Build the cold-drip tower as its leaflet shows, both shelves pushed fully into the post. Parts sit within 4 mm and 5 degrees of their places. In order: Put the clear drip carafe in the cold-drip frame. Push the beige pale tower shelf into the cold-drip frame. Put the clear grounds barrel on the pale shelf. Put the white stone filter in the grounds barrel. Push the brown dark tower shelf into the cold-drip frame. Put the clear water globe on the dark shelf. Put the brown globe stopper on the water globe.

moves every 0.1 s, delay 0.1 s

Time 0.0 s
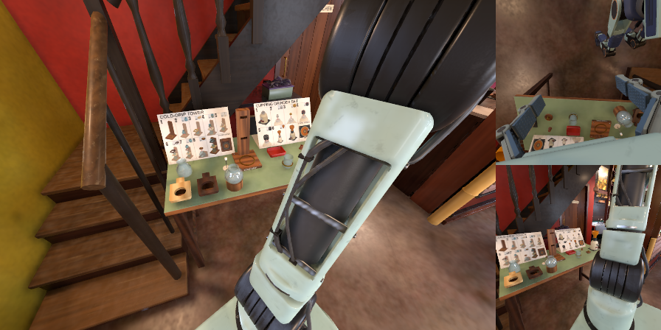C540 R585570354499600499419499442138e527504288

hold
B502498500
B505493500
B511487500
B516480500
B521475499
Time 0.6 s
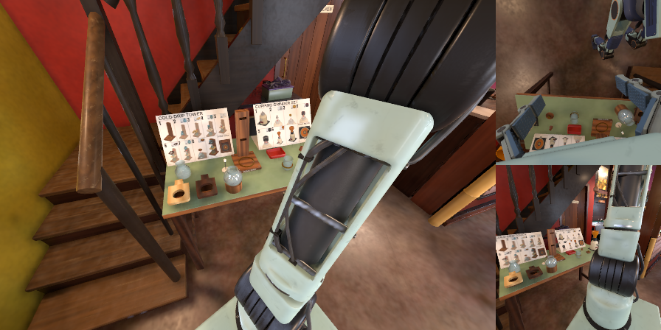C540 R585570354500600500419499442138e527503289

B524470499
B526468500
B527466500
B527466499
B525469499
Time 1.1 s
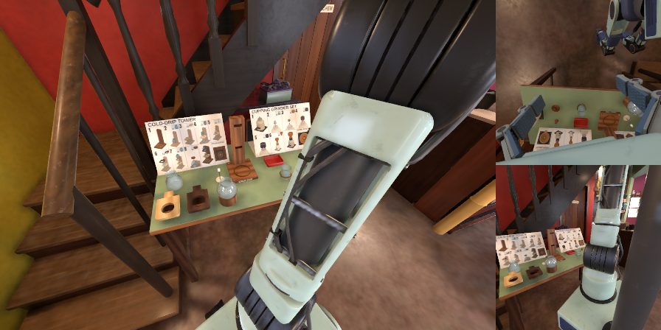C540 R585570354499600499419499442138e527504288

B524471500
B520475500
B516480500
B511486500
B506493500
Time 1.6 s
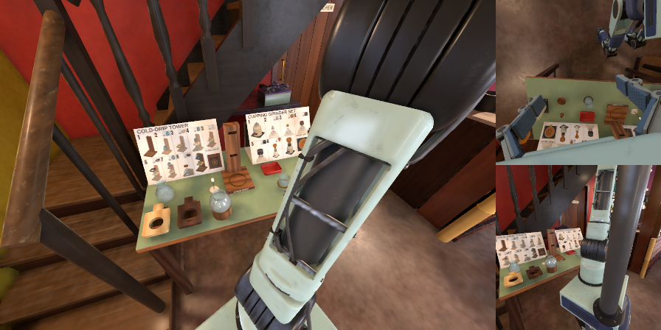C540 R585570354499600499419499442138e527504288

hold
hold
hold
hold
hold
R486505502500501500500
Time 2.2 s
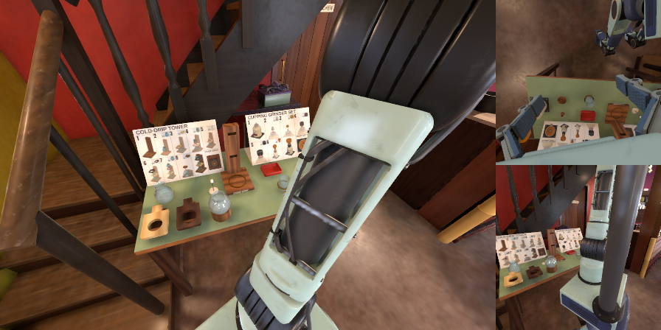C540 R585570354499600499419499442138e527504288

R470511505501501500497
R457515508501502500500
R452518509501502501497
R450519509501502501500
R449519509501503501500
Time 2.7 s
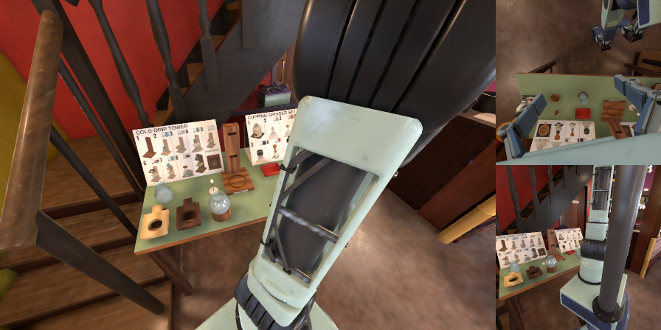C540 R565577358499600501417500445133e518501282

R449519509501503501500
R450518509502502501496
R449519509502502501500
R449519509501502502500
R449519510501502502500
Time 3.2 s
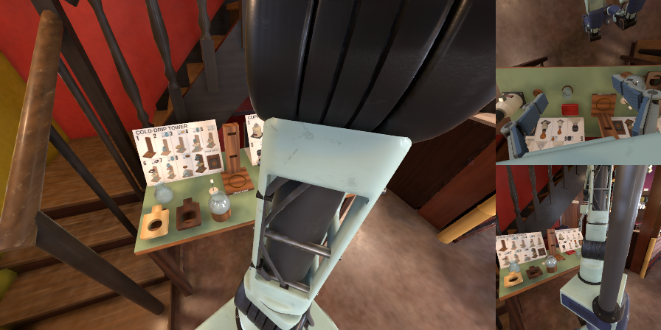C540 R534589363498600503414500449129e512501278

R450518509501502501496
R450518508501502501500
R450519509502503502500
R449520509502503502500
R448519509501502501496
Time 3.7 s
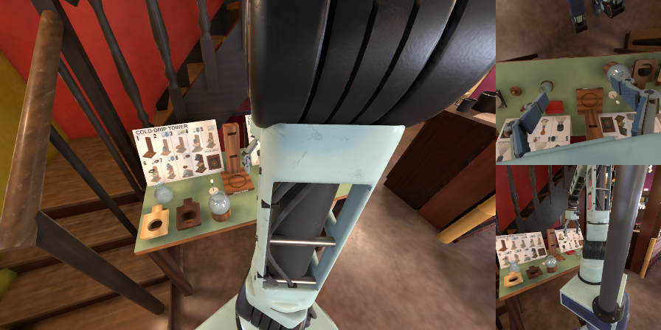C540 R506600368498600506411500454125e511501282

R449519509501502501500
R450518509502502502500
R450518509502502502500
R450519509502502501496e502506529
R449520510501503501500
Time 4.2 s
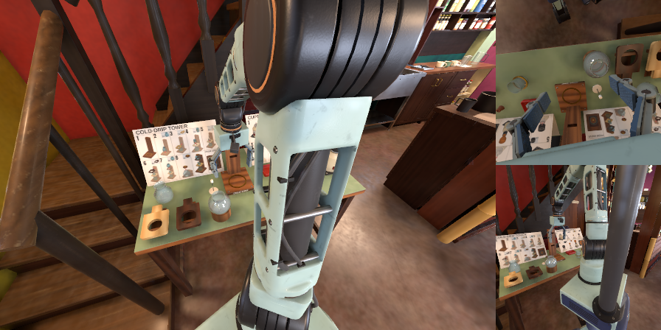C540 R478610373498600508409501457117e511503295

R449519510501503502500
R450518509502502502500
R449519508502502501496
R449519509502502501500
R449519510502503502500
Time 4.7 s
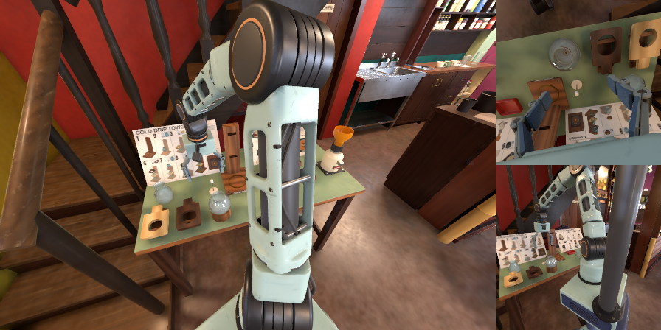C540 R452620378497600509408501462113e504511314

R449519509
R451519509502502501496
R451519510502503501500
R450518509502503501500
R450519509502502501500
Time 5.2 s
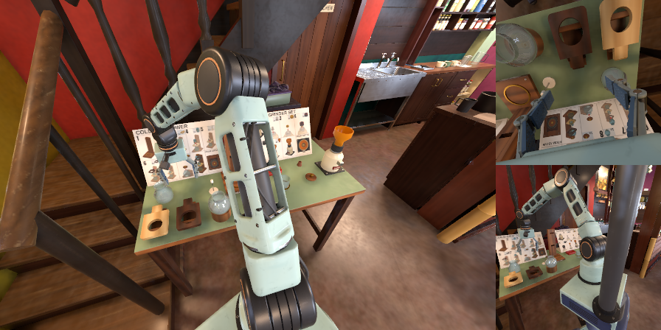C540 R424631383496599512406500467109e487524328

R451518510502502501496
R452518510502502502500
R454518509502502502500e469532511
R468514507
R482510505501501501500
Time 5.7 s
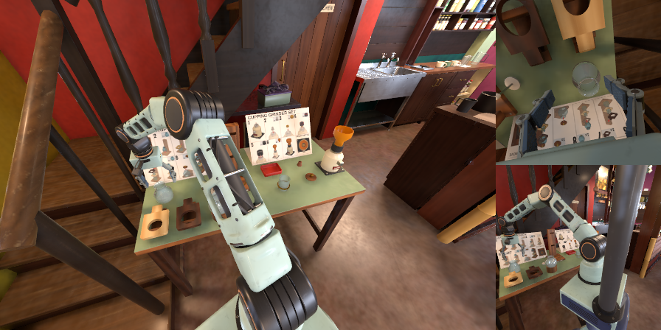C540 R398641388496599514404500471105e469540334

R494505503
hold
hold
hold
hold
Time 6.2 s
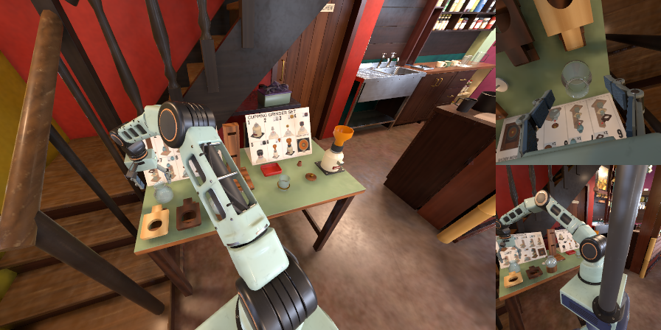C540 R395643389495599515404500471105e468541335

R501507502
R503515504
R502525505
R500530506501500500500
R498533505
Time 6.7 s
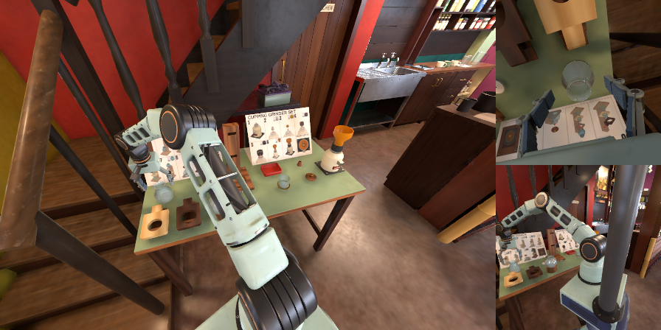C540 R396651390495599514404500471105e466546337

R498531505
R499524504500500500500
R500516502
R499508501
hold
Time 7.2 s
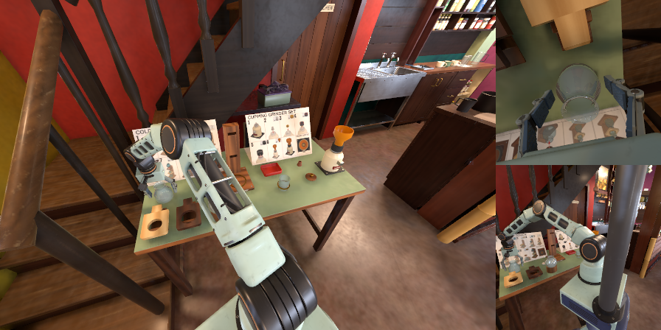C540 R395664392496599515404500471105e463553339

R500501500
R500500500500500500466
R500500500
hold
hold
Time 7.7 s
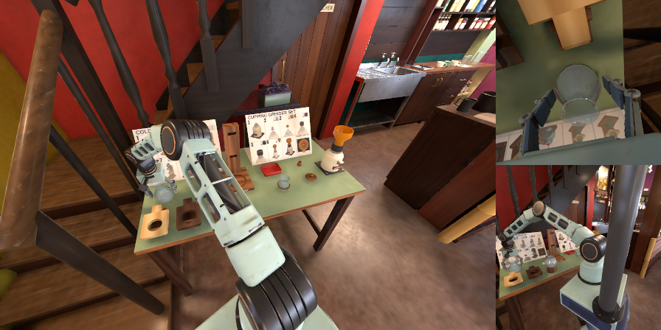C540 R395664392495599515404500471088e463553339

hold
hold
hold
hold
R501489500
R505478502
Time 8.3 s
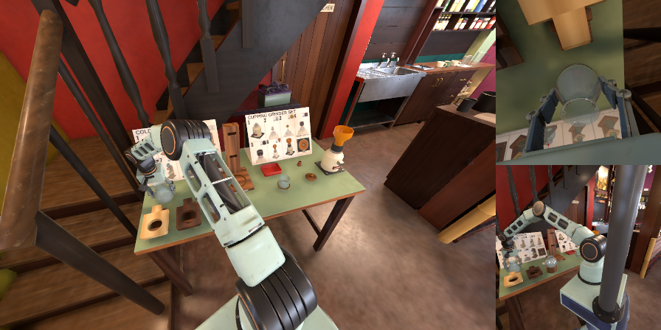C540 R395664392496599515404500471083e463552339

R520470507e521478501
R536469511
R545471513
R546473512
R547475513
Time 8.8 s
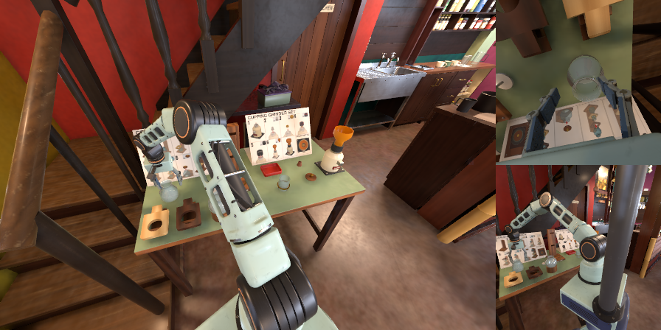C540 R414647398495599515404499471071e479538338

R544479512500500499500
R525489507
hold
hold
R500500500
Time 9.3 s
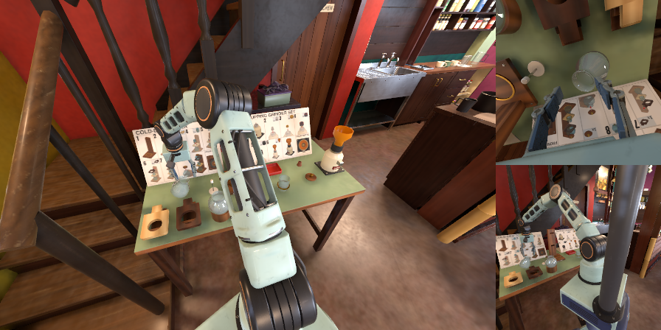C540 R425642401495599515404500471071e486533337

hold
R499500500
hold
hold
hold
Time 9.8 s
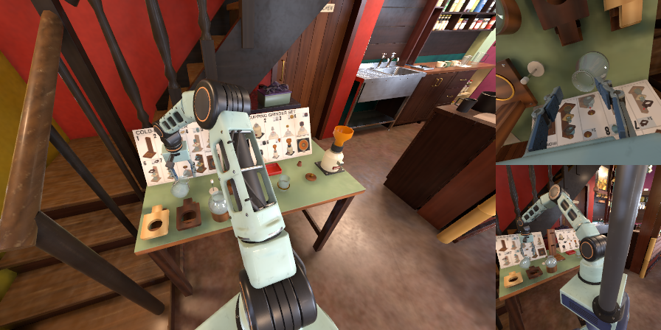C540 R425642401496599515404500471071e486533337

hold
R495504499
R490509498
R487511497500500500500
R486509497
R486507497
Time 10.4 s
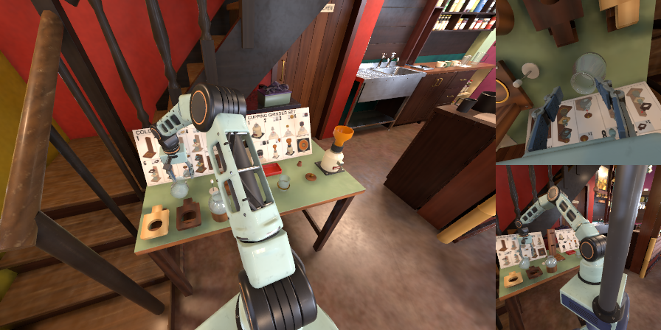C540 R420645400495599515404500471071e482536338

R486507497
R488507497
R490506498500500500512
R492506496
R494505494500500500533
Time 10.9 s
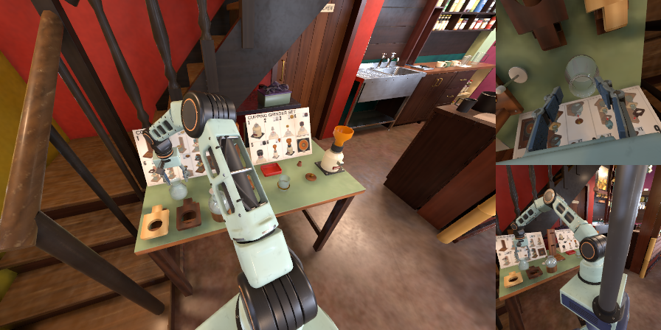C540 R414649398496599515404500471078e477539339

R496503493
R497502493
R498502495
hold
hold
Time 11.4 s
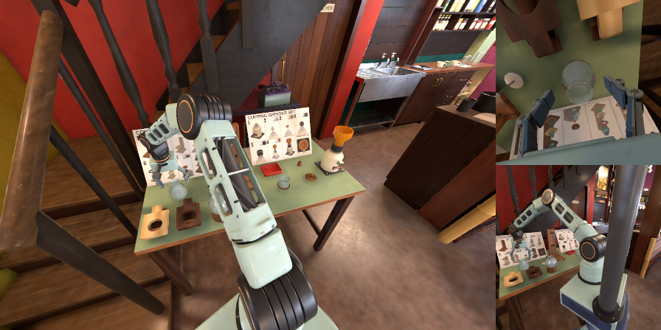C540 R412650395496599515404500471104e476539338

hold
R500508502
R500516503
R499524504
R499528504
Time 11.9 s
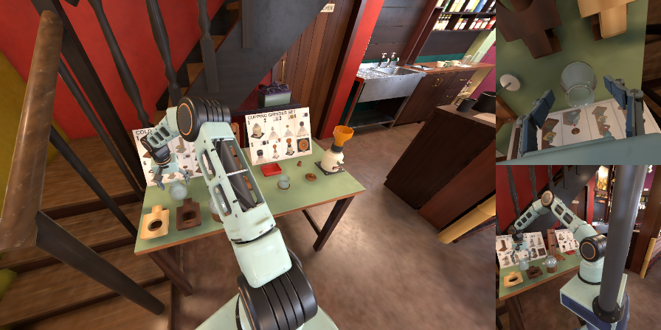C540 R412658397496599515404500471104e475542340

R499525504
R499517502500500500500
R499508501
R499503501
hold
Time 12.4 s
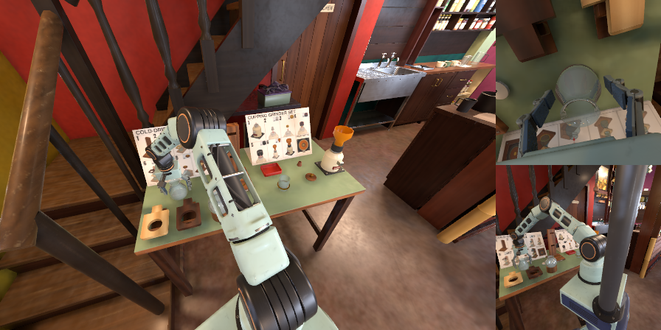C540 R411665398496599515404500471104e472547342

hold
R501500500500500500467
hold
R500500500
hold
hold
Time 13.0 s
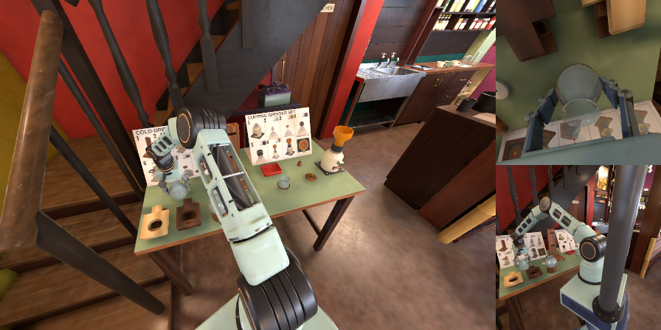C540 R412665398496599515404500471083e472547342

hold
hold
hold
R501489500
R505478501
R519468505e521480497
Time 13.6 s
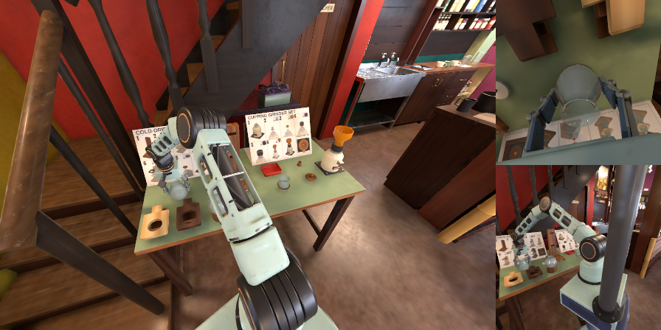C540 R412662398496599515404500471083e474544341

R532465508
R539465510
R540466510
R541469510
R544471511
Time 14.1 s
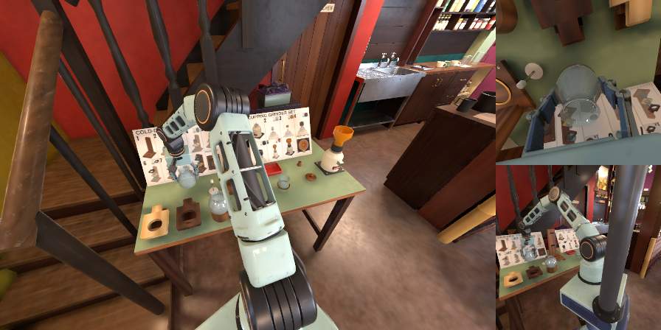C540 R433641403495599516404500471083e491531337

R545476511
R548482512
R550493513e529493497
R550505513e527498502
R549516513e524502505
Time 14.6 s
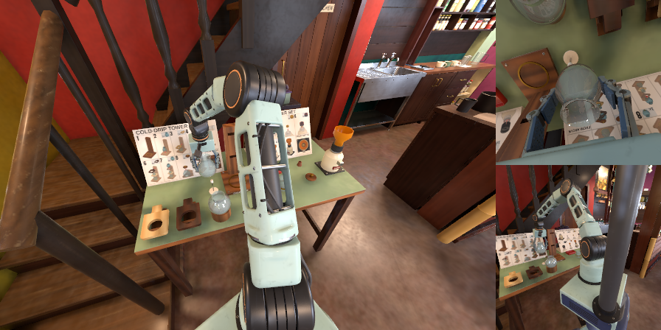C540 R459635409495599515404500471083e506525334

R547522513e522506507
R545526512e520510509
R542528512501500499500e518511509
R536529510
R526526507
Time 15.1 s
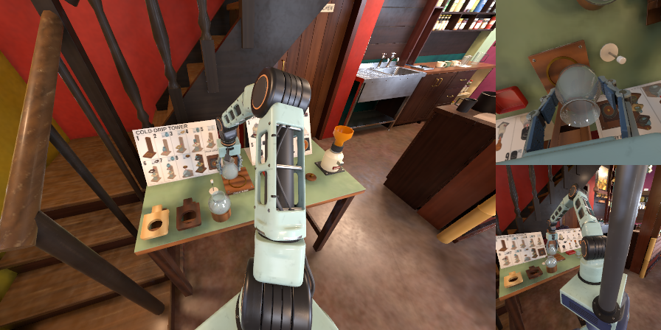C540 R483650416495599515404500471083e517531340

R515519504
R505512501
hold
hold
hold
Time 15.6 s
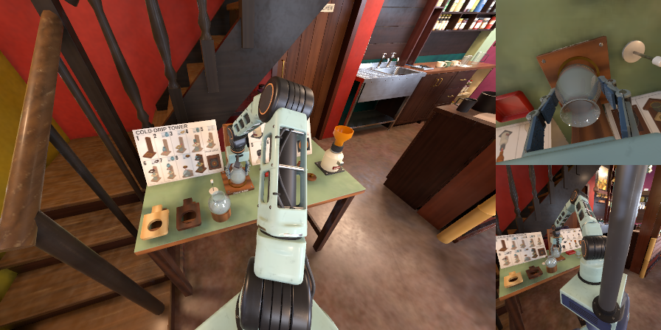C540 R486656417496599516404500471083e518533342

R500500500
R500501500
R499504499499500501500
R499508499497500501500
R499509499
R499507499499500500500
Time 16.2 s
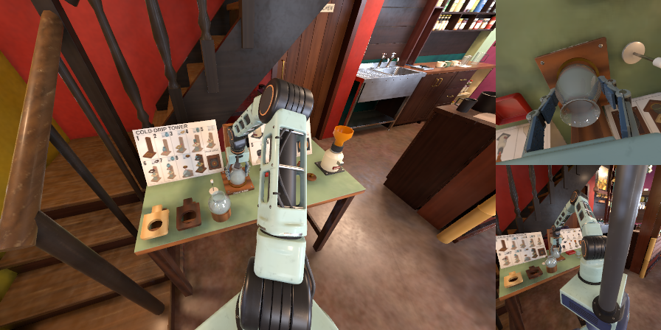C540 R486658416495599513404499471083e519536344

R500505499
R500505500
hold
R500502500
R500502500499499501500
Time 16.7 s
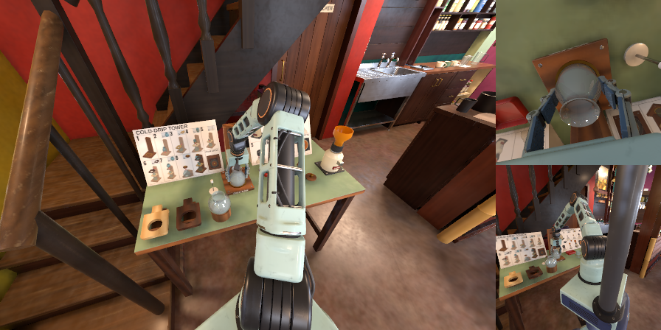C540 R486660416495599513404499471083e518536344

hold
hold
R500500500500500500500
hold
hold
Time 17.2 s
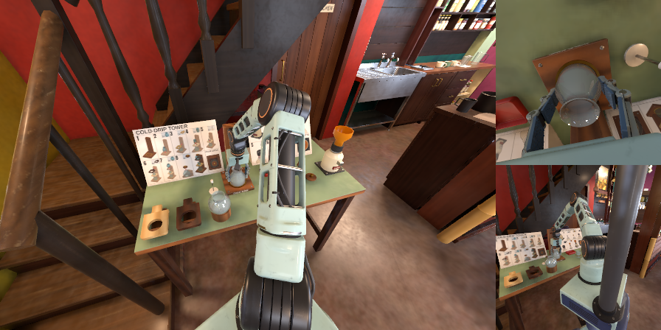C540 R486660416495599513404499470083e518537344

hold
R500500500500500500518
hold
hold
hold
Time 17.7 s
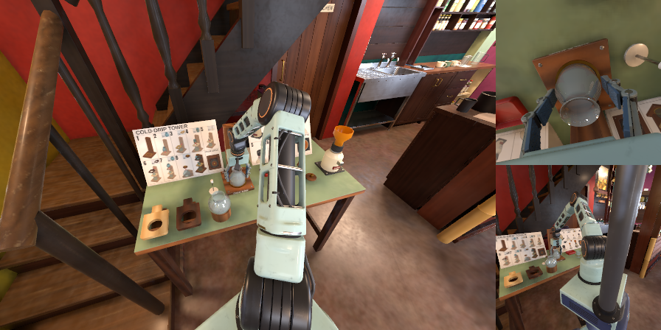C540 R486660416495599513404499470101e518537344

hold
hold
R502492492
R505483483
R508476477
R506474474
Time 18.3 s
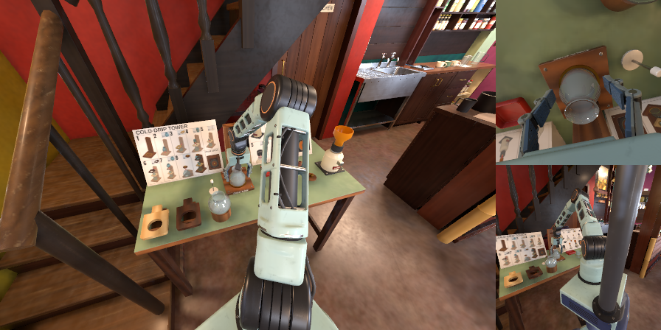C540 R488654410495599513404499470101e520529338

R493476473499500500500
R477481473498500500503
R463488474
R454492474498500499500
R451495475e477496495
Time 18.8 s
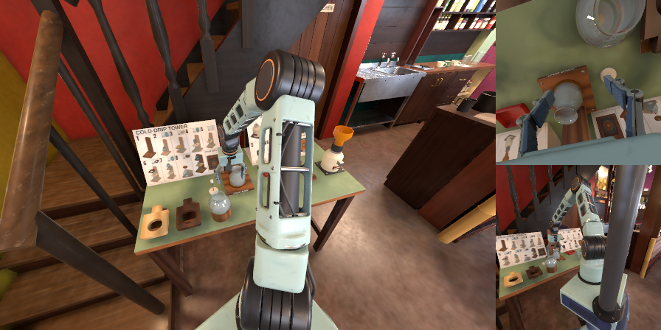C540 R474644395495599512404499471104e513520328

R451496477
R450497478498500500500
R450498479498500500503
R450499479
R451500479499500500503
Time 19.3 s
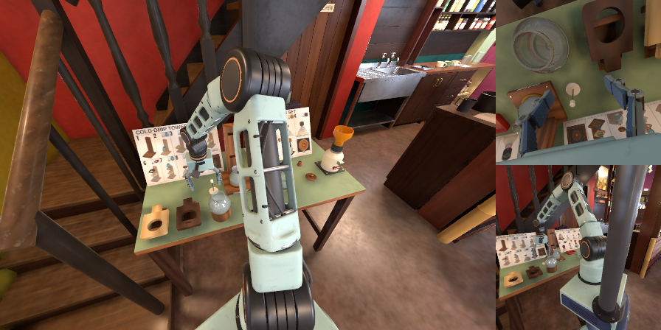C540 R444643382497599509404500471108e499520327

R451501477498500500500
R451503475e475508502
R455505473499500500500e475508501
R457508470499500500503e474508499
R458510467499500500500
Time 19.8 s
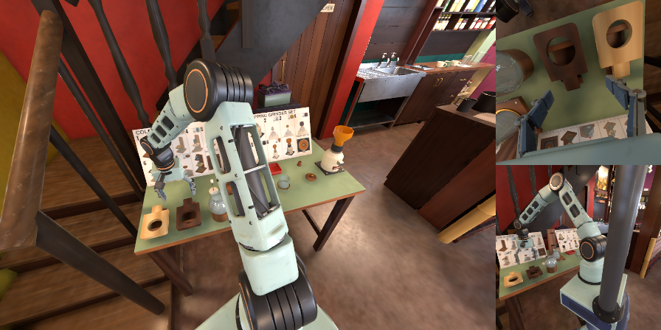C540 R419646367498600507404500471111e484524327

R463513465499500500500
R467515463499500500500
R472517463499500500500
R481515473
R490512484499499501500
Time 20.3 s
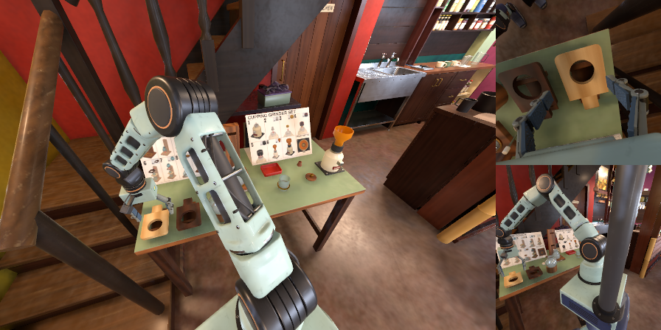C540 R404654350499600506404501471111e470528323

R496506494
hold
R500500500
hold
R500501500
R500509500
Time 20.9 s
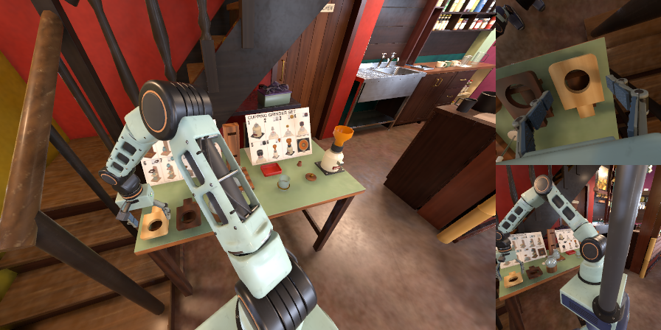C540 R403655349498600505404500471111e469529324

R500519501
R500522501
R500517501500499500500
R500510500
R500504501
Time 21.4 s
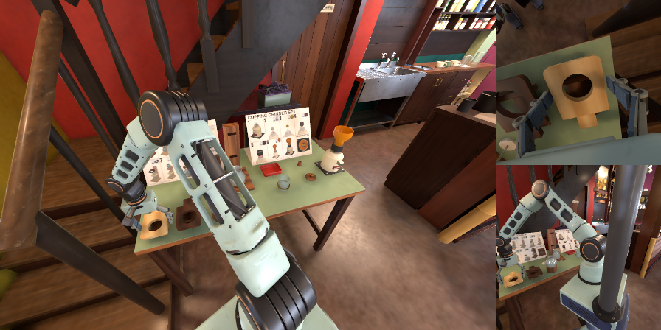C540 R403664349498600505405500470111e466534326

hold
hold
R500500500500500500475
hold
hold
hold
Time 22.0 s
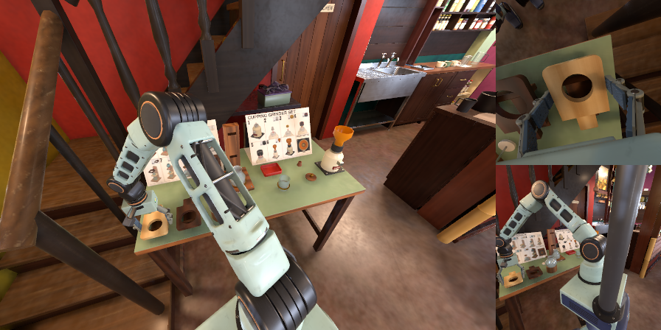C540 R403664349498600505405500470100e465534326

hold
hold
hold
hold
R500490500
R503478502e512490498
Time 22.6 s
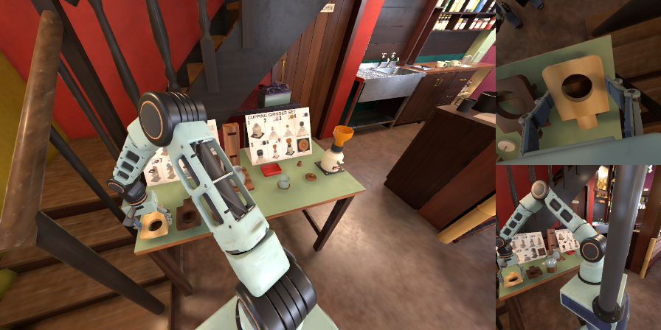C540 R404663349498600505405500470099e466533325

R514471509e522484500
R527469518
R534469524
R536471526
R535475526
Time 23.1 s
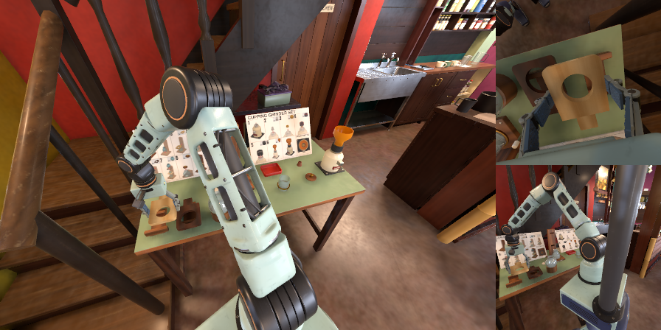C540 R417646359498600505405499470099e482523325

R535476527
R537476529
R538478530
R538482530
R539485531e524497502
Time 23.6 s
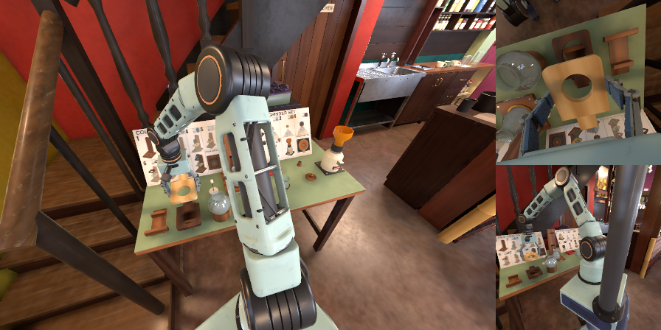C540 R440633376498600504405499470099e496518323

R541490529
R543494528
R545498526
R545502525
R545505524
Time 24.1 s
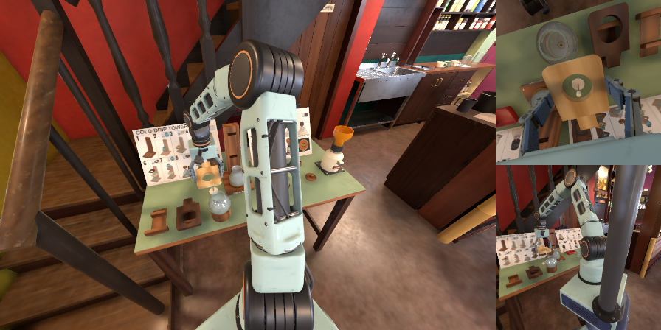C540 R462632390497600504405499470099e507517325

R546507524
R546509522e522507509
R545510521
R537509520
R528508518
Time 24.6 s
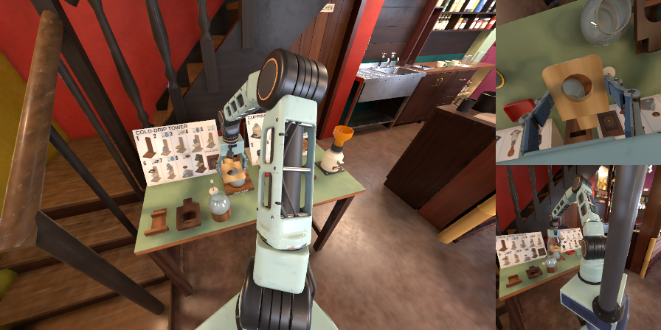C540 R485636402497600504405498470099e518522330

R515505515
R503501510
R498500505
hold
hold
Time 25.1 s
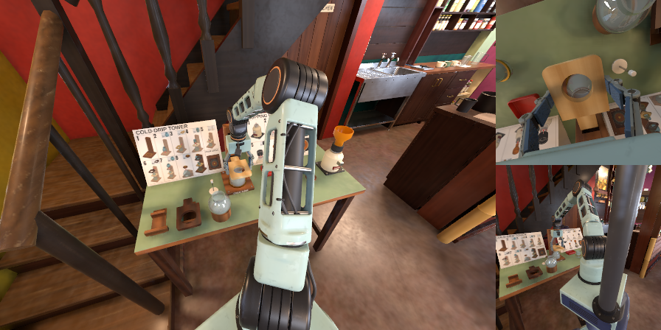C540 R489638406498600504405499470099e519524333

hold
R498500503
R497500506
R497501508
R497500509
R496500512
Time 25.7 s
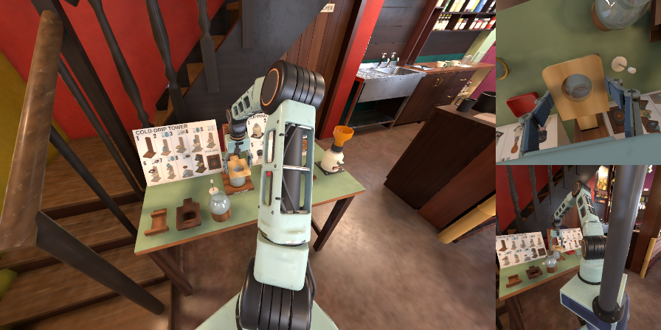C540 R488638409498600504405499470099e519526335

R495500516
R495500516
R496500515
R497500511501500501500
R498500507
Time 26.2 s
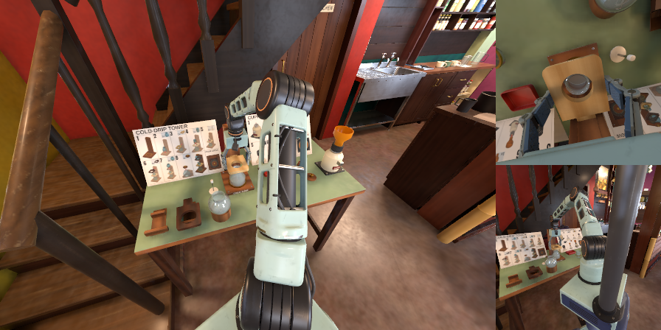C540 R486638417498600504405499470099e517531340

hold
R499500501
hold
hold
R500500501500500500513
hold
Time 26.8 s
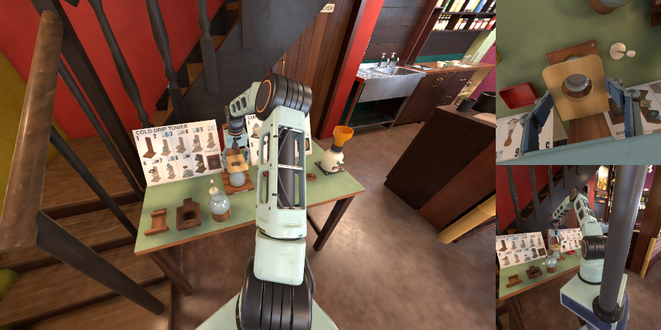C540 R485638418497600505405499470102e517532341

hold
hold
hold
hold
R500489499
R503479498500500500496
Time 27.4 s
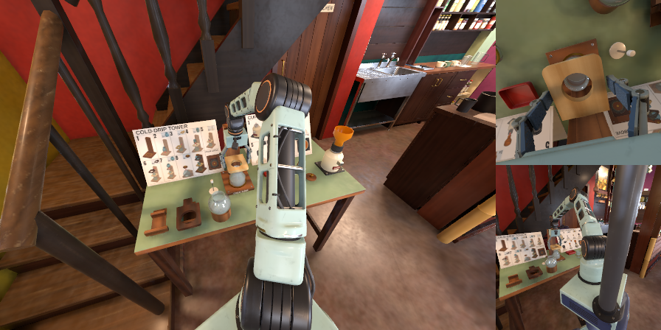C540 R485636418497600504405499470112e517531340

R516477495
R530481492501500500490
R541489489502500500500e523484480
R546496485502500501493
R549501482502500501500
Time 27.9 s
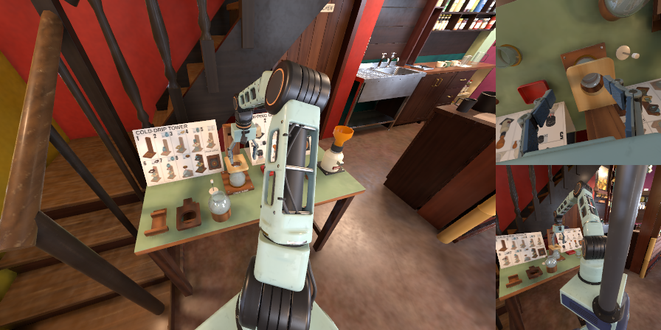C540 R499628414497600507405499470100e526523330

R547504481502500500493
R547509484502500500500
R548514489502500500493
R548517493502500500500
R548519495502501500494
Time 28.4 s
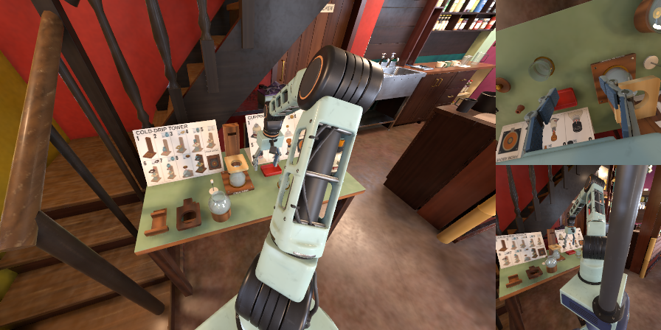C540 R526633405496599512405499470083e537519321

R545520498
R541520499501500500500
R530516500502500500500
R517512501
R506507501
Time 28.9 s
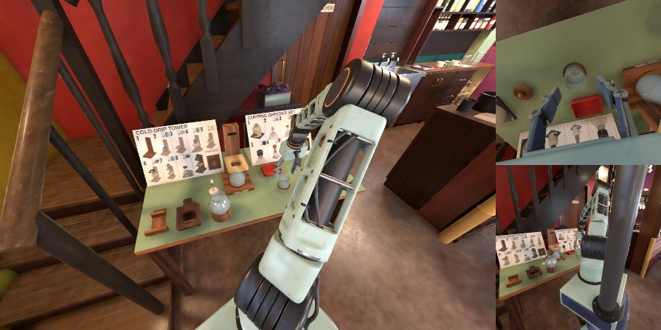C540 R546643404495599515404499470078e546524322

hold
hold
hold
hold
R498510500e503505503
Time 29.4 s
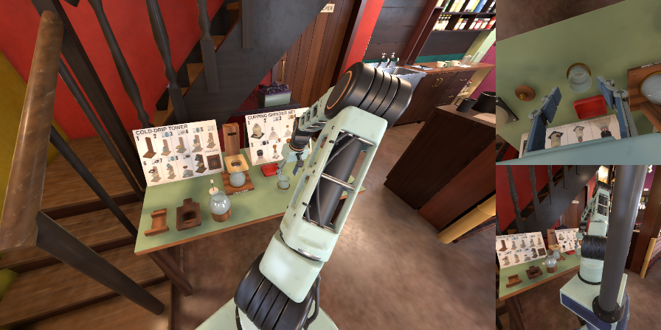C540 R547644405495599515404500471078e546524322

R496520501e504510508
R497524502e503511511
R498520503e502509511
R499512502e501506506
Re501502502
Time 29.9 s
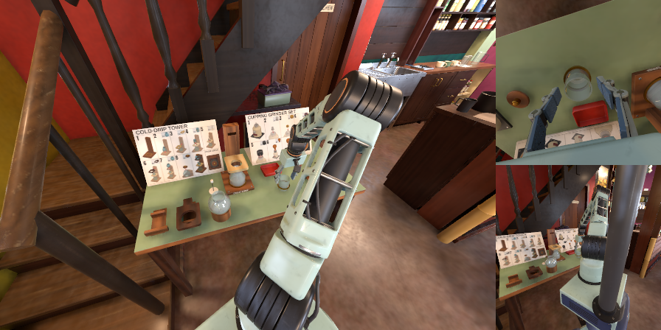C540 R546654405495599515404500471078e548529327

hold
R500500500
R500501500500500500464
hold
hold
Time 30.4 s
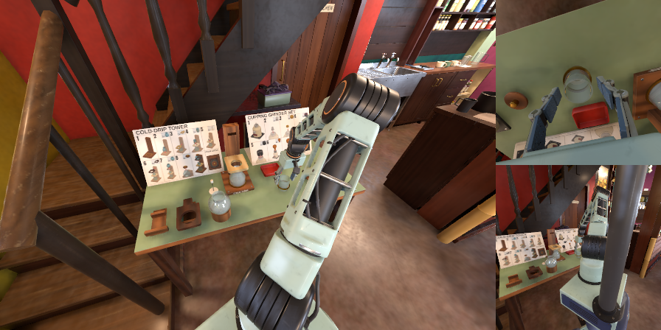C540 R546654405495599515404500471074e548529327

hold
hold
hold
hold
hold
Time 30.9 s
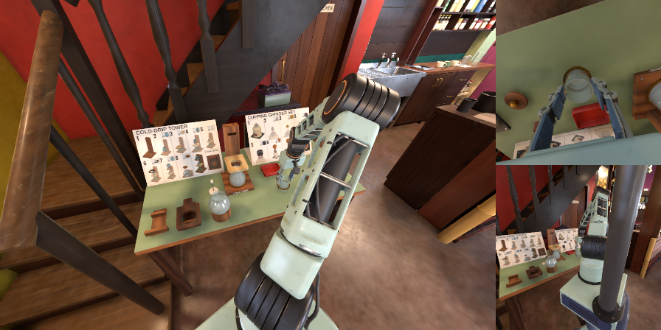C540 R546654405495599515404500471055e548529327

R499489500
R497476500
R487464502
R477459504
R470457505
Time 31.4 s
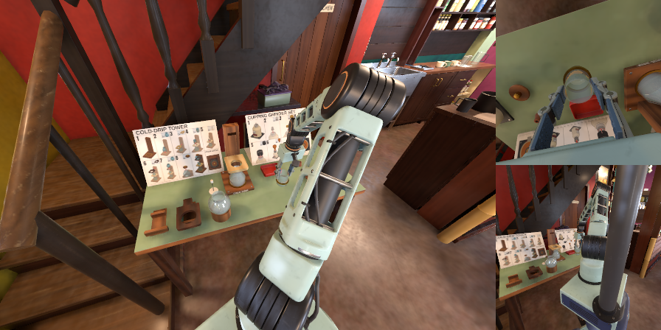C540 R540640406495599515404500471055e543523322

R467458505
R465461506
R462463506
R460466506
R458469507501500500500
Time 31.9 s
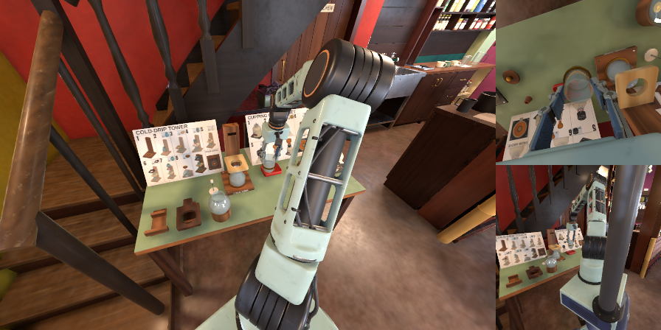C540 R521619410496599515404500471055e531516319

R456474507e486498501
R453479508e486501505
R450488509
R450496508501500501500
R458505506
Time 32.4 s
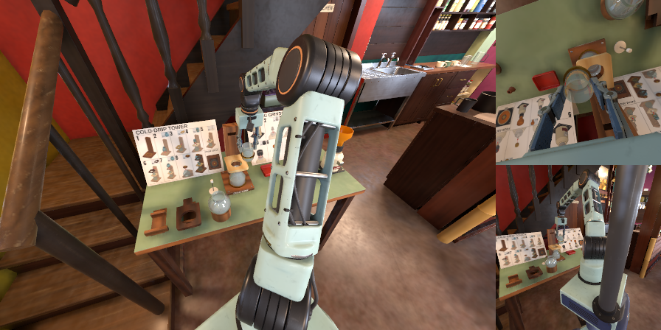C540 R492610414496599516404501471055e522516322

R470512505
R484514504
R495510501
R500505499
hold
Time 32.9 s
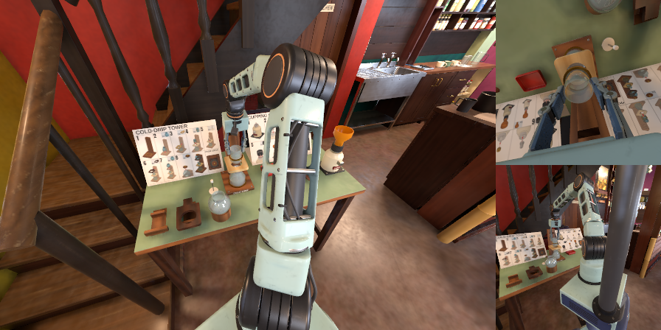C540 R486615415495599516404500471055e519519326

R500499500
hold
hold
hold
R500506500
R500512500500499501500
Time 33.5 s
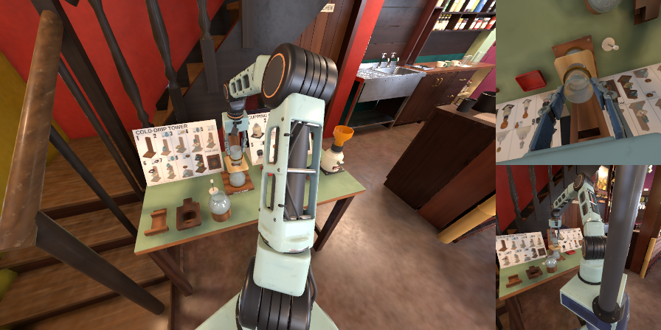C540 R486616416495599516404500471055e519519327

R500513500
R500510500
R500510500
R500512500
R500511500
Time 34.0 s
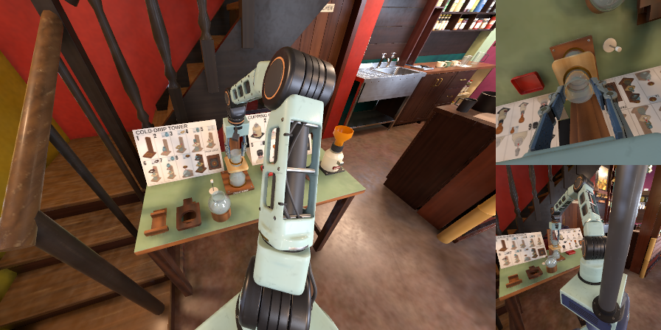C540 R486622416494599516405499470055e519521329

R500507500
R500503500
hold
hold
R500501500499500500515
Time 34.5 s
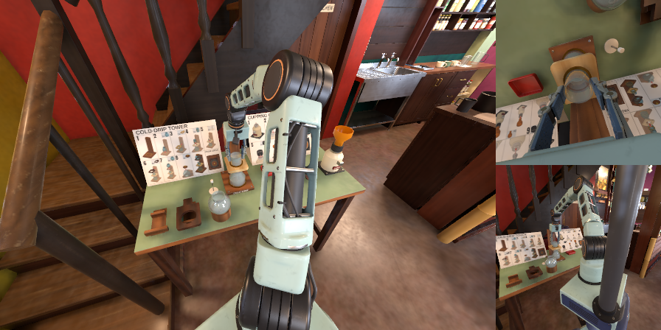C540 R486625416494599516405499470055e519521329

hold
R500501500500500500500
hold
hold
hold
hold
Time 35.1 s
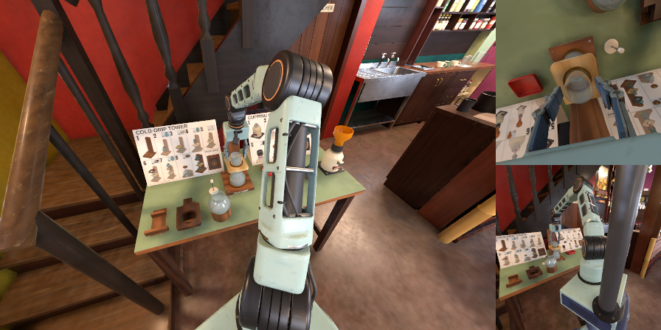C540 R486625416494599516405499470070e519521329

hold
R501488498
R499477496500500500496
R488473491
R474476487499500500489
R461485484e487494494
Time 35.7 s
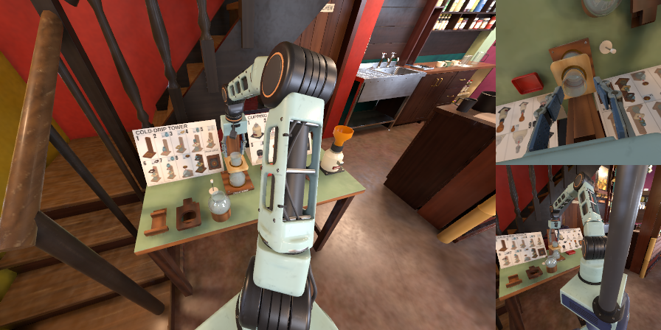C540 R480614412494599516405499470060e517517324

R455496483500500499491e484497498
R456512483
R460526484500500500492
R468537487
R477543489499500500494
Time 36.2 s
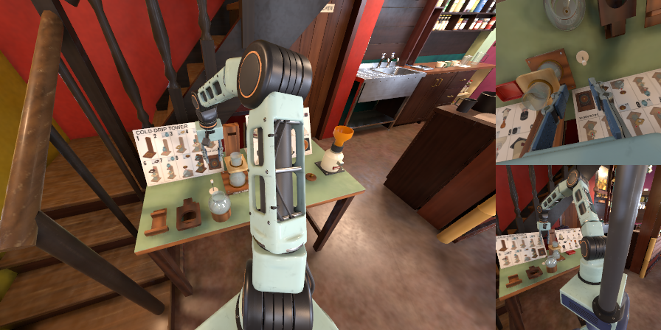C540 R458623403496599516405500470045e507519326

R486545491
R495541494
R501530497
R504518500
R504508500
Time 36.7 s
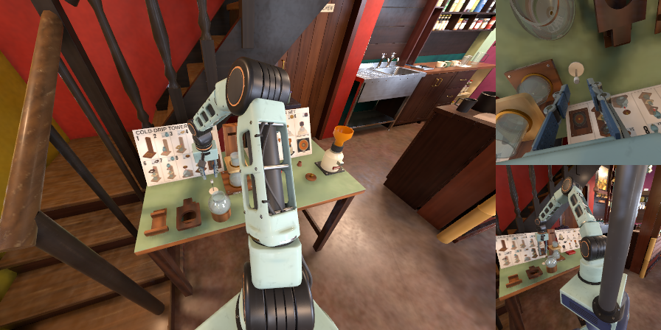C540 R455642400496599515405500470040e503524333

R502502500
hold
hold
R499508501
R499515501
R499517502
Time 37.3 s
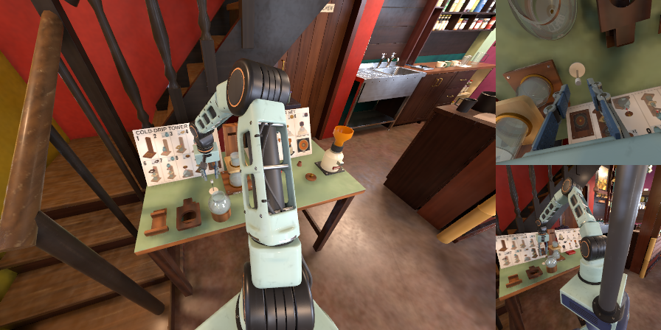C540 R456646401495599515405500470040e503526334

R499514502e500508507
R499509501e501505505
hold
R500500500
hold
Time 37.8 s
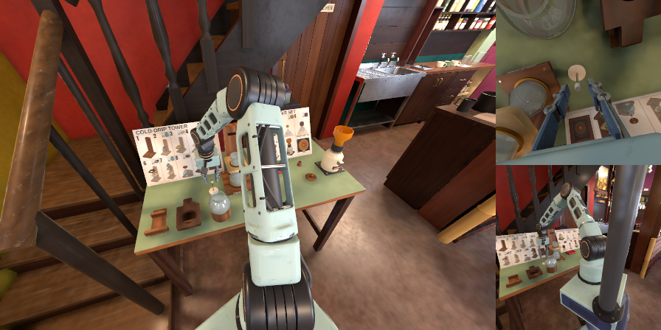C540 R455650401495599515405500470040e502528337

R500500500500500500460
R500500500
hold
hold
hold
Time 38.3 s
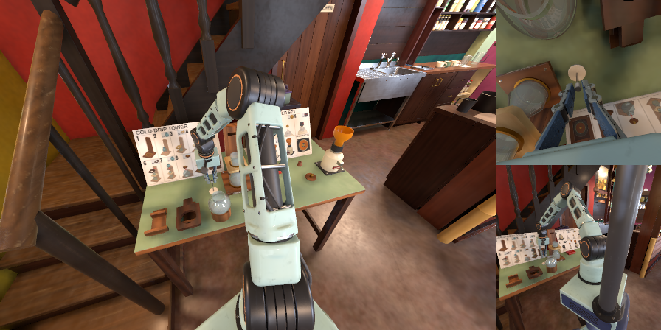C540 R455650401495599515405500470013e502528337

hold
hold
hold
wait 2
R500488500
R501474500
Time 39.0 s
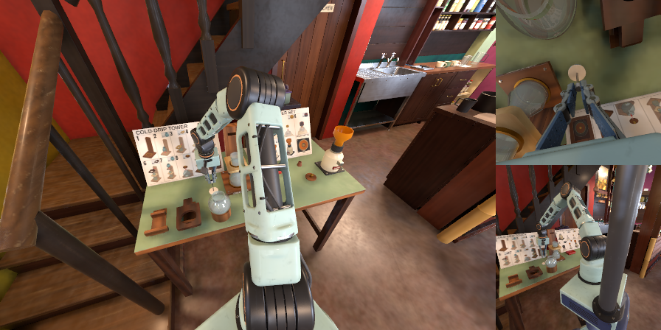C540 R455648401495599515405500470012e503527336

R505459502
R508451504
R510446505
R511447505
R513448506e511488484
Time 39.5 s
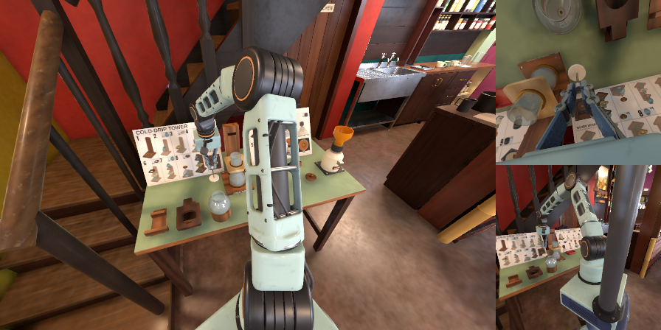C540 R460619404495599515405500470012e508518326

R515449507e510491486
R519450509e509492488
R524454511500500500500e509494491
R534465516e512498496
R542478520501501500500e514502501
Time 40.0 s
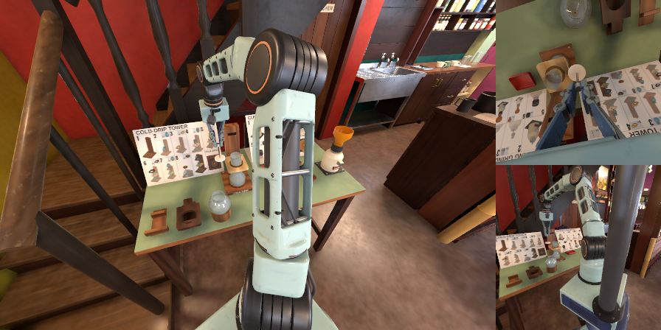C540 R475595410495599515405500470012e513514320

R539495519
R531508514
R517513508
R505510503
R500505500
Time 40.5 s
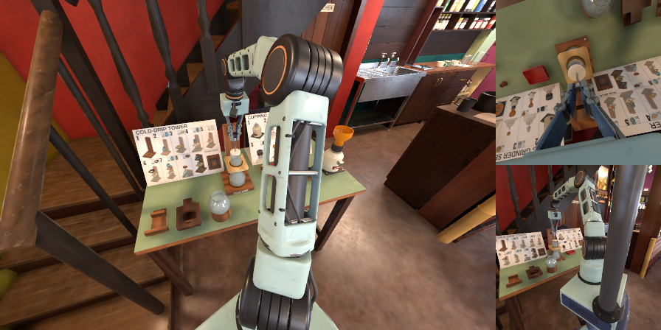C540 R486598415495599516404500471012e518516322

hold
hold
R500500500
R500501500
R500503500
R501506501500499501500
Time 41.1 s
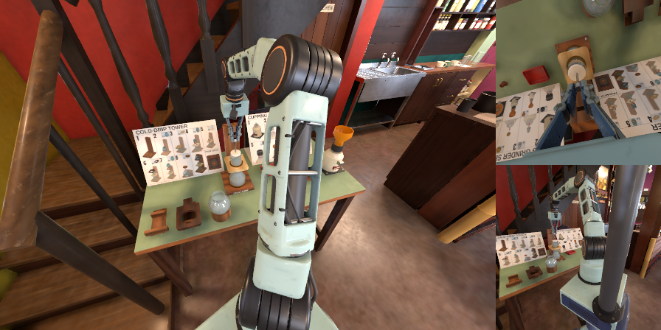C540 R486599415495599516404500471012e518516322

R501507501
R500509500
R500514500
R500519501
R500522501
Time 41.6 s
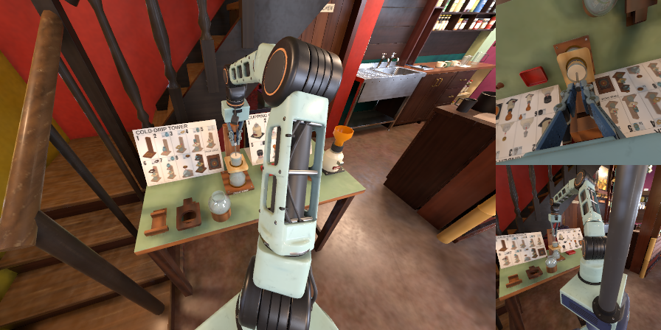C540 R486607416494599516405499470012e519517324

R500523500
R500522500
R500520500
R500514500
R500508500
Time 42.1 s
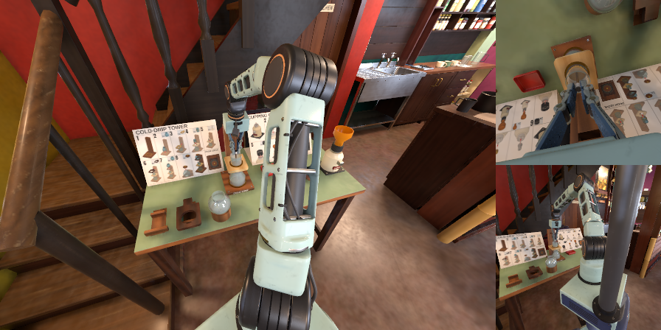C540 R486617416494599516405499470012e519519327

R500503500
hold
hold
R500501500499500500518
hold
hold
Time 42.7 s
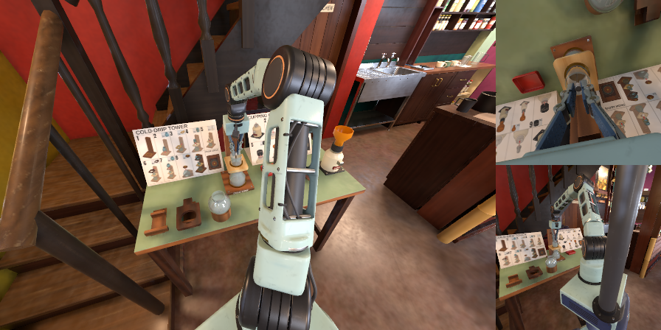C540 R486618416494599515405499470029e519520327

hold
R500500500
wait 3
R500489498
R498480494500500500509
R486486482
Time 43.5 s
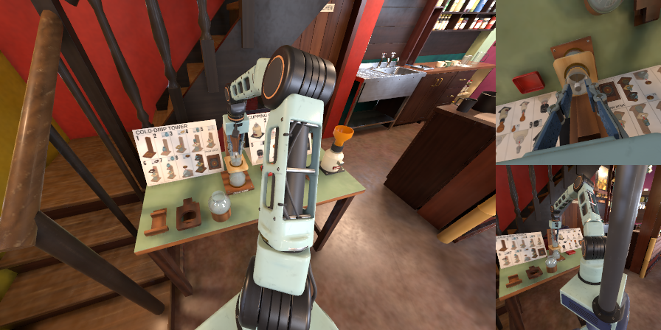C540 R486615415494599515405499470030e519518325

R472498470500500500518e492488483
R464505465e490488483
R465507464500500500510
R463508463499500500500
R463509463499500500514
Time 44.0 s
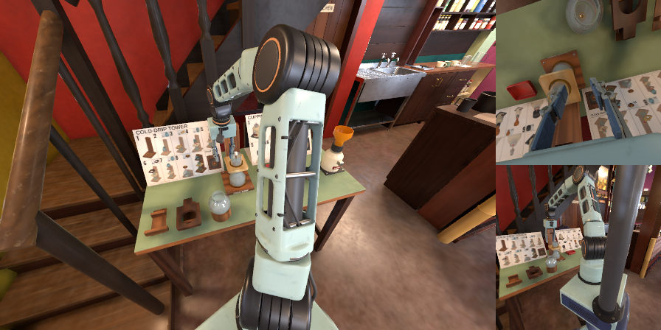C540 R470615398494599516405499470059e512512316

R463509463
R463509464499501500514
R463510464
R463512464500500500515
R465516465
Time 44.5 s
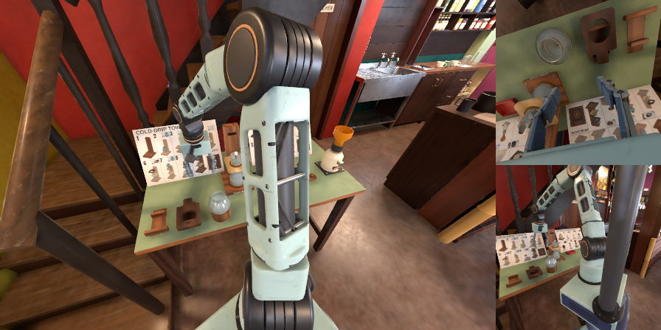C540 R447621376495599516404500471084e503509310

R468521467499500500516e487503504
R477531470
R486540474499500501515
R493544477500500501500
R498541481500500500507
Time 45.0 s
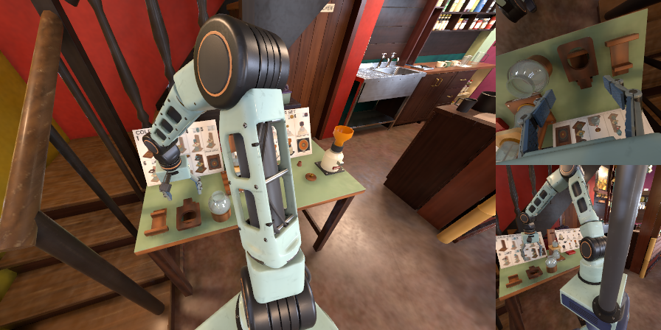C540 R436639361496599515404500471110e495512314

R500532486
R500520494
R500510498
R500503500
R500500500
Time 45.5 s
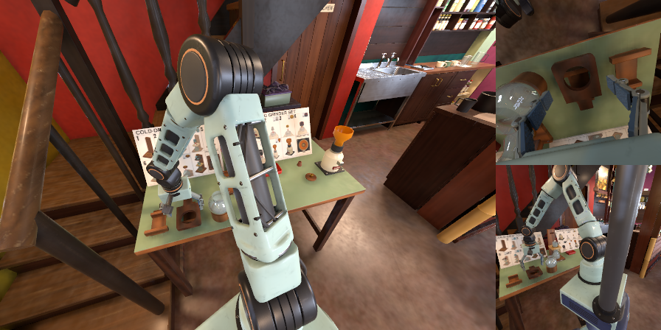C540 R436650357496599515404500471113e490515317

hold
R500501500
R500508501
R500516502500499500500
R499524504
R499527505
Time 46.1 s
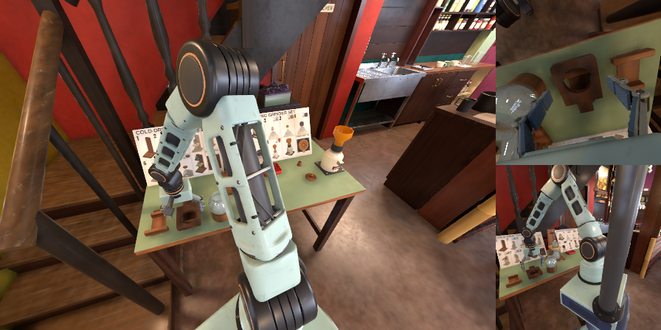C540 R436655357496599515404500470113e487518320

R499523504e489513513
R499516502e493509509
R500509501
hold
R500500500
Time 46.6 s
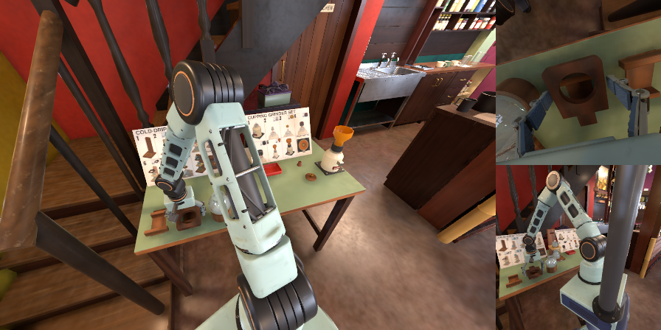C540 R436664359496599515404500470113e483523325

hold
R500500500500500500474
hold
hold
hold
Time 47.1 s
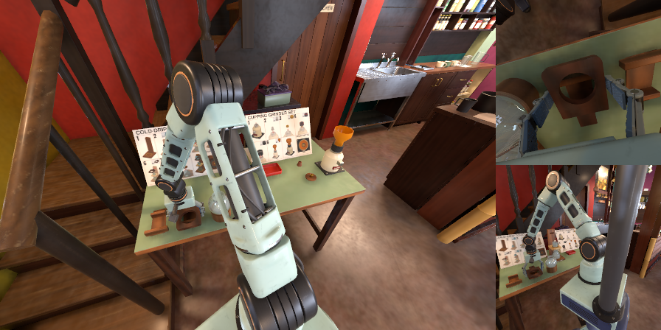C540 R436664359495599515404500470099e483523325

hold
hold
hold
hold
R500489500
R498477501
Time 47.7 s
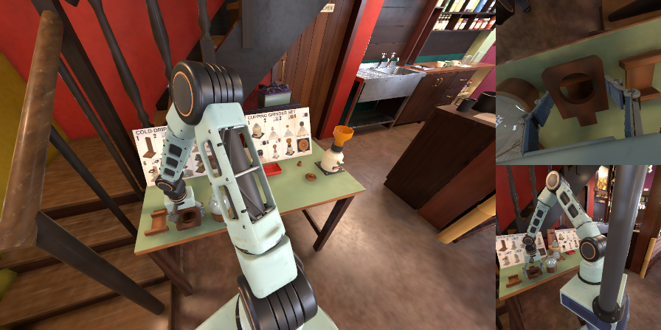C540 R436662359496599515404500470099e484522324

R491468505
R485462511
R494460518
R510461523
R524463526
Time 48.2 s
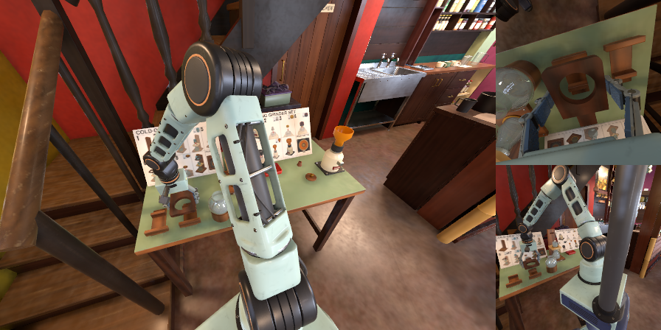C540 R434642366496599515404500470099e493516319

R531468526
R534472526500501500500e526492493
R535473526
R537474525
R537475524
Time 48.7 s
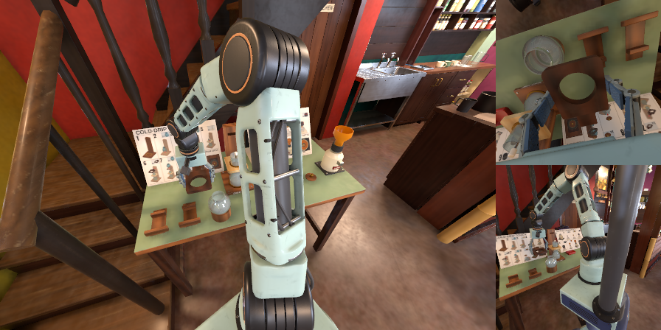C540 R453626380495599514404499471099e506511314

R538475524
R539476525
R539477524
R539477524
R540478524
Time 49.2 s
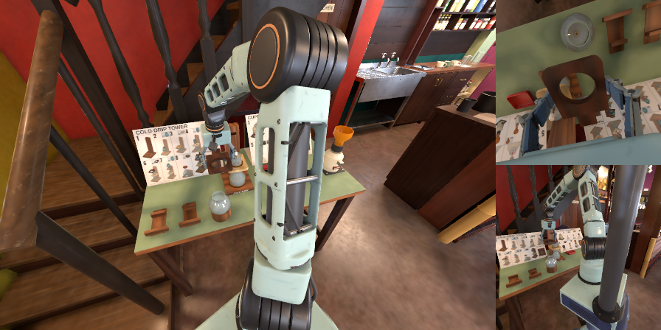C540 R476611395495599514404499471099e514509311

R540480523e515502502
R533484522e514504506
R524487520
R511493515
R502499510
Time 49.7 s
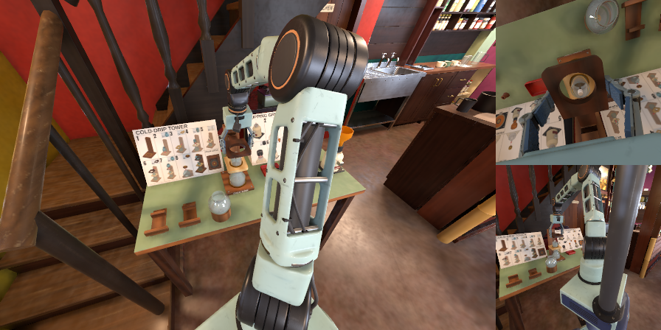C540 R489605405495599514404499471099e520512315

R498500505
hold
hold
hold
R499500504
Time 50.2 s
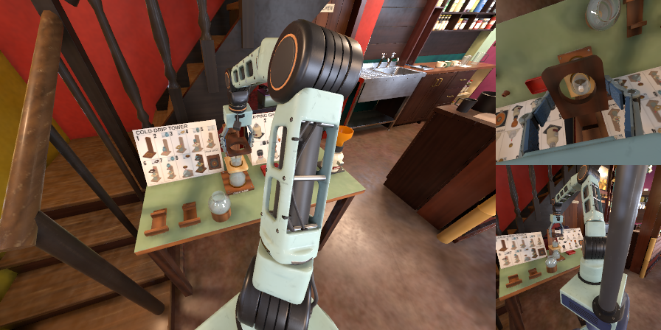C540 R489605406495599515404500471099e520512316

R498499507
R497500508
R497500508
R496500512
R495500517
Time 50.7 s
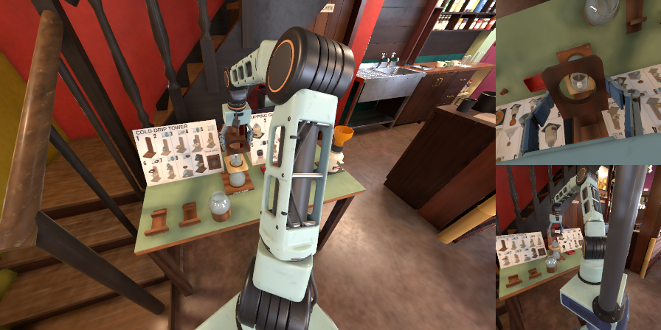C540 R487604411495599514404499471099e519515321

R495500517
R496500514
R497500511
R498500507
hold
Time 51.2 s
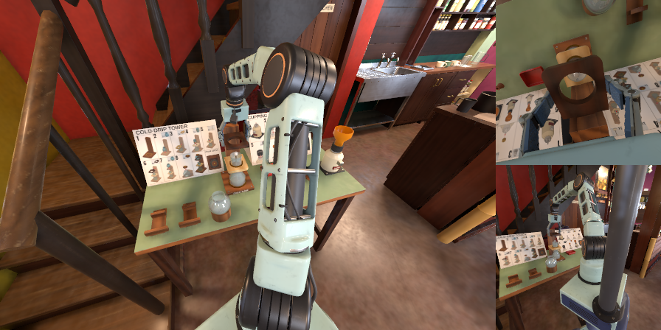C540 R485605418495599514404500471099e518519326

hold
R500500500
hold
hold
R500500500500500500513
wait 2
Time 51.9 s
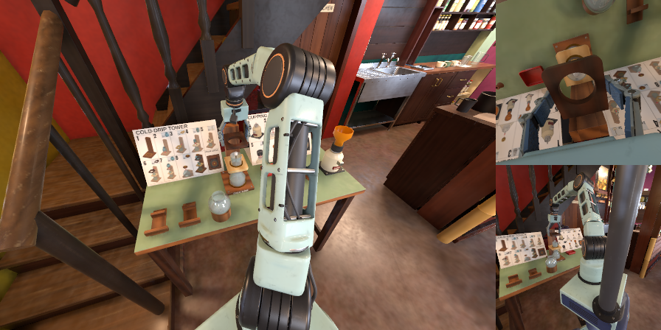C540 R485605418495599515404500471112e518519326

hold
hold
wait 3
R500489498
R501478494500500500496
R500474480
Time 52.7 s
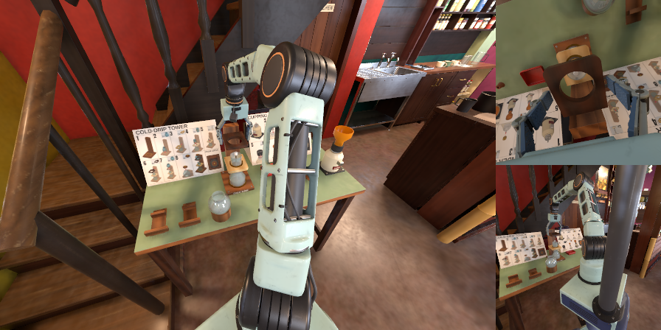C540 R485600417495599515404500471112e518517324

R498479466500500500489
R495490455
R493503452499500500491
R490518455
R487530461499500500493
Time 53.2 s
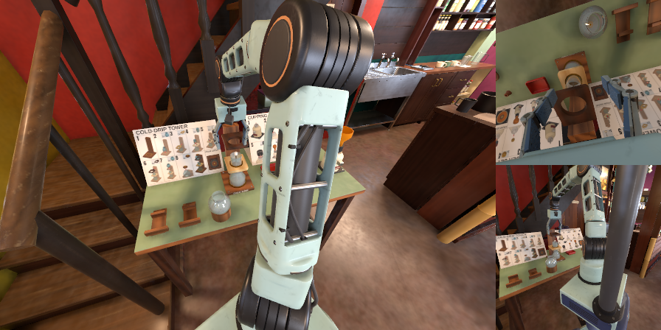C540 R482598394495599515404500471094e515506304

R485537468
R485541472500500500494e498499497
R484543472
R485540470499499500494
R485535468
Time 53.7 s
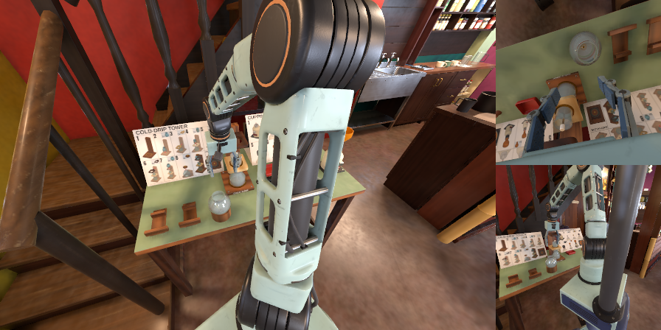C540 R474620377496599515404500471077e513505300

R487532469500500500500
R491523477
R496514487
R499507495
hold
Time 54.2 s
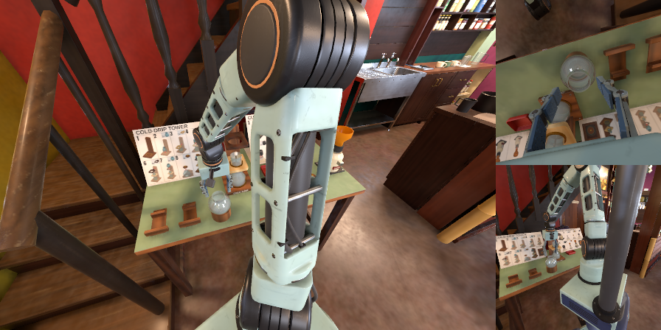C540 R470631366496599515404500471077e511505300

hold
hold
R499508501
R498516502
R498519502
R500515502
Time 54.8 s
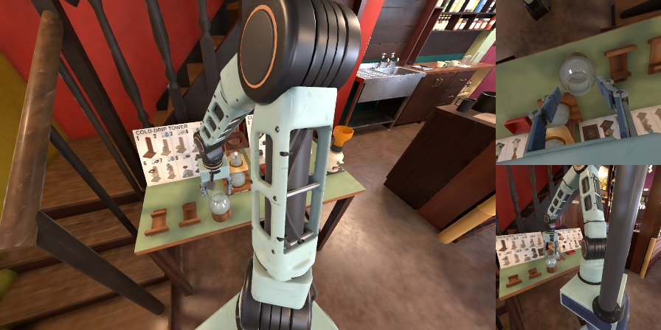C540 R469636367496599515404500471077e510507305

R500509501
R500504501
R500501500
hold
R500499500500500500465
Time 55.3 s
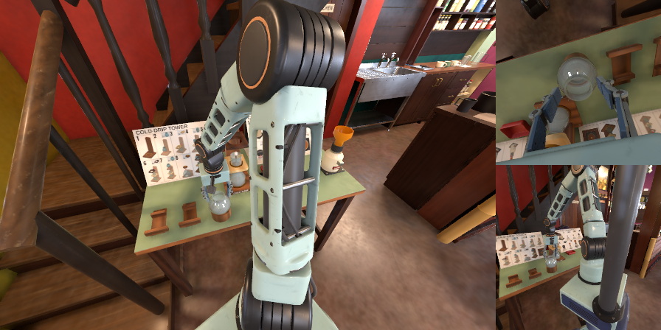C540 R469639367496599515404500471077e510508308

hold
R500500500
hold
hold
hold
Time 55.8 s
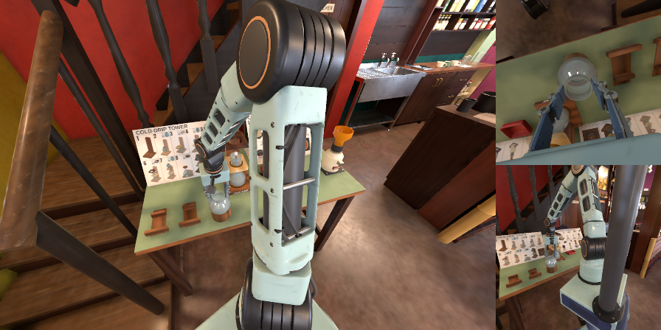C540 R469639367496599515404500471055e510508308

hold
hold
R500489500
R500476500
R500466500
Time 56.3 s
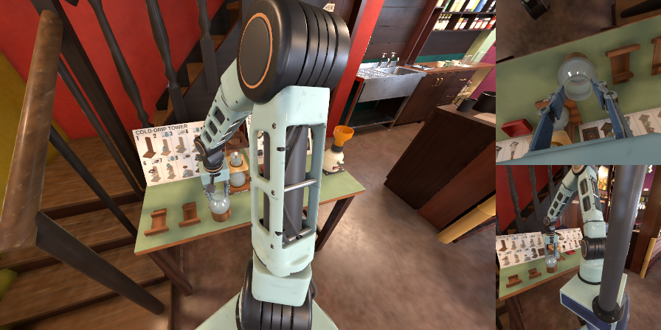C540 R469634367496599515404500471055e510506304

R500462501
R503456506499500500500
R505453512498500500500
R505450516498500499500
R506450517
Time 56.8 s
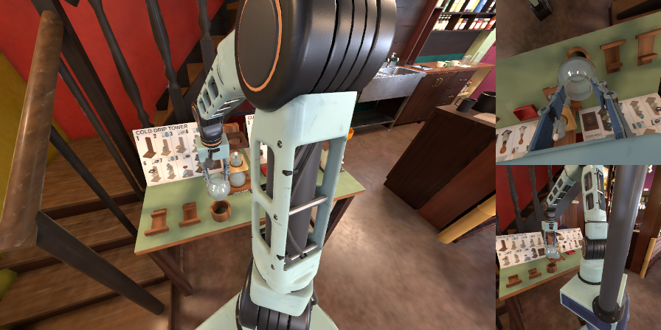C540 R471610372496599512404500471055e510503292

R507452517499500499500
R508453517498500500500
R509454519498500500500e506502509
R510453521499500499500e508504514
R513455522499501499500
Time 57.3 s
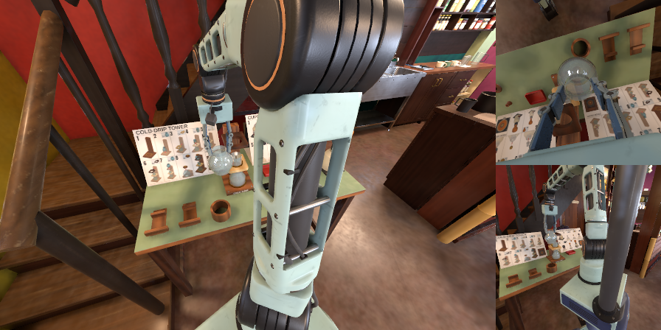C540 R475583382497600509404500470055e512503295

R514457524498501500500
R515463530
R515470536499500499500
R513479543498500499500
R510490548498500499500
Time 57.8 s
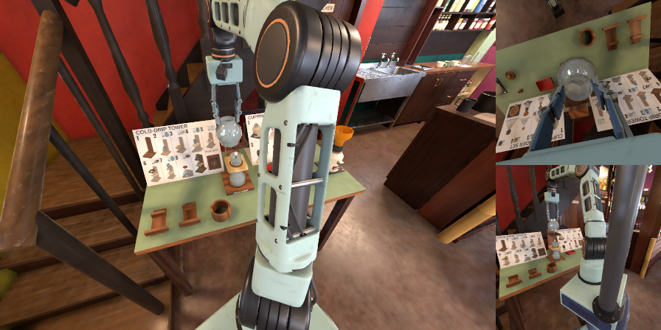C540 R484563402498600504404499471055e515512316

R507503550
R503512547499500499500
R501521529
R499527511
R500520500
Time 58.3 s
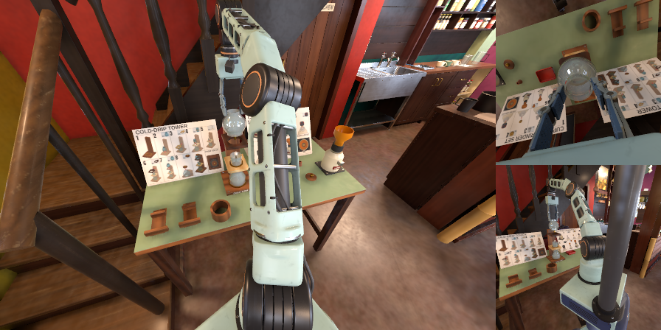C540 R485572418499600503404500471055e510526336

R500512499
R499506500
hold
hold
hold
R500501501
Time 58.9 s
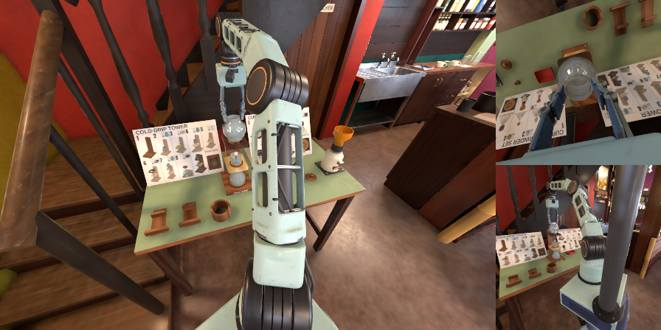C540 R485575418499600503404500471055e512525334

R500503501499500500500
R499504501
R499504501
R500502501
R500501502
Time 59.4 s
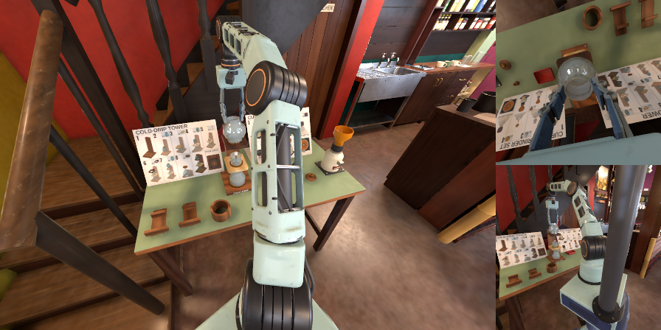C540 R485577419499600502404500471055e512526335

R499500503
R499501500502500500500
R501502497504500501500
R501502496505500502500
R501501497504500501500
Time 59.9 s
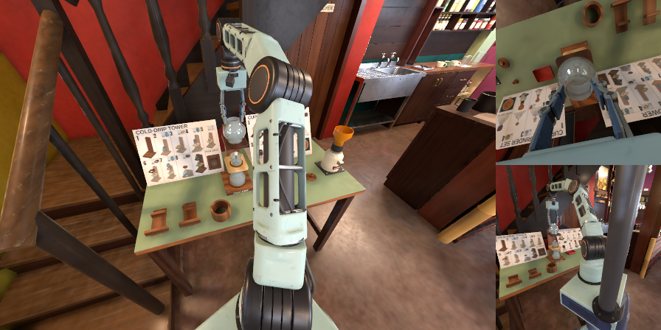C540 R485578418498600507404500471055e514522331

R501502498503500501500
R501502497503500501500
R501503497503500501500
R501503497503500501500
R501504498503500501500
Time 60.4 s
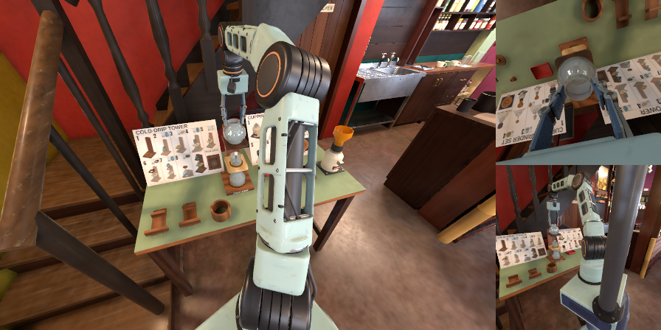C540 R486580417496599514404500471055e517517325

R501504497503500501500
hold
hold
R500500500
hold
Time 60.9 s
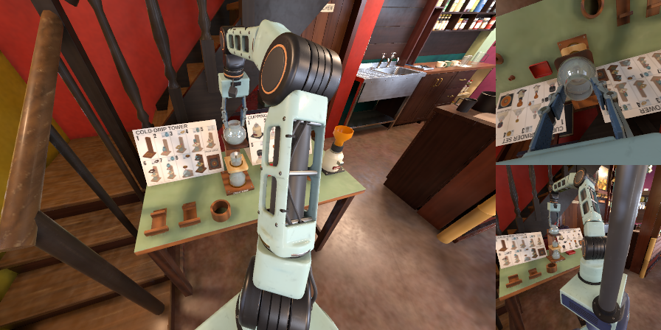C540 R486581416495599516404500471055e517515322

R500501500500500500515
hold
hold
hold
hold
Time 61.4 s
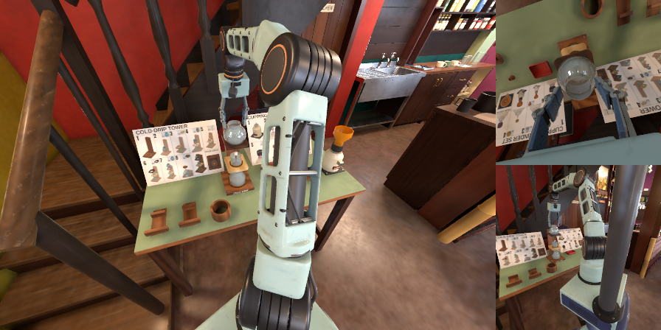C540 R486581416495599516404500471071e517515322

hold
R501489498e503499499
R504478497e503499498
R519475498500500500497
R535480500500500500495
R546492501
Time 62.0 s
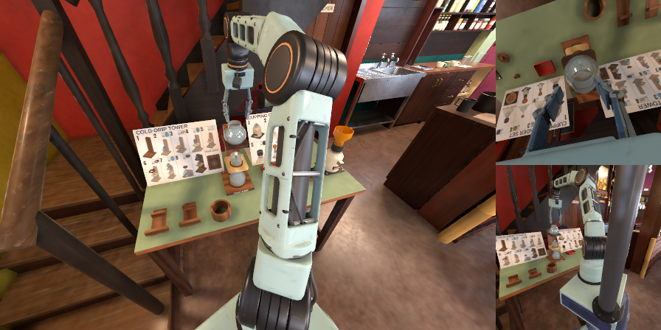C540 R494572415495599516404500471066e520515320

R550504500
R549515499
R546522497499500500495
R544527497
R542530498500500499500
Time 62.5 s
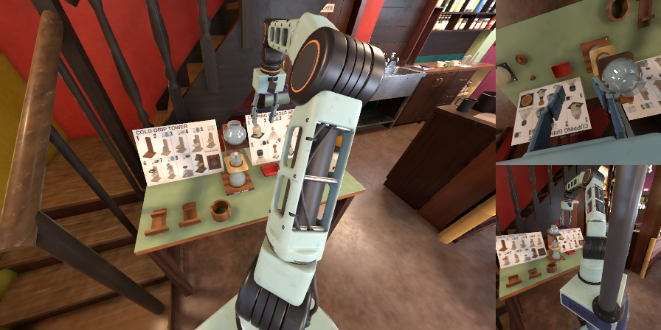C540 R522582414495599515404499471061e529514316

R540533499
R538534501500500499496e519507502
R538536503
R537537504
R536538504
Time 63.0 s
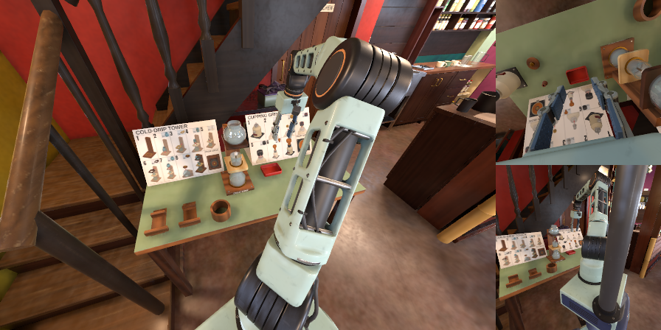C540 R541599415495599515404500471057e539518318

R535538505500500500495
R535538506
R535538507
R534538506
R534539506501500499496
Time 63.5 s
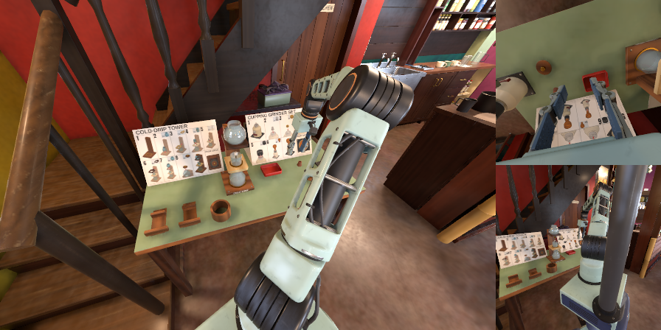C540 R561621418495599514404499471052e550528324

R533538507
R533539507e521528513
R533539507e521530513
R533540508500500500495
R532538508
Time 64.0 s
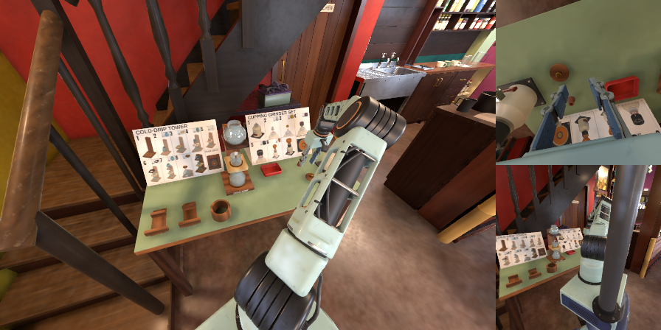C540 R579643422495599514405499470043e561544332

R530537507
R524530506
R515522504
R506510503
R501502501
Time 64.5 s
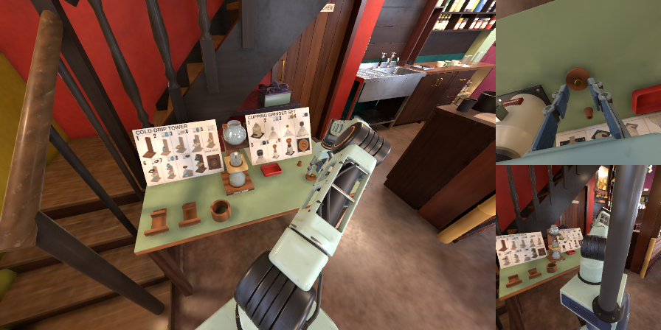C540 R590657425494599515405499470043e565558337

hold
R500500500500500499500
R500501500
R498509503
R497517505
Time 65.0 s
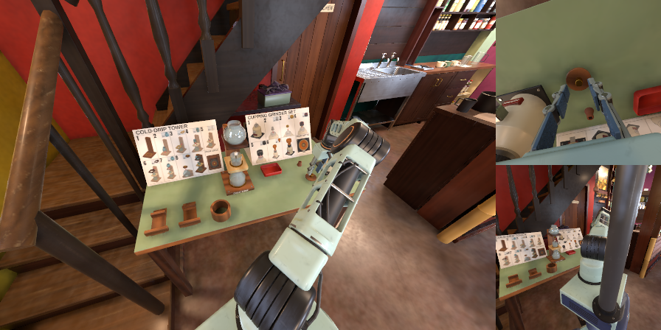C540 R589658425495599515405500470043e565558338

R497521505
R499517503
R500511501
R500505501
R500505501500500500490
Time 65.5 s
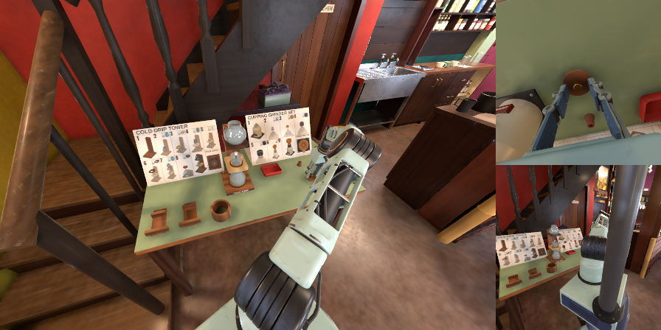C540 R589665427495599515405500470043e565563340

R500505501500500500490
R500505501500500500490
R500505500500500500490
R500505500500500500490
R500505500500500500490
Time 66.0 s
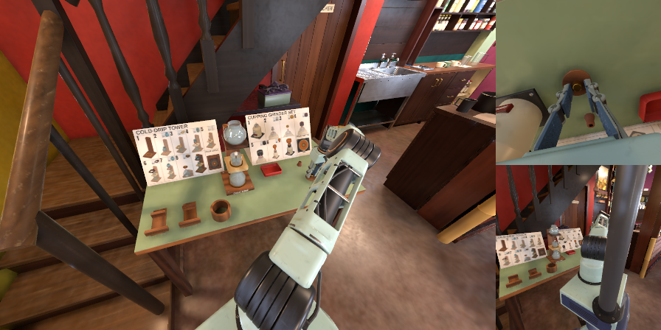C540 R589665427495599515405500470023e565563340

R500505500500500500490
R500505499500500500490
R500505499500500500491
hold
hold
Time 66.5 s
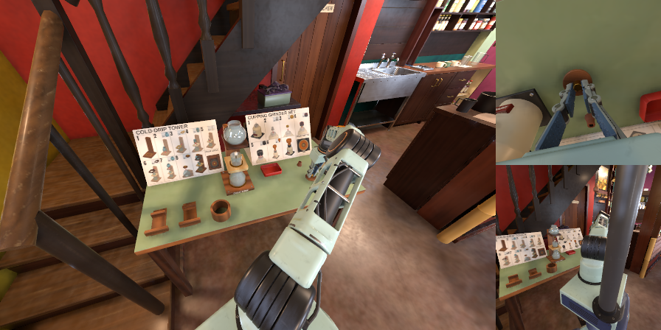C540 R589665427495599515404500470017e565563340

hold
R499493499
R497481499
R487467498
R475461496
R469458495e488464488
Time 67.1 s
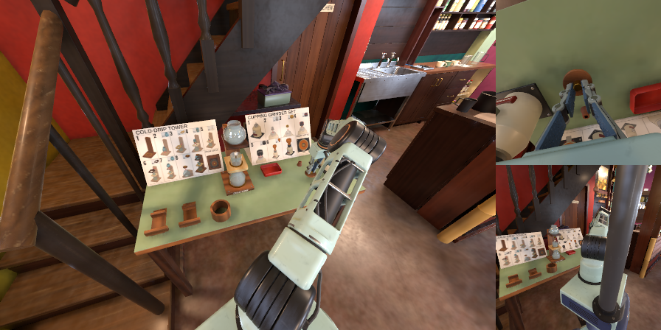C540 R583653426496599515404500470017e561552337

R468458494e488467487
R469459494
R467459495
R467459496
R467459497
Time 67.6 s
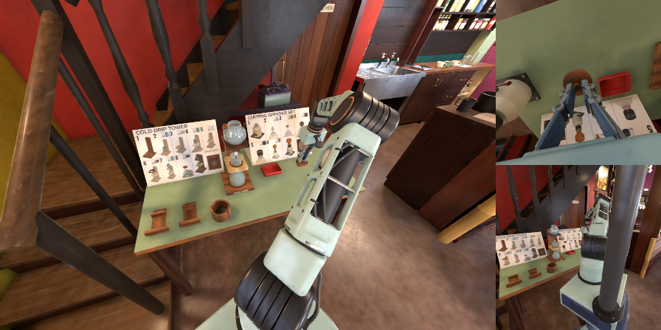C540 R565630423496599515404500471017e553535330

R468459497
R467459497500500501500
R468460497
R467459498
R467460498
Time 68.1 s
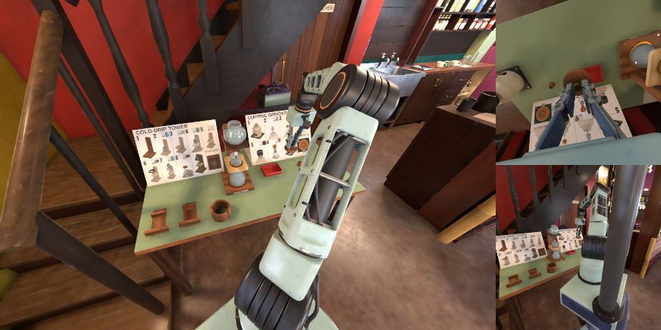C540 R547607422495599515404500471017e542524325

R467460498e486490495
R467460499
R467461499
R465462499
R464463498
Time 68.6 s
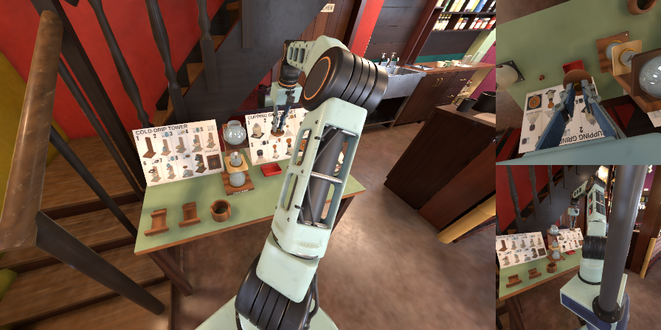C540 R529585421495599515404500470017e533519322

R462466497
R458468497
R457473496
R455476495
R453481493500500501500
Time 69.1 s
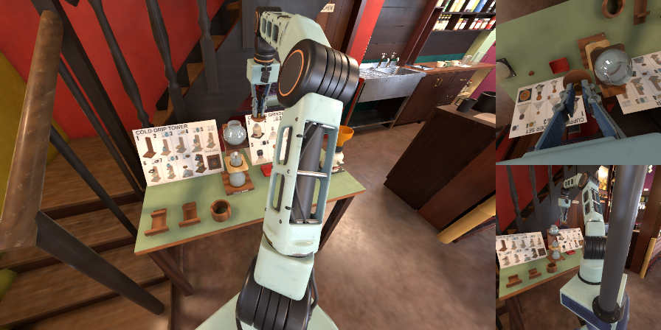C540 R505568419495599515404500470017e522517323

R453488492
R459497493
R468505495
R483509497
R495508499e504500499
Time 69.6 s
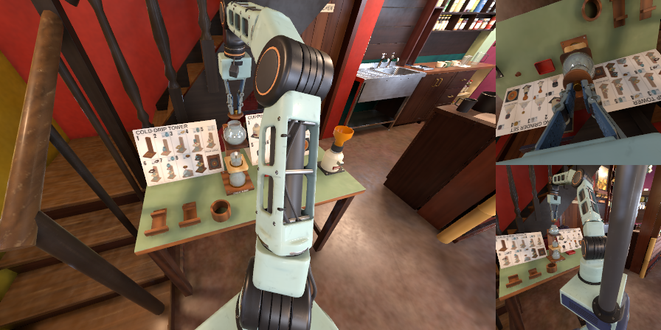C540 R486568415495599515404500470017e515516323

R501505500
hold
hold
hold
R499505501
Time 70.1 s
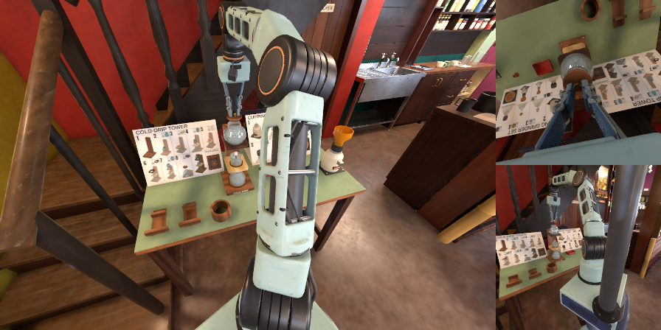C540 R486569416495599515404499470017e517516323

R498510503
R498511503
R499509502500500499500
R500507501
R500506501
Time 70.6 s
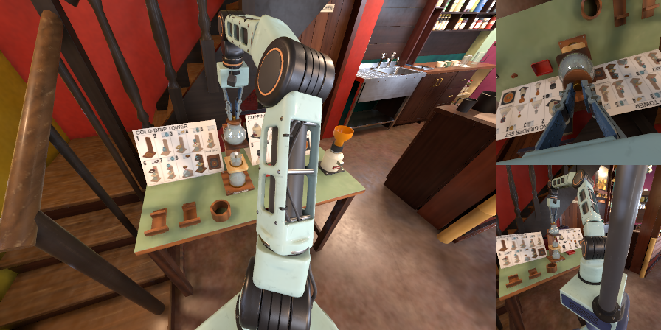C540 R485574417496599515404500470017e516517324

R501506500
R500505500
R500502500
hold
hold
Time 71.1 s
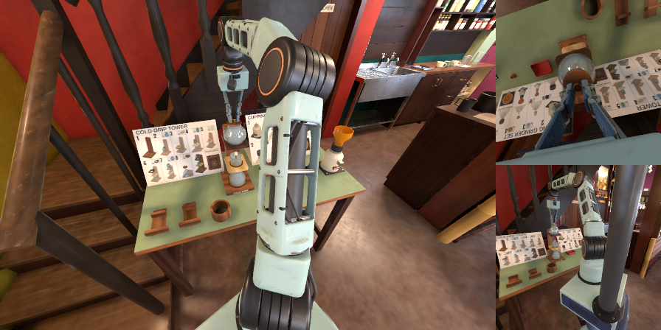C540 R486576417496599515404500470017e517517324

R500500500500500500517
hold
hold
hold
hold
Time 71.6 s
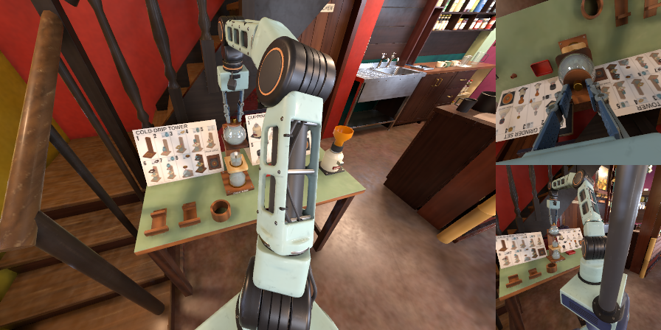C540 R486576417496599515404500470034e517517324

hold
R500493499500500500508
R501484497500500500523
R502474493
R503468490500500500531
R504465487
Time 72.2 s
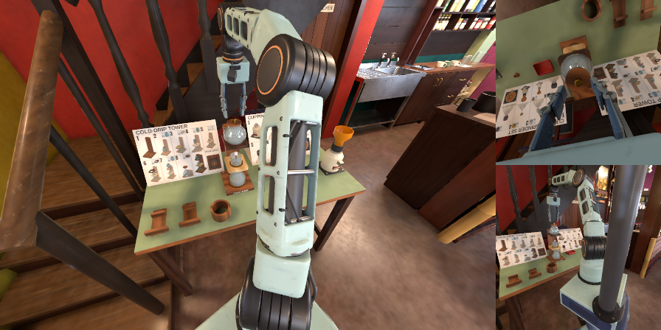C540 R487563413496599515404500470073e516515322

R504465486500500500513
R504471488
R503480491
R502490496
R500497499
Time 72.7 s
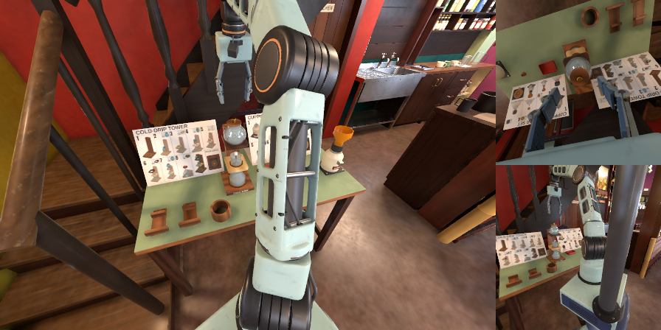C540 R488552409496599515404500470081e515514319

hold
hold
hold
hold
hold
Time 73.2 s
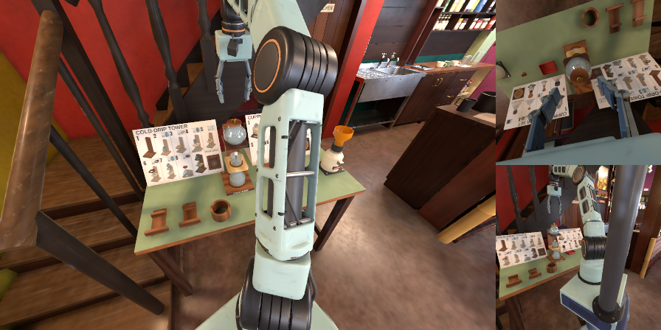C540 R488552409496599515404500470081e515514319

hold
hold
hold
hold
hold
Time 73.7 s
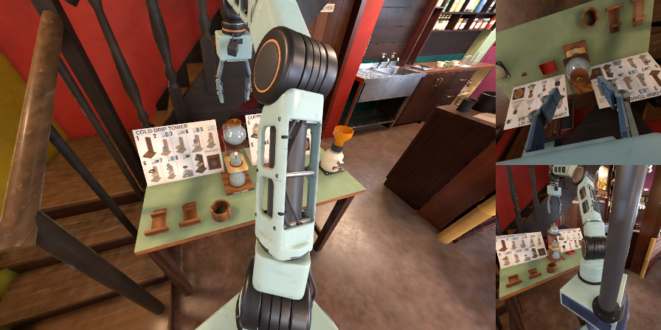C540 R488552409496599515404500470081e515514319

done
